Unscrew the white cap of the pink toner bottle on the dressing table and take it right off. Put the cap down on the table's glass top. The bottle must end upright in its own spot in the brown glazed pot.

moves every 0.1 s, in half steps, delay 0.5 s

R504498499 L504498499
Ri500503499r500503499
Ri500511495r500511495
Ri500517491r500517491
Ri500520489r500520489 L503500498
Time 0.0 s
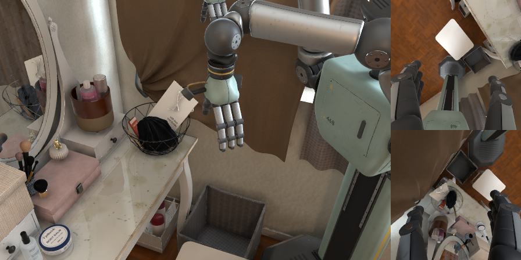C537 R513622558501600499539499408126t500425645i523574647m500574647r477574647e576559512 L513637434501600500462501592126t500576645i523426647m500426647r477426647e590574418

hold
Ri500513490r500513490
Ri500507494r500507494
Ri500504497r500504497
Ri500505495r500505495
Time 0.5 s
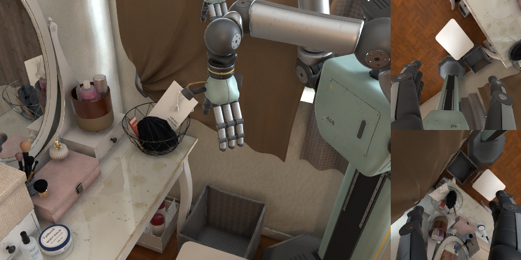C537 R513622558501600499539499408126t500425645i523592637m500574647r477592637e576559512 L513637434501600500462501592126t500576645i523426647m500426647r477426647e590574418

R495500497500494503500t500504500i500504496m500496500r500504496
R481506492499484506500t500507500m500493500e495502504
R462512487499470508500t500510500m500490500e484504500
R442518482500454513500t500511500m500490500
R420526477503440520500t500510500m500489500
R409532473510432525500t500508500m500489500e449526464
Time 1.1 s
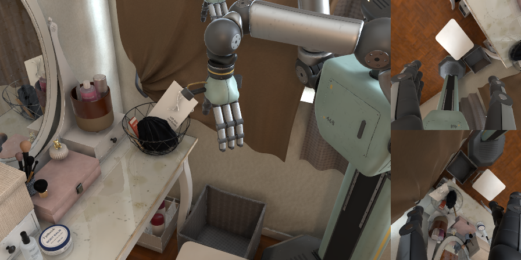C537 R512622558500600499540499409126t500425645i523601631m500573647r477601631e575559512 L513637434501600500462501592126t500576645i523426647m500426647r477426647e590574418

R402534473515426529500t500506499m500489499e453528463
R402532476518424529500t500506499m500489499e449532469
R401532482521424529500t500506500m500489500e443536477
R399536486524422530500t500507500m500489500e439538485
R398538491525422531500t500508500m500488500
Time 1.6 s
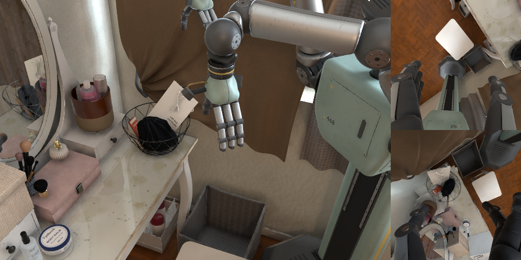C537 R493629553486599498577510437100t500439646i523602629m500557647r477602629e566563508 L513638434501600500462501592126t500576645i523426647m500426647r477426647e590574418

R401538495527424530500t500509500m500488500
R401538497531422532500t500509500m500488500
R402536502532424533500t500509500m500495500
R405536506532426533500t500509500m500495500
R406538511533426535500t500509500
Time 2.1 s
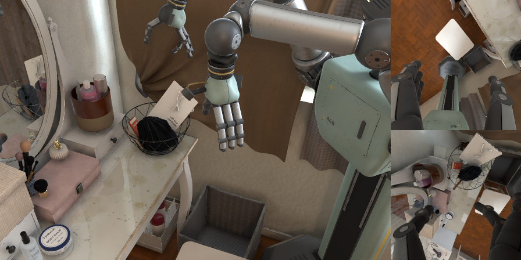C537 R464639549461592497592539507076t500447645i523602629m500541646r477602629e551573503 L513637434501600500462501592126t500576645i523426647m500426647r477426647e590574418

R407540515534428537500t500510500
R408540520537428540500t500510500
R412538521538430538500t500510498i500498502m500483496r500498502
R413538526540432540500t500501499i500501500m500499500r500501500
R424534527536442538500t500502500
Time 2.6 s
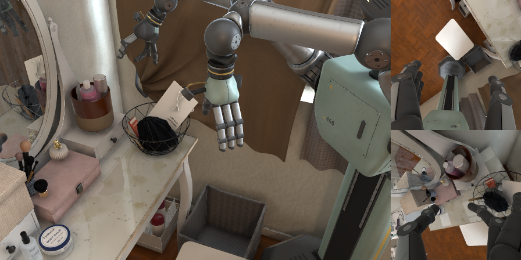C537 R433651550439578485540547579052t500460645i523602629m500530647r477602629e534586510 L513637434501600500462501592126t500576645i523426647m500426647r477426647e591574418

R438528524532454536500m500508502
R454520519527466530500
R470512511520478522500
R485504504511490514500t500501500
R497498500505498506500
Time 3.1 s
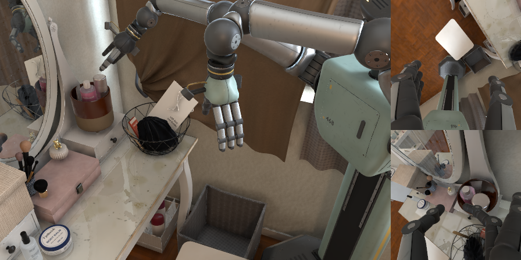C537 R409662556429562468472517595041t500468645i523603629m500526646r477603629e521607533 L513637434501600500462501592126t500576645i523426647m500426647r477426647e591574417

hold
hold
hold
hold
hold
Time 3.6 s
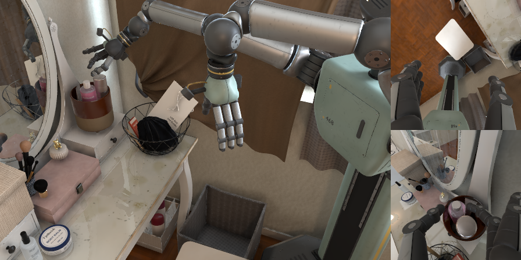C537 R403665559425556465458500591042t500469645i523601630m500529647r477601630e518618543 L513637434501600500462501592126t500576645i523426647m500426647r477426647e591574417

R508496497
R508494497
hold
hold
hold
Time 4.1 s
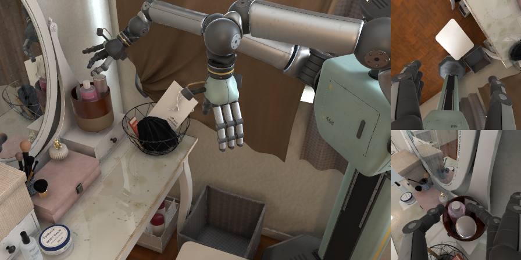C537 R403664559425556466458500591042t500469645i523601630m500529647r477601630e518617542 L513637434501600500462501592126t500576645i523426647m500426647r477426647e591574417

R500512497
R495526494
R491538492
R487542490
R488536492
R491528492
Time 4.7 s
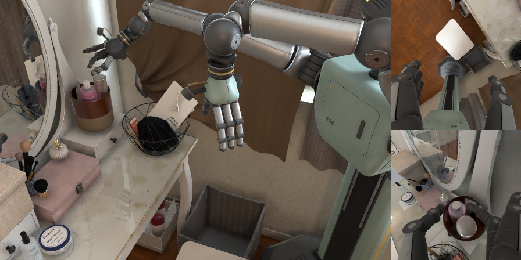C537 R403664559425556466458500591042t500469645i523601630m500529647r477601630e518618542 L513637434501600500462501592126t500576645i523426647m500426647r477426647e591574417

R494522492
R494518492t500502500i500501499m500498500
R498510494t500505500m500495500
Rt500505500
Rt500505500m500495500
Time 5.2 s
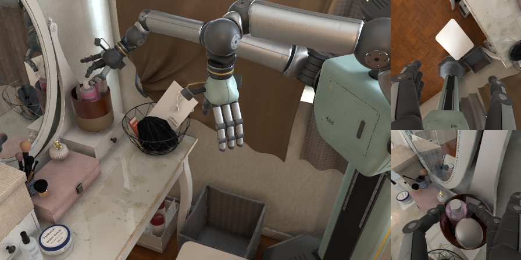C537 R399675557425556466458500591042t500469645i523601630m500529647r477601630e517626544 L513637434501600500462501592126t500576645i523426647m500426647r477426647e591574417

Rt500505500m500495500
Rt500505500m500495500
Rt500505500m500495500
Rt500505500m500495500
Rt500505500m500495500
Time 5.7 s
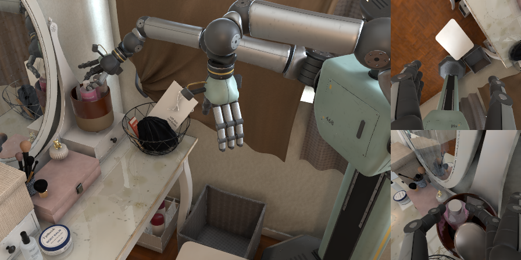C537 R397679556425556466458500591033t500473645i523601631m500524647r477601630e516629546 L513637434501600500462501592126t500576645i523426647m500426647r477426647e591574417

Rt500501500m500498500
Rt500508497i500500499m500487495r500499500
Rt500516493i500497502m500475488r500497503
R506496498t500521490i500494504m500468483r500494505
R506484498i500494504m500470484r500494505
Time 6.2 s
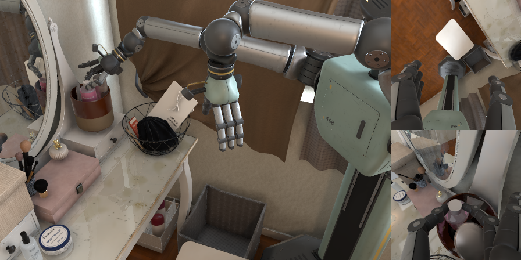C537 R397679556425556466458500591023t500478645i523601631m500519647r477601630e516629546 L513637434501600500462501592126t500576645i523426647m500426647r477426647e591574417

R508468497t500521491i500496503m500469484r500493505
R508448497t500520492i500498501r500494504
R509432495500502500500r500496503
R509420495498508501500i500501499r500495503
R508416497501512502500
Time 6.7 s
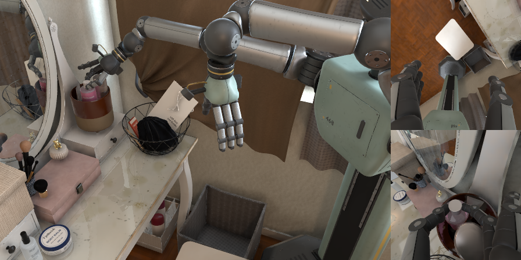C537 R397678556425556466459500591019t500481644i523592638m500517646r477596635e517629546 L513637434501600500462501592126t500576645i523426647m500426647r477426647e591574417

R506412495501514502500
R506412495500514500500i500504498r500497502
R506414495500518500500r500496502
R509416495500520500500e514450463
R519428485500516500500r500499501e515450458
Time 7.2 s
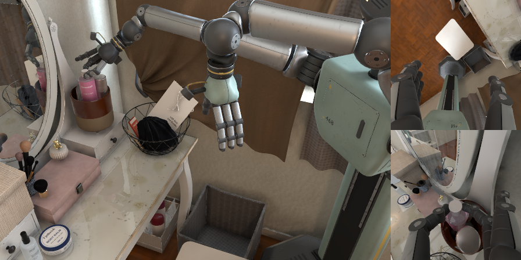C537 R397663556423556468462500592018t500481644i523585642m500517646r477589640e518619543 L513637434501600500462501592126t500576645i523426647m500426647r477426647e591574417

R528444478501508502500r500498501e515460455 Lt500498500i500502500m500502500r500502500
R536468471501500502500i500499500r500499500e513470452 L500506503507494502500t500495500i500505500m500505500r500505500
R542490466500494500500r500502499e509476454 L493514511511488504500t500492500i500508500m500508500r500508500
R553496458500486500500i500498501r500500499e513476459 L485526517519482505500t500490500i500510500m500510500r500510500e482516435
R563496450500478500500i500496502r500499500 L477536526528474506500t500490500i500511500m500511500r500511500e480526411
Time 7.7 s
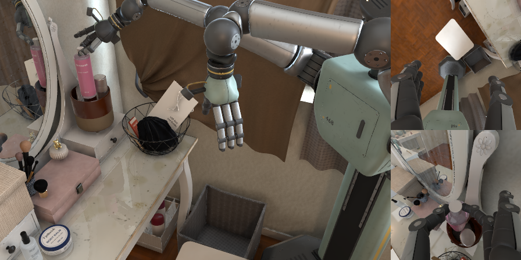C537 R397640556420556481477500597018t500481644i523588641m500517646r477583643e522604532 L513637434501600500462501592126t500576645i523426647m500426647r477426647e591574417

R572496445500470500500i500495503r500500499 L472542532538466506500t500491500i500511500m500511500r500511500e466550394
R576500442500464500500r500498501e516478498 L466550537545460505500t500493500i500511500m500511500r500511500e456576384
R576508442499462498500i500496502r500496502e521470514 L462554538548458503500t500494500i500511500m500511500r500511500
R578516443499462498500e524464524 L460556542550458498500t500494500i500504500m500504500r500504500
R576524444502462499500e527466530 L461554544552462494500t500493500i500504500m500504500r500504500
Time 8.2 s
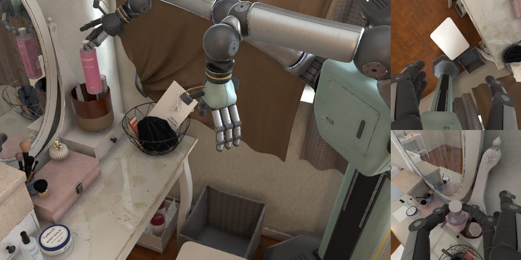C537 R408636547420556476472500596018t500481644i523587641m500517646r477583643e527595518 L510642438498599510452490587113t500567645i523436647m500436647r477436647e587577403

R573532444502462499500e523472535 L461556544553464493500t500492499i500503500m500503500r500503500
R572538445499462498500i500498500e520478538 L461558544555464489500t500499500
R570542444499464498500e517482540 L460560542556466486500i500501500m500501500r500501500
R569546445500464500500e515488542 L461560541556472484500t500500499
R569548445500464500500e514492543 L461562544556474481500t500498500
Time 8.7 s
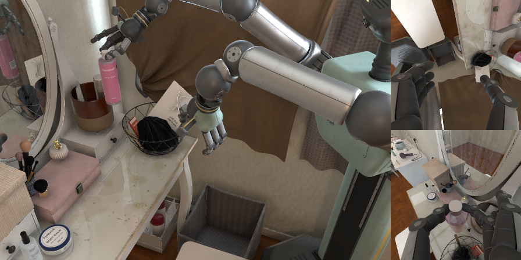C537 R429638530432555452442500581018t500481644i523581644m500517646r477579645e534585520 L499656450486587547425460552090t500557646i523449647m500449647r477449647e577602376

R563548450502468499500e509496544 L461560544556476481500t500489500i500505500m500505500r500505500
R558546454502470499500e501504533 L462560546557480478500t500498500i500501500m500501500r500501500
R553546460499474498500e486516511 L461560544557484478500t500494500i500502500m500502500r500502500
R545546464499478498500e483518508 L464560544555488476500t500501500i500498500m500498500r500498500
R534542473500482500500e487516516 L469552538549492479500
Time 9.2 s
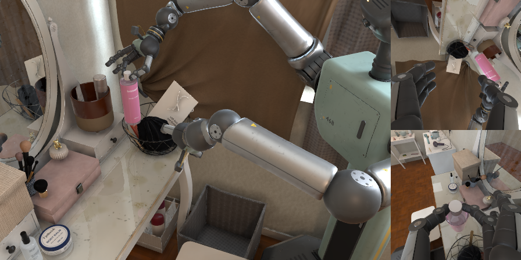C537 R450652513455555430416500554018t500481644i523578644m500517646r477578645e540579530 L486673464475553581409459499084t500553645i523452647m500452647r477452647e572637366

R528532480500488500500e487514510 L475542533540494483500
R522522485502492499500e488514502 L482530525530498489500
R515514490502494499500 L491516515519498492500
R509504493500496500500 L497506505509498495500
hold
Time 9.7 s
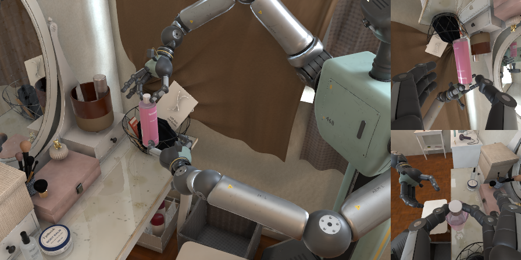C537 R462664502471556422406500535018t500481644i523578644m500517646r477578645e539581535 L476687475471517594405486473077t500548645i523453647m500453647r477453647e570669377

L504496499
L504498499500500500500
hold
hold
hold
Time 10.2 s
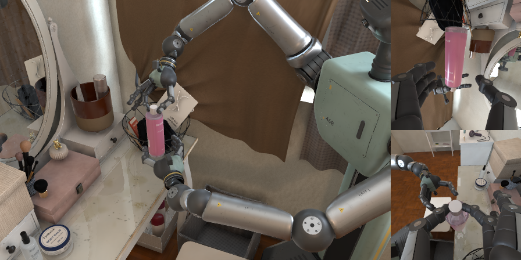C537 R466669500476556421404500529018t500481644i523578644m500517646r477578645e537583535 L471693480469500595405500469079t500549645i523452647m500452647r477452647e569677386

hold
L506496498
L508496497
L506496498
hold
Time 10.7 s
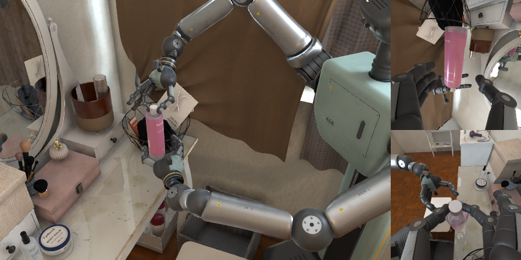C537 R466669500476556421404500529018t500481644i523578644m500517646r477578645e537583535 L471693480469500595405500469079t500549645i523452647m500452647r477452647e569677386

hold
hold
L503498513
L500498528
L495498545
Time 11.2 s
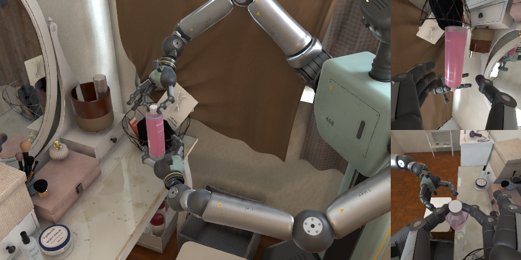C537 R466669500476556421404500529018t500481644i523578644m500517646r477578645e537583535 L471692480469500595405500469079t500549645i523452647m500452647r477452647e569677385

L492498555t500498500i500501500m500501500r500501500
L492496555t500496500i500504500m500504500r500504500
L492496545t500490499
L493498536t500500499i500501500m500501500r500501500
L494498528t500499500i500502500m500502500r500502500
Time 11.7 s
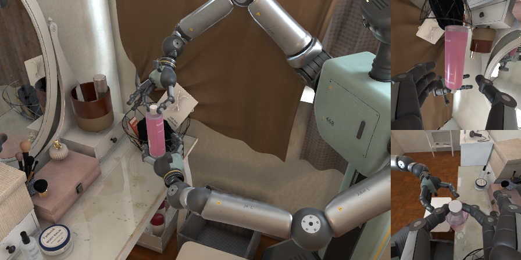C537 R466669500476556421404500529018t500481644i523578644m500517646r477578645e537583535 L471693484469500595405500469079t500549645i523452647m500452647r477452647e567677390

L498496514t500487498i500510499m500510499r500510499
Lt500499500i500502500m500502500r500502500
L504498499t500501500
Lt500500501i500501500m500501500r500501500
Lt500495500i500505500m500505500r500505500
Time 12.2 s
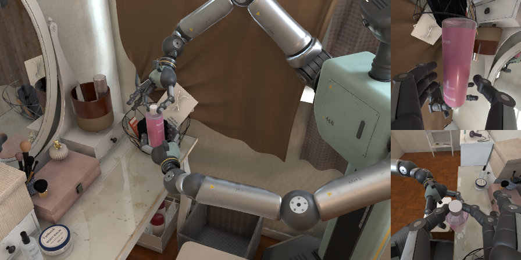C537 R466669500476556421404500529018t500481644i523578644m500517646r477578645e537583535 L468693497470500595405500470071t500544645i523455647m500455647r477455647e564675402

Lt500495500i500505500m500505500r500505500
Lt500495500i500505500m500505500r500505500
Lt500499500i500505500m500505500r500505500
Lt500501500i500505500m500505500r500505500
Li500505500m500505500r500505500
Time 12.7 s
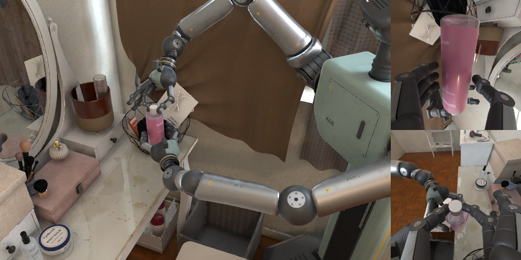C537 R466669500476556421404500529018t500481644i523578644m500517646r477578645e537583535 L467693499469500595405500469064t500541645i523459647m500459647r477459647e564674403

Li500499500m500505500r500505500
Li500499500m500501500r500505500
Lt500492499i500504499m500503499r500503499
Lt500475494i500513497m500511497r500510497
Lt500462487i500521495m500519495r500518495
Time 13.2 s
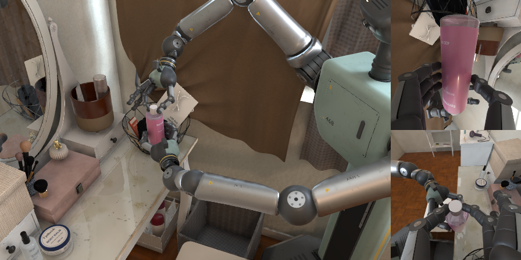C537 R466669500476556421404500529018t500481644i523578644m500517646r477578645e537583535 L467693499469500595405500469054t500539645i523467647m500467647r477467647e564675403

Lt500460484i500521494m500521494r500521494
Lt500460484i500523494m500523494r500523494
hold
hold
R504498499t500515495i500499501m500472487r500501499
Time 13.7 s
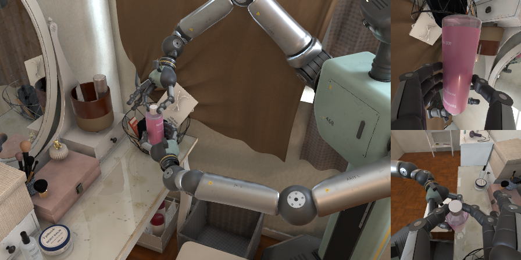C537 R465669500476556421404500529018t500481644i523578644m500517646r477578645e537583535 L467693499469500595405500469050t500536645i523468646m500469646r477469646e564675403

Rt500499503i500498501m500491499r500507496
Rt500472507i500497502m500522506r500514492
Rt500455504i500496502m500542505r500518489
Rt500451498m500546501r500514491
Rr500512491
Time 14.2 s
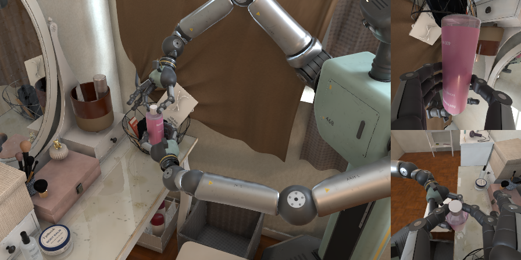C537 R466669500476556421404500529018t500481644i523578644m500517646r477578645e537583535 L467693499469500595405500469048t500535644i523469646m500469646r477470646e564674403

Rt500479494m500525494r500508493
Rt500492497
Rt500496498
R503496498502502499500i500498500m500501499
R503494498505506491500t500502499i500494500m500495500r500501500
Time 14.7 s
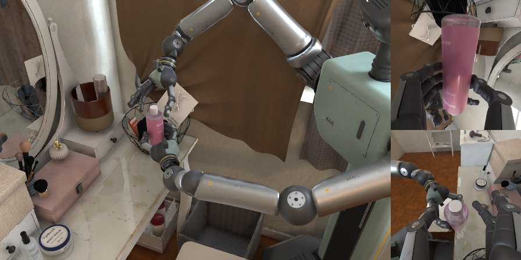C537 R466669500476556421404500529097t500440650i523575647m500555652r477596635e537583535 L467693499469500595405500469048t500535644i523469646m500469646r477470646e564675403

R503492498509512480500t500505499i500492500m500491500
R502488496517524466500t500509499i500490499m500489499
R502484496523534456500t500510499i500490499m500490499
R503482495525542452500t500509500i500489500m500490500e514482425
R503484495525550452500t500507500i500489500m500490500e506496411
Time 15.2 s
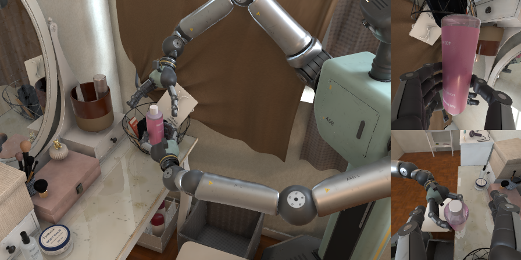C537 R466669500476557421405501530126t500428646i523573647m500572647r477602629e538582534 L467693499469500595405500469048t500535644i523469646m500469646r477470646e564675403

R501488494520560448500t500506500i500489500m500489500e504500431
R501492494513568449500t500506500i500488500m500489500e498506453
R502494499504576451500t500507500i500488500m500489500e496508470
R502496499501584453500t500508500i500488500m500488500e495510478
R502496499499586457500t500509500i500488500m500488500e495510478
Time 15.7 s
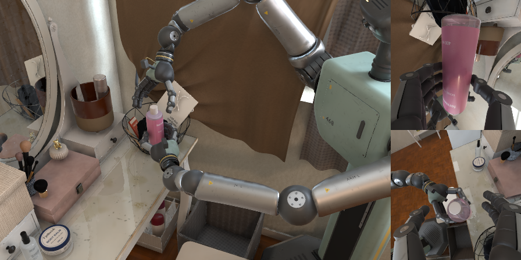C537 R466667500482580443428528563098t500440645i523556647m500556647r477603629e543576516 L467693499469500595405500469048t500535644i523469646m500469646r477470646e564674403

R502498496499588460500t500509500i500488500m500488500e493508482
R502498496499590460500t500510500i500495500m500495500e493510482
R502496496500590462500t500510500i500495500m500495500e493512485
R503498498501590463500t500510500i500497500m500497500e493512485
R502496499502590468500t500510500e492510483
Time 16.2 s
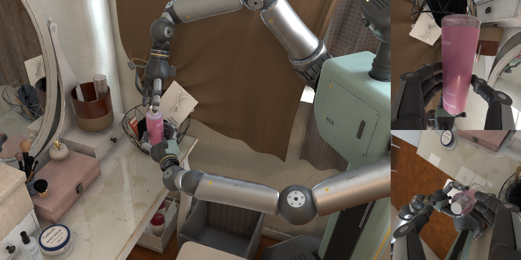C537 R465666500487590459505542591072t500449645i523539647m500539647r477603629e544577507 L467693499469500595405500469048t500535644i523469646m500469646r477470646e564674403

R502496499503592469500t500501500i500499500e494508487
R502498496502594470500t500506499i500494499m500494499r500499501e492512486
R502498496503594472500t500502500i500499500m500499500r500499500e489516483
R502498496506594475500t500505500
R502498496505596478500t500508498i500496499m500496499r500499501e494512489
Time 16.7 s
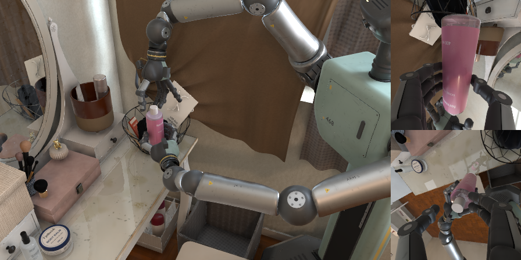C537 R465666499491595470583524550052t500462645i523531647m500531647r477603629e544579502 L467693499469500595405500469048t500535644i523469646m500469646r477470646e564674403

R503496498505596481500t500503500i500501500m500501500r500504496e490514490
R502498499506596482500r500504496e491512492
R500498497508596484500e489512493
R503498498507596487500r500504496e489512493
R502498496508598488500r500504496e489512493
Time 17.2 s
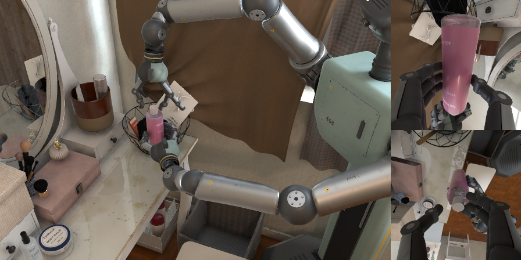C537 R464666499494598481594499466044t500467645i523528646m500529647r477599633e544580497 L467693499469500595405500469048t500535644i523469646m500469646r477470646e564674403

R502498496508596491500r500504496e488512494
R502498499508588494500
R503498500508570497500
R503496498506548498500e494506505
R503496498502524499500
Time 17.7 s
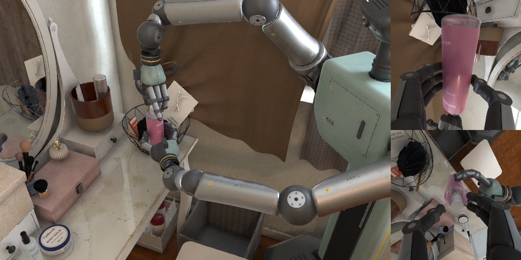C537 R464666499497600492537494408043t500468645i523529646m500529646r477599632e543583494 L467693499469500595405500469048t500535644i523469646m500469646r477470646e564674403

R504498499500508500500
hold
hold
R504504499t500502500i500499500m500498500r500504497
R503510500t500501500m500499500
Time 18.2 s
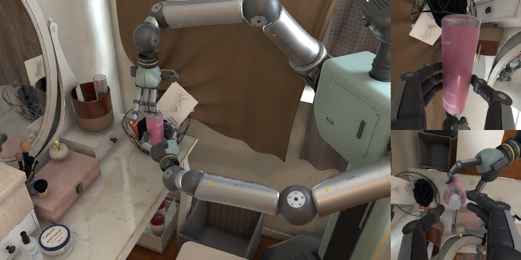C537 R464666499500600500474500403043t500468645i523529646m500529646r477599632e543583494 L467693499469500595405500469048t500535644i523469646m500469646r477470646e564675403

R503512500t500511497i500492498m500492498r500502498
R503510500t500502500i500499500m500499500r500502498
Rt500504499i500497500m500497500r500501499
Rt500516495i500488497m500488497r500497503
Rt500500501i500500501m500500501r500501500
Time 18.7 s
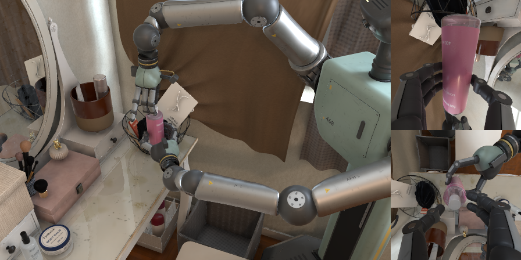C537 R464667499500600500473500404042t500469645i523529646m500528646r477601631e543583494 L467693499469500595405500469048t500535644i523469646m500469646r477470646e564674403

Rt500502501i500498501m500498501
Rt500500503i500499502m500499502
Rt500502501
Rt500504500i500495500m500495500
Rt500505500i500495500m500495500
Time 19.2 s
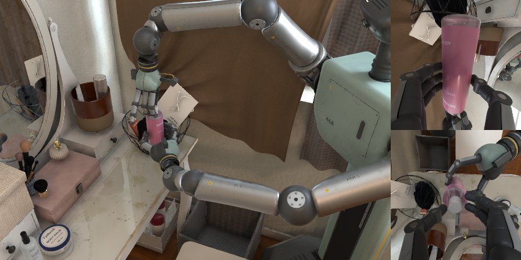C537 R463669499500600500473500404024t500479643i523521645m500520645r477601630e542584493 L467693499469500595405500469048t500535644i523469646m500469646r477470646e564674403

Rt500505500i500495500m500495500
Rt500499500i500495500m500495500
Rt500499500i500495500m500500499
Ri500495500m500500499
Ri500495500
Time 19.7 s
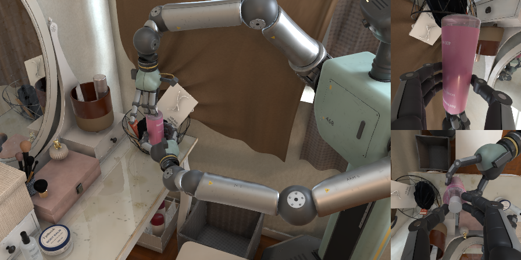C537 R463669499500600500473500404020t500480645i523518647m500518647r477602630e542584493 L467693499469500595405500469048t500535644i523469646m500469646r477470646e564674403

Ri500495500
Rt500515494i500489495m500489496r500499500
Rt500530485i500479489m500477490r500497503
Rt500539475i500471482m500470484r500494505
Rt500534480i500475485m500474487r500493505
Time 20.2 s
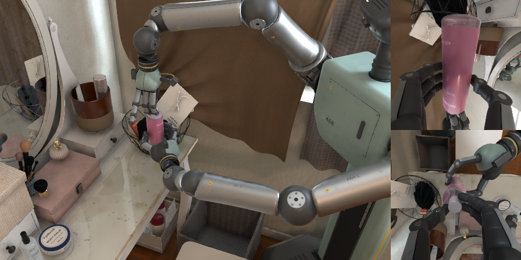C537 R463669499500600500473500404020t500480645i523512647m500517647r477602630e542584493 L467693499469500595405500469048t500535644i523469646m500469646r477470646e564675403

Rt500535477i500472483m500471485r500493505
Rt500535478r500493505
Rr500493504
Rr500493504
R503498498502492499500
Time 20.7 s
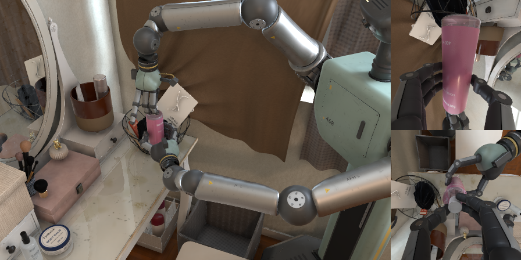C537 R463669499500600500473500404013t500484644i523509646m500515646r477597634e542584493 L467693499469500595405500469048t500535644i523469646m500469646r477470646e564675403

R503498498502484499500t500534478r500494503
R503498498501480502500
R503496498501478502500r500495503
R505496496501476502500r500496502
R505496496500472500500 Lt500462485i500524493m500524493r500524493
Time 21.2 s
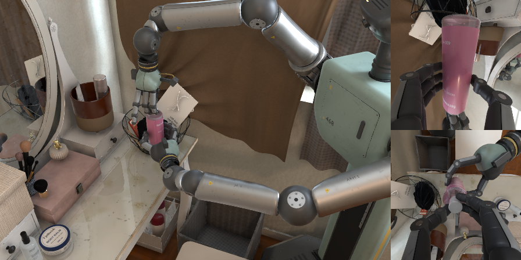C537 R463669499500600500475500403013t500484644i523509646m500515646r477585641e542584493 L467693499469500595405500469048t500535644i523469646m500469646r477470646e564675403

R505498496502468499500
R503498498502462499500
R505498496501452502500
R506496495501440502500t500534479i500470482r500499500
R508496494502426499500
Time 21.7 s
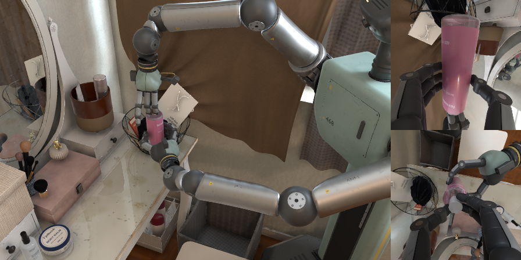C537 R463669498500600499495499400013t500484644i523510646m500515646r477579645e542585492 L467693499468500595405500468048t500534644i523468647m500468647r477469647e564675402

R507498492502414499500
R506498495501408502500t500530483i500475485m500474487r500499501e495508494
R509498495501402502500t500526487i500478488m500477490e502498499
R512496496502402499500t500529484i500475486m500475488r500499500e500498500
R510496497503400500500t500533481i500473484m500472486e499502496
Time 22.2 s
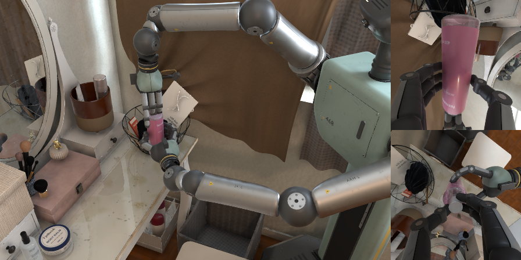C537 R464669498500600500536500407013t500484643i523509646m500515646r477578645e541588489 L467693499469500595405500469048t500534644i523468646m500469646r477469646e564675402

R510498497501400502500t500534479i500471483m500471485r500501499e499504493
R510498497500402500500e502500499
R510498500500400500500e501498502
R510498503500398500500e499502498
R511498504500398500500e499502498
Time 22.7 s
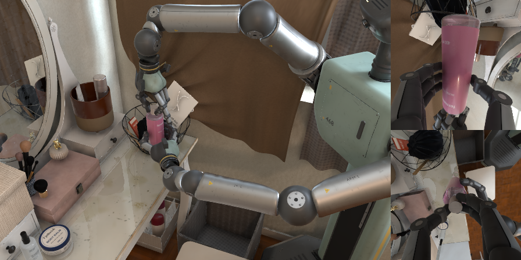C537 R465669497501600500595499469013t500484644i523509646m500515646r477576646e541588487 L467693499469500595405500469047t500534644i523468646m500469646r477469646e564674403

R508498504500400500500e501500502
R508498504500402500500e498504501
R507498505500400500500e497502502
R507498505500400500500t500531482i500474484m500473486e494504502 Lt500463486
R505498506500402500500t500534479i500471482m500470484e494504505
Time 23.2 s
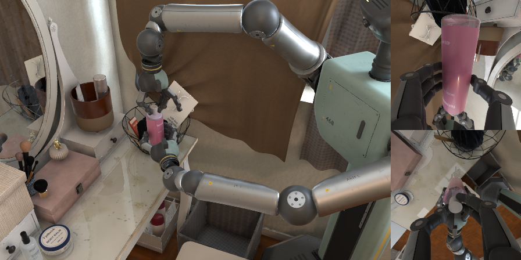C537 R467669497501600500580500559013t500484644i523509646m500515646r477577645e543587486 L467693499469500595405500469047t500534644i523468646m500469646r477469647e564674403

R502500506500402500500e495502509
R501498504500400500500e492504509
R501498504500400500500e491506507
R498500504500400500500e489504509
R498500504500400500500e486506508
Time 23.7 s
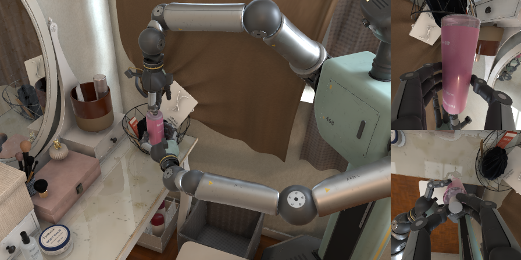C537 R468669499500600500491500600013t500484644i523509646m500515646r477577645e543587486 L467693499469500595405500469047t500534644i523468646m500469646r477469646e564674403

R497500502502400499500e486506511
R497500500502400499500e486510511
R497498500500400500500e487508510
R497500500500410500500
R499498498502428499500e487512506
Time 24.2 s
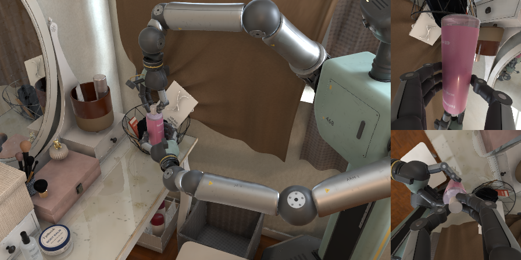C537 R467669501500600500414500551013t500484644i523509646m500515646r477577645e542587487 L467693499469500595405500469048t500534644i523468646m500469646r477469646e564674403

R500494497502456499500
R503490498500484500500e498494514
R504486499t500532482i500473484m500472486e501492514
R504484499t500527486i500477487m500476488r500498501
R504490499t500523489i500479489m500478490r500499501
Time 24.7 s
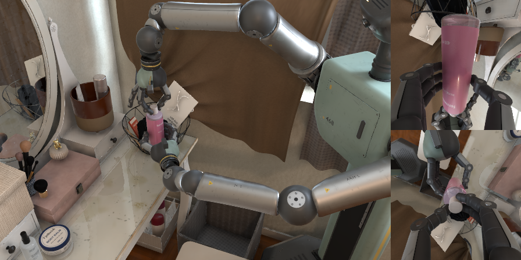C537 R465669501500600500405500469013t500484644i523509646m500515646r477577645e541589488 L467693499469500595405500469048t500534644i523468646m500469646r477469646e564674403

hold
Rr500501500
hold
R504494499t500522489i500481490m500480491 Lt500465488i500522494m500522494r500522494
R504480499t500516493i500486493m500485494r500499500 Lt500471492i500519495m500518496r500518495
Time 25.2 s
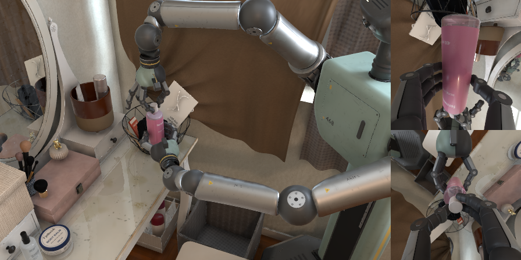C537 R465666501500600500408500462013t500484644i523509646m500515646r477576646e541587490 L467693499469500595405500469048t500534644i523468646m500469646r477469646e564674403

R500466500t500511496i500490495m500489496 L505496496t500477495i500516496m500515497r500515496
R483460501t500508498i500492497m500492497 L507496487t500483497i500512497m500511497r500512497
R465470505t500506499i500494498m500493498r500501500 L513496474t500489499i500508499m500508499r500508499
R454518506t500505499i500496498m500495498 L518498458t500490499i500507499m500506499r500506499
R453566505t500505499m500496499 L522498447t500491499i500505499m500505499r500505499
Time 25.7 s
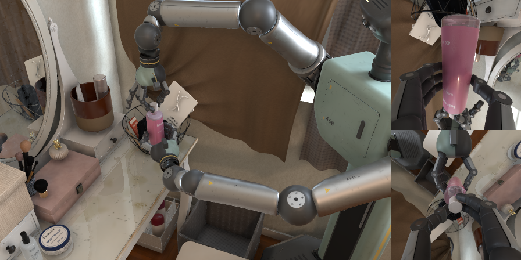C537 R465666501500600500407500462013t500484644i523509646m500515646r477577646e541586491 L467693499469500595405500469048t500534644i523468646m500469646r477469646e564674403

R469596499t500505498i500497498r500501499 L524498434t500491499m500504499
R486606498t500504498i500498499m500497499r500502498e473552470 L530496425t500492499i500504499r500504499
R499612498r500504498 L533494420t500493499
R503608500i500497499e476568463 L533496425
R503612500t500504499i500498499m500497499r500504498 L527498435i500504500m500503500
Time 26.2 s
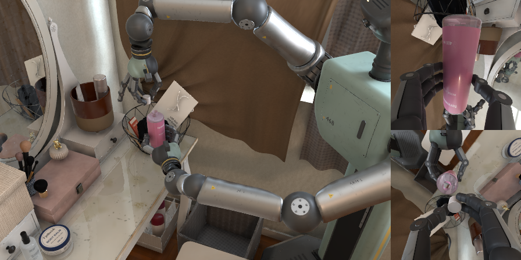C537 R454666502501600500407500462016t500481645i523510646m500515646r477577646e532592501 L470693491469501595405500469050t500538645i523469646m500469646r477470646e567677393

R500616500t500503499m500498499r500503498 L522498441t500493499i500503500r500503500
R500616500r500505497e477584477 L518496455
R503612500r500506497 L513496469t500494499
R504610499r500505497e481586489 L509496485
R504610499r500504498
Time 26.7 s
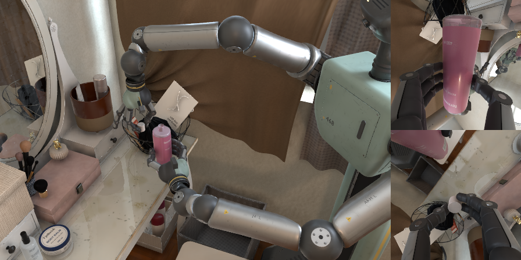C537 R452697502500600500407500462016t500481645i523510646m500515646r477581643e526607491 L477693471469501595405500469051t500538645i523469646m500469646r477470646e575679375

R503604498e486586501
R503594500
R503574500
R502548499i500499500r500501499
R504532499
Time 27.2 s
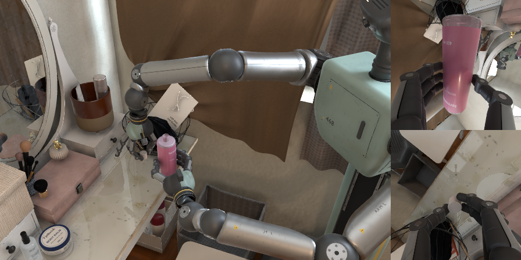C537 R452729502500600500407500462017t500481645i523510646m500515646r477588640e521629487 L480692463469500595405500469052t500538645i523468647m500469647r477469647e578679370

R506526501
R503520500
R504518499500498500500
R504510499
hold
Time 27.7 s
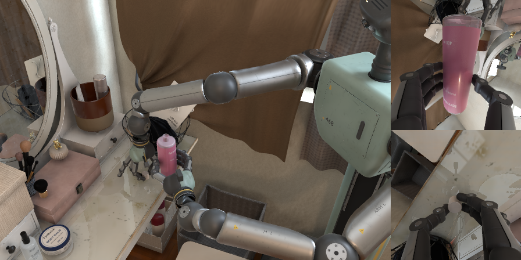C537 R452747502500600500407500463017t500481645i523511646m500515646r477590639e519643489 L480693463469500595405500469052t500538645i523468647m500469647r477469647e578679370

hold
hold
hold
hold
hold
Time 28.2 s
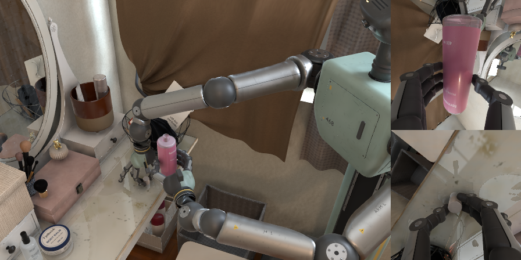C537 R452752502500600500408500462017t500481645i523511646m500516646r477590638e519646490 L480693463469500595405500469052t500538645i523468647m500469647r477469647e578679370

Rt500503499i500497499r500499501 L503498500
Rt500504499r500498502
Rr500497502
Rt500503499r500498501
Rm500497499
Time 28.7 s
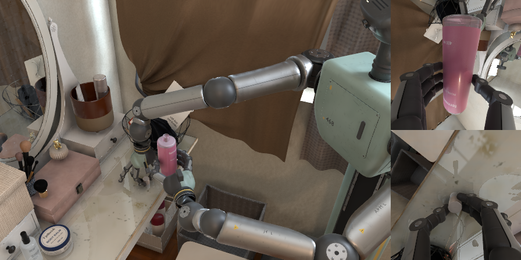C537 R452752502500600500408500462017t500481645i523511646m500516646r477590638e519646490 L480693463469500595405500469052t500538645i523468647m500469647r477469647e578679370

Rt500502500i500499500m500498500
Rt500501500i500499500m500499500r500501500
Rt500499500i500501500m500501500
Rr500501500
Rt500498500i500502500m500502500
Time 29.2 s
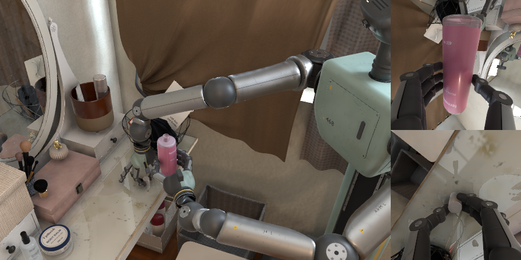C537 R452752502500600500408500462017t500481645i523511646m500516646r477588640e519646490 L480693464469500595405500469052t500538645i523468647m500469647r477469647e578679370

Ri500502500m500502500
R503498500t500494500i500506500m500506500r500501499
Rt500492500i500513500m500508500r500507495
Rt500491499r500509493
Rt500492499i500508500m500504500r500510492
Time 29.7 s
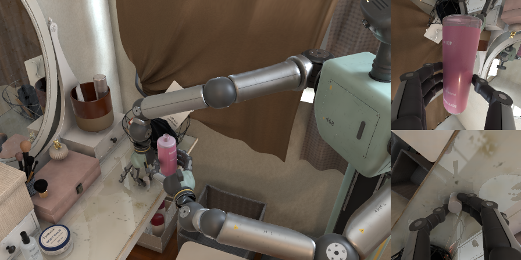C537 R452752502500600500408500462019t500480645i523512646m500517646r477589640e519646490 L480693464469500595405500469052t500538645i523468647m500469647r477469647e578679370

Rt500497500r500508494
Rt500501500
R503486500t500499500i500505500m500504500r500503497
R503466500t500499500
R504452499i500504500r500501499
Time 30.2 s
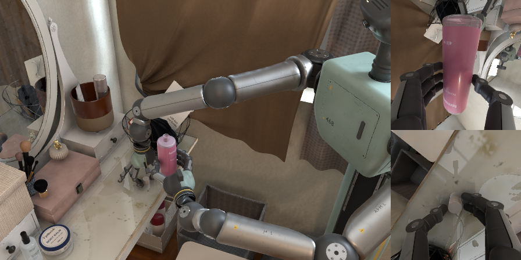C537 R452752502500600500408500462036t500472644i523524646m500525646r477597634e519646490 L480693464469500595405500469052t500538645i523468647m500469647r477469647e578679370

R504450499
R504460499
hold
hold
R503498500
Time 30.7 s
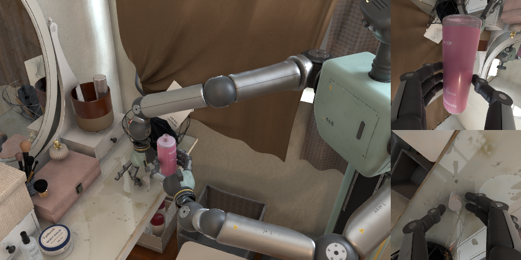C537 R452747502500600500408500462041t500470644i523529646m500528646r477602629e519643488 L480693464469500595405500469052t500538645i523468647m500469647r477469647e578679370

hold
hold
Rt500499501
Rt500493503i500511503m500507502
Rt500479505i500534502m500521504
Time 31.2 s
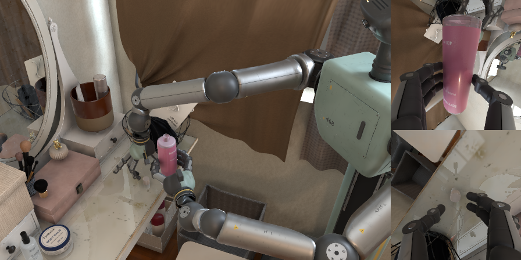C537 R452742502500600500408500462042t500470644i523529646m500529646r477603629e520640487 L480693464469500595405500469052t500538645i523468647m500469647r477469647e578679370

Rt500464502i500554494m500536502
Rt500465499i500559483m500538498
Rt500471496i500538486
Ri500520489m500514497
Ri500511491
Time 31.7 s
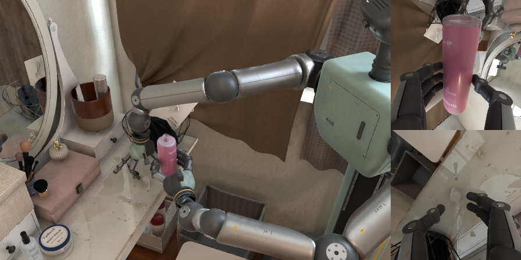C537 R452742502500600500408500462048t500467646i523534648m500532647r477603629e520640487 L480693464469500595405500469052t500538645i523468647m500469647r477469647e578679370

Ri500506495
R503494500t500499499i500506495m500498500 Lt500490499i500505499m500505499r500505499
R503478500497504502500t500504499m500494500 Lt500477495i500512498m500511498r500512498
R503454500492506503500t500507500i500503497m500491500 Lt500464488i500519495m500519495r500519495
R506424501490510503500t500510500m500490500 Lt500458483i500523493m500523493r500523493
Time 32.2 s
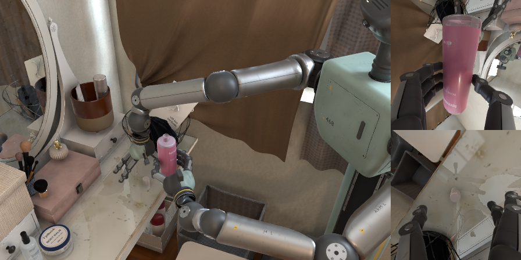C537 R452742502500600500408500462126t500428646i523597634m500573647r477603629e520640487 L480693464469500595405500469052t500538645i523468647m500469647r477469647e578679370

R505402503485514504500t500510500m500490500
R504390502483514504500t500509500m500489500 Lr500523493
R504384502481516502500t500507499m500489499e505422529 L501496502
R505386503481516502500t500506499m500489499e508412539 L499496511
R505386503481514502500t500506500m500489500e512414547 L494498525
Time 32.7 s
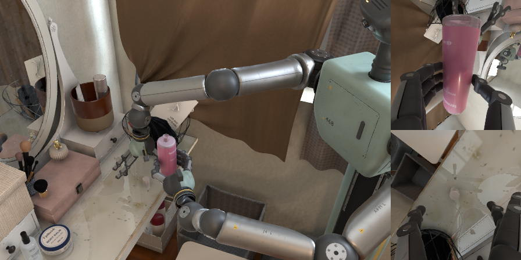C537 R452732502498600495406497466115t500432646i523601631m500565647r477603629e521633486 L480693464469500595405500469048t500536645i523469646m500470646r477470646e578679370

R504386502480514501500t500507499m500489500e518416555 L490498542
R505388503480516501500t500508500m500489501e517424560 L484496551
R507388505477516500500t500509500m500488500e521428568 L482496563
R514390504472518500500t500509500m500488500e523432577 L478496572
R522394505463522499500t500509500m500488500e530432589 L476496576
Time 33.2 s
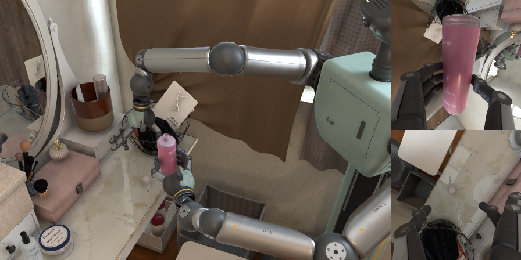C537 R452705502494598480403490480090t500442645i523599632m500551646r477603629e524610493 L479693465469500595405500469048t500535645i523469646m500470646r477470646e577679372

R529402508456524497500t500509500m500494500e535438595 L477498574
R537426508452524497500t500509500m500495500e536450597 L481496566
R545452508450522499500t500509500m500496500e533464586 L484496557
R545476505455520498500t500510500e522484569 L487496541
R542492505459516497500t500511500e515494570 L491496527
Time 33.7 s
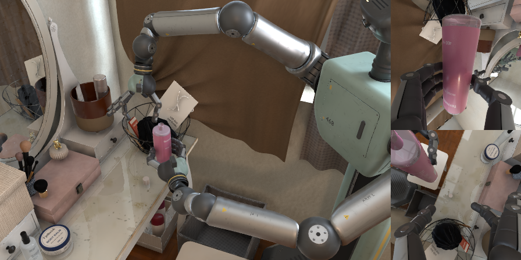C537 R453674503489591459401487499064t500453645i523599632m500534647r477603629e532588511 L473693482470500595405500470048t500535645i523469646m500470646r477470646e569678387

R534502504468512498500t500509498i500502498m500485496r500498502e511502568 L499498511
R522504503479506499500t500501500i500503497m500499500r500500501e504506550
R513502500492502499500t500502500
Rt500502501i500503498
R503498498500500500500t500503500
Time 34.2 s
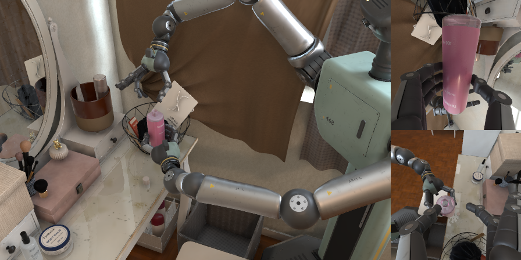C537 R463659504479566428403495524044t500465645i523599632m500527647r477603629e542578533 L467692498470500595405500470048t500535645i523469646m500470646r477470646e564674403

Ri500504496m500502500r500501499
hold
Ri500502498
Rr500502498
hold
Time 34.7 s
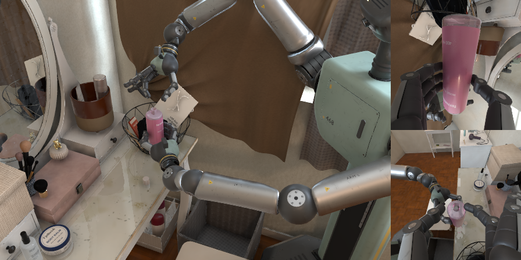C537 R467660505476556421404500529036t500471645i523600632m500525647r477601630e543578539 L467693499469500595405500469048t500535645i523469646m500470646r477470646e564674403

hold
R502510493
R500522487
R499532483 L504496499
R498534481r500502498
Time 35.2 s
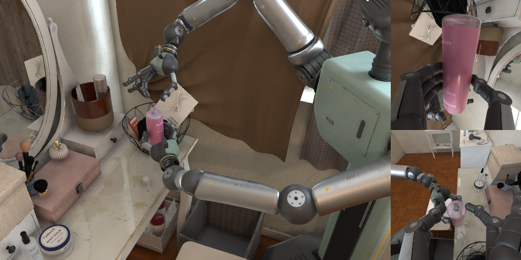C537 R467660505476556421404500529036t500472645i523603629m500526647r477601631e543578539 L467693499469500595405500469048t500535645i523469646m500470646r477470646e564674403

R499528486t500501500m500499500
R501516489
R502508493r500503497
hold
hold
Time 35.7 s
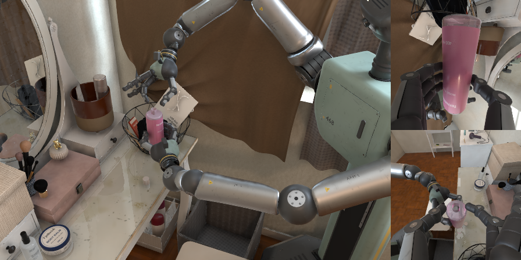C537 R466666502476556421404500529036t500472645i523603629m500526647r477601631e539581537 L467693499469500595405500469048t500535645i523469646m500470646r477470646e564674403

Rt500501500m500499500r500502498
Rt500505500m500495500
hold
Rt500505500m500495500
Rt500505500m500495500
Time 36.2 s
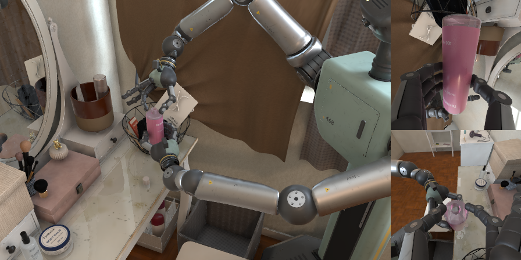C537 R465669500476556421404500529035t500473645i523603629m500525646r477601631e538583536 L467693499469500595405500469048t500535645i523469646m500470646r477470646e564674403

Rt500505500m500495500
Rt500505500m500495500
Rt500505500m500495500
Rt500499500m500495500
Rt500503499i500499501m500496498
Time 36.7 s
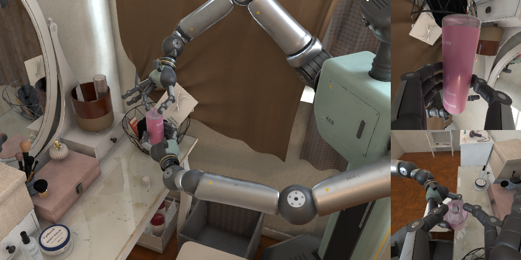C537 R465669500476556421404500529025t500477645i523603629m500520646r477600632e538583536 L467693499469500595405500469048t500535645i523469646m500470646r477470646e564674403

Rt500509496i500496504m500486494r500500499
Rt500516493i500494505m500479489r500497503
Rt500518493i500494505m500477489r500494505
Ri500494505m500477489r500494505
Rt500516494i500494505r500494504
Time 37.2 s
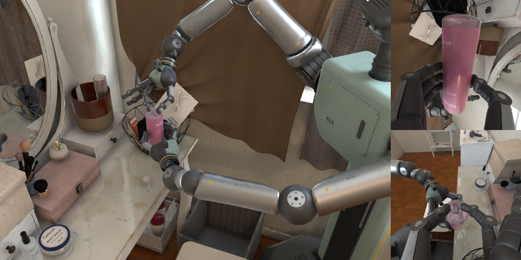C537 R465669500476556421404500529017t500481645i523603629m500515647r477600632e538583536 L467693499469500595405500469047t500535645i523469646m500470646r477470646e564674403

Ri500493505r500495504
Ri500493505r500496502
Rr500495503 Lt500469490i500517496m500517496r500518495
Ri500495503 Lt500489498i500506499m500506499r500506499
Ri500497502r500494503 Lt500501500i500499500m500499500r500499500
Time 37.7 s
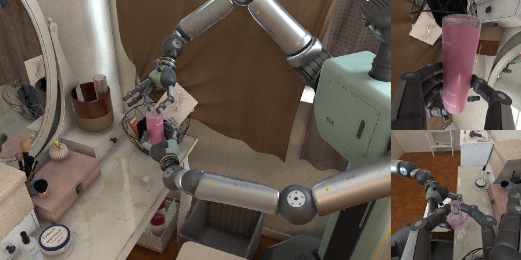C537 R465669500476556421404500529013t500483644i523596635m500514646r477594637e538583536 L467692499469500595405500469047t500535645i523470646m500470646r477470646e564674403

hold
Ri500498501r500496502 Lm500499500r500499500
Rr500496502 Lt500499500i500499500
Lt500502500i500498500m500498500r500498500
Ri500498501r500496502 Lt500506500i500492500m500492500r500491500
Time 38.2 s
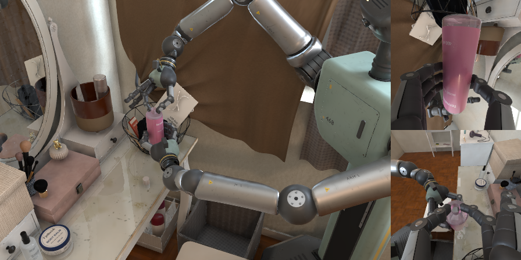C537 R465669500476556421404500529013t500483644i523588641m500514646r477587641e538583536 L467693499469501595405500469049t500536645i523469646m500469646r477469647e564674403

Lt500511500i500488500m500487500r500486500
Lr500489500
Ri500498501 Lt500505500m500493500
Lt500501500m500498500
L505498496t500501500i500498500m500498500r500498500
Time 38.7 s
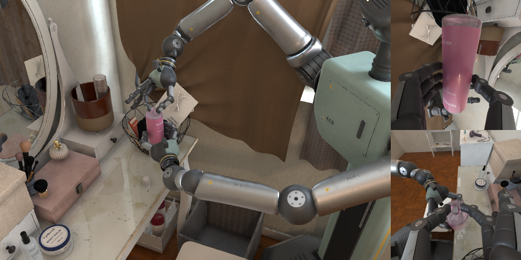C537 R465669500476556421404500529014t500483644i523585642m500514646r477580644e538583536 L467692499469500595405500469056t500540645i523465646m500466647r477466647e564674403

R500490503500502500500 L509498483t500504500i500495500m500495500r500495500
R495482507500504500500i500498501r500499500 L515498465t500507500i500492500m500492500r500492500
R490472510500508500500 L522496441
R486464514500512500500 L528496426
R475454523500516500500 L529496415
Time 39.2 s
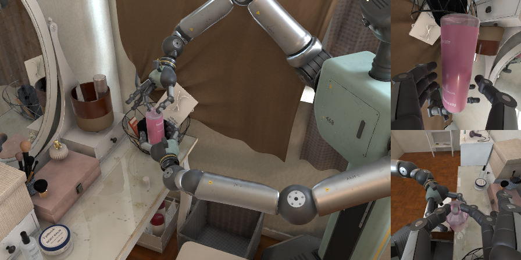C537 R465669500476556421404500529014t500483644i523583643m500514646r477578645e538583536 L467692499469500595405500469075t500547645i523455646m500455647r477455647e564674403

R465448530500520500500e517490515 L530496419
R457446539501524502500e518490516 L524498437
R451444544501528502500e509492498 L518498458
R445442549498532501500e499496486 L509496480
R440442550498534501500e493500478
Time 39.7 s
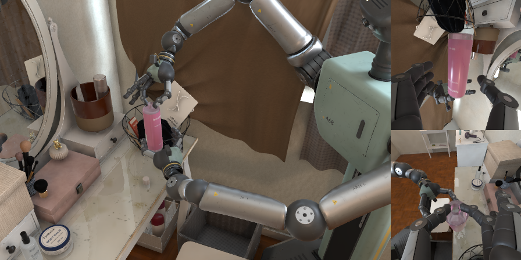C537 R460662504469556423407500538014t500483644i523581644m500514646r477577645e541580537 L472692483469500595405500469088t500554645i523448646m500447647r477447647e569678386

R436446551501534502500e487504474
R436448551501536502500e482510471
R436454551501536502500e484512480
R434458552500536503500e485512491
R432468556498538501500e483514498
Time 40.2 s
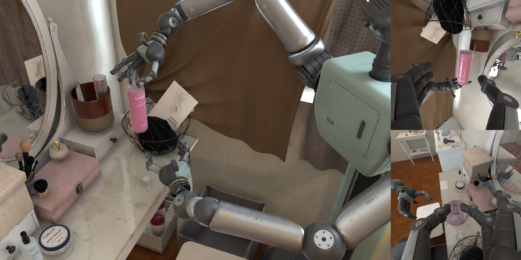C537 R447649516452556433419501559014t500483644i523581644m500514646r477577645e544577536 L476692473469500595405500469089t500554645i523447646m500447647r477447647e573679378

R432478556500538500500e479518499
R430484553501538502500e475524497
R433490551501536502500e466534489
R437494546501534502500e459542484
R441498542501532502500
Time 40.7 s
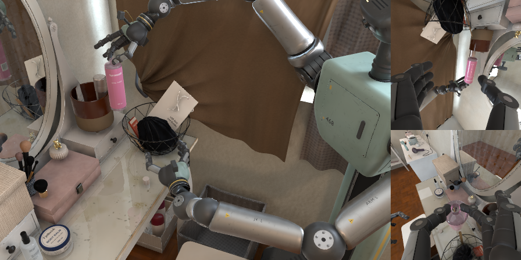C537 R427637531432556452443500582014t500483644i523581644m500514646r477577645e540579532 L476692473469500595405500469089t500554645i523447646m500447647r477447647e573678378

R452496536500528503500
R461494531500524503500e468540495
R470496524501518502500e471540495
R478500515501514502500e473534498
R489510509e480530498
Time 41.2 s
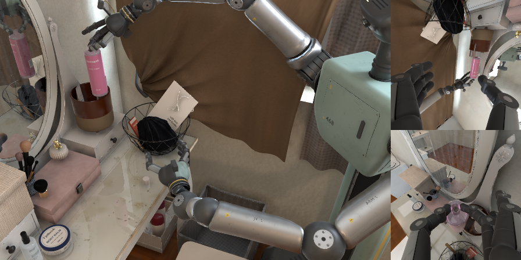C537 R407635546421556478473500596014t500483644i523581644m500514646r477577645e532587530 L476692473469500595405500469089t500554645i523447646m500447647r477447647e573679378

R497516502500504500500e483524495
R503512500e488518497
R504500499501500502500e493510501
hold
hold
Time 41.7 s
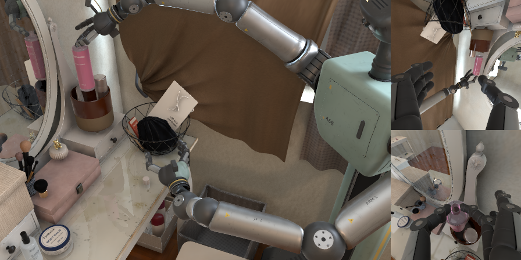C537 R396636554417556492491500600014t500483644i523581644m500514646r477577645e527595529 L476692473469500595405500469089t500554645i523447646m500447647r477447647e573679378

hold
R505496496
L503498498
hold
L503498498
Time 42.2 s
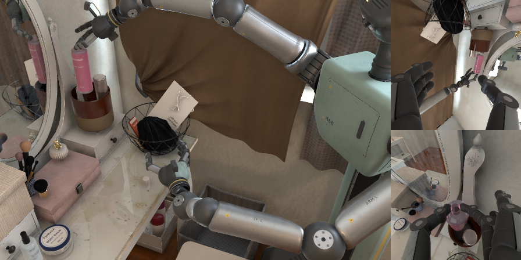C537 R396639554417556493492500600014t500483644i523581644m500514646r477577645e526596528 L476692473469500595405500469089t500554645i523447646m500447647r477447647e573678378

hold
hold
R504510499500496500500
R506524501500490500500
R504542502500486500500 L503498500
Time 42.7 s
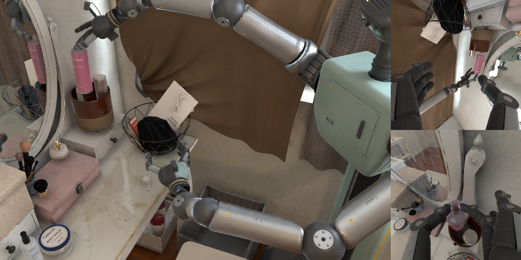C537 R396639554417556493492500600014t500483644i523581644m500514646r477577645e526596528 L476693473469500595405500469089t500554645i523447646m500447647r477447647e573678378

R502548503500484500500
R504556502500482500500
R504554502500482500500
R506554501500482500500
R506552501498480501500
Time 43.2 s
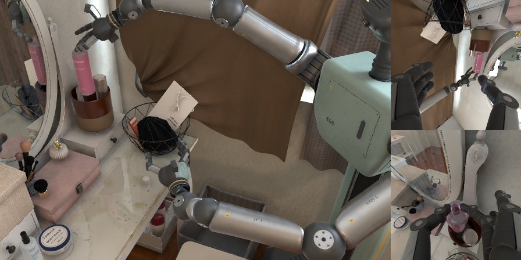C537 R396643554418556489487500599014t500483644i523581644m500514646r477577645e524599531 L476693473469500595405500469089t500554645i523447646m500447647r477447647e573678378

R506556501498480501500
R504556502500482500500
R503554500500486500500
R506550501500490500500e496590547
R509536498500494500500
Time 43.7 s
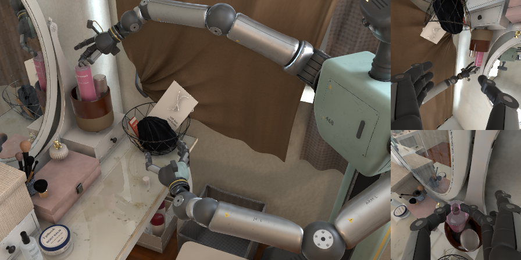C537 R396658555421556476471500596014t500483644i523581644m500514646r477577645e520612541 L476693473469500595405500469089t500554645i523447646m500447647r477447647e573678378

R511528494
R509518493
R509516495
R508508497
R509500498
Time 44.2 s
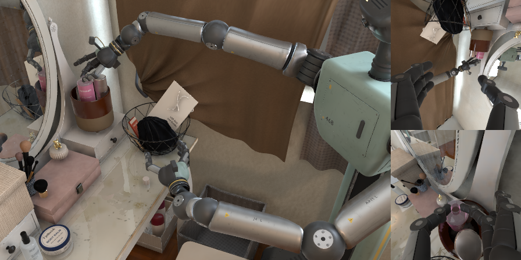C537 R395674556425556465458500591014t500483644i523581644m500514646r477577645e518631552 L475693473469500595405500469089t500554645i523447646m500447647r477447647e573679378

hold
hold
Rt500512495m500482492
Rt500504499m500494498
R508498497t500499500m500501500
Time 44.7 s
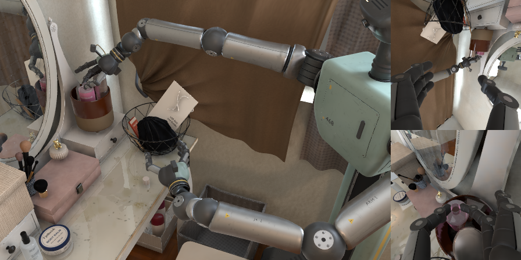C537 R395679556425556465458500591014t500483644i523581644m500514646r477577645e518633552 L476693473469500595405500469089t500554645i523447646m500447647r477447647e573679378

hold
Rt500499500
Rt500499500m500500499
Rt500497500m500502500
Rt500496500m500504500
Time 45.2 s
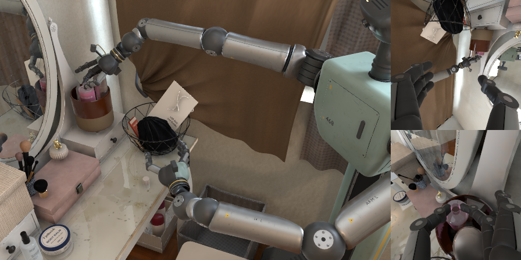C537 R395679556425556465458500591015t500482645i523581644m500515646r477577645e518632552 L476693473469500595405500469089t500554645i523447646m500447647r477447647e573679378

Rt500496499
Rt500498500m500502500
hold
R514484499i500506497m500501500r500507497e496492485
R522470503i500513492r500514492
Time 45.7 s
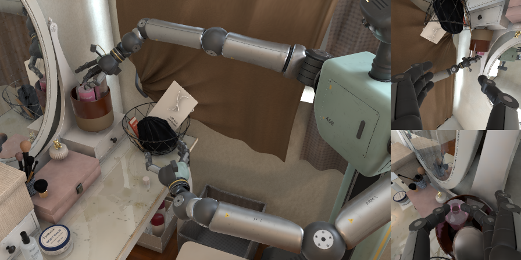C537 R395679556425556465458500591021t500479645i523581644m500518646r477577645e518633552 L476693473469500595405500469089t500554645i523447646m500447647r477447647e573679378

R527458502m500502500r500514492
R530454502t500499500i500513490m500503500r500513491
R534454491t500495500i500510492m500506500r500513491
R540452476t500491500i500508493m500509500r500511492
R548444457t500489500i500506496m500511500
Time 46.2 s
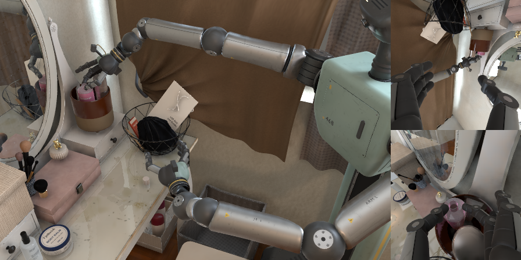C537 R397676557425556465458500591026t500477645i523586642m500520646r477583643e517628548 L475693473469500595405500469089t500554645i523447646m500447647r477447647e573678378

R555436444t500488500m500512500
R556440442500500500500t500490500m500509500
R551446449r500501499
R535462464
R524474476
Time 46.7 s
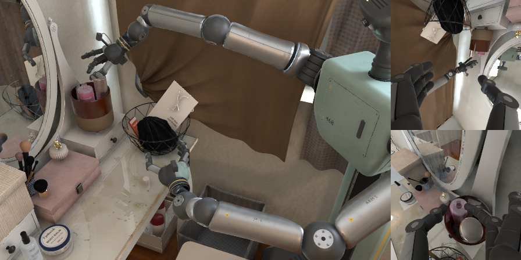C537 R406663552425556465458500591041t500470645i523600631m500529646r477601631e519611533 L475693473469500595405500469089t500554645i523447646m500447647r477447647e573678378

R513488487
hold
R504498499
Re501498504
hold
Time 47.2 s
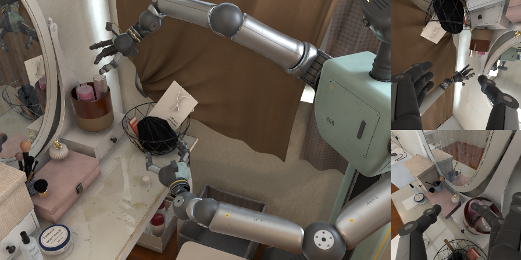C537 R417651541425556465458500591059t500461645i523602630m500537646r477602629e524599516 L476692473469500595405500469089t500554645i523447646m500447647r477447647e573678378

hold
hold
hold
hold
hold
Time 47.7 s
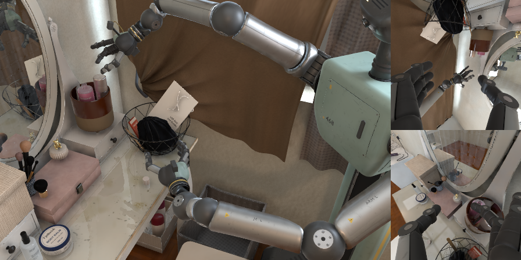C537 R417651540425556465458500591059t500461645i523602630m500537646r477602629e525598516 L476692473469500595405500469089t500554645i523447646m500447647r477447647e573678378

hold
hold
hold
hold
hold
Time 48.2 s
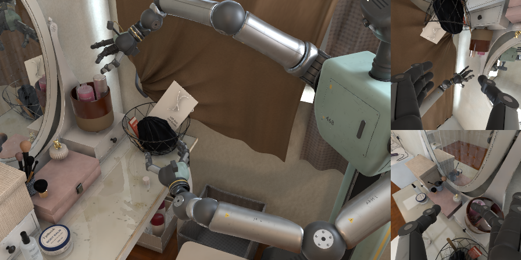C537 R417651540425556465458500591059t500461645i523602630m500537646r477602629e525598516 L476693473469500595405500469089t500554645i523447646m500447647r477447647e573678378

hold
hold
hold
hold
hold
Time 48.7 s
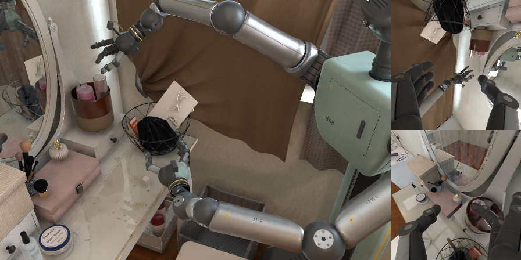C537 R417651540425556465458500591059t500461645i523602630m500537646r477602629e525598516 L476693473469500595405500469089t500554645i523447646m500447647r477447647e573678378

done
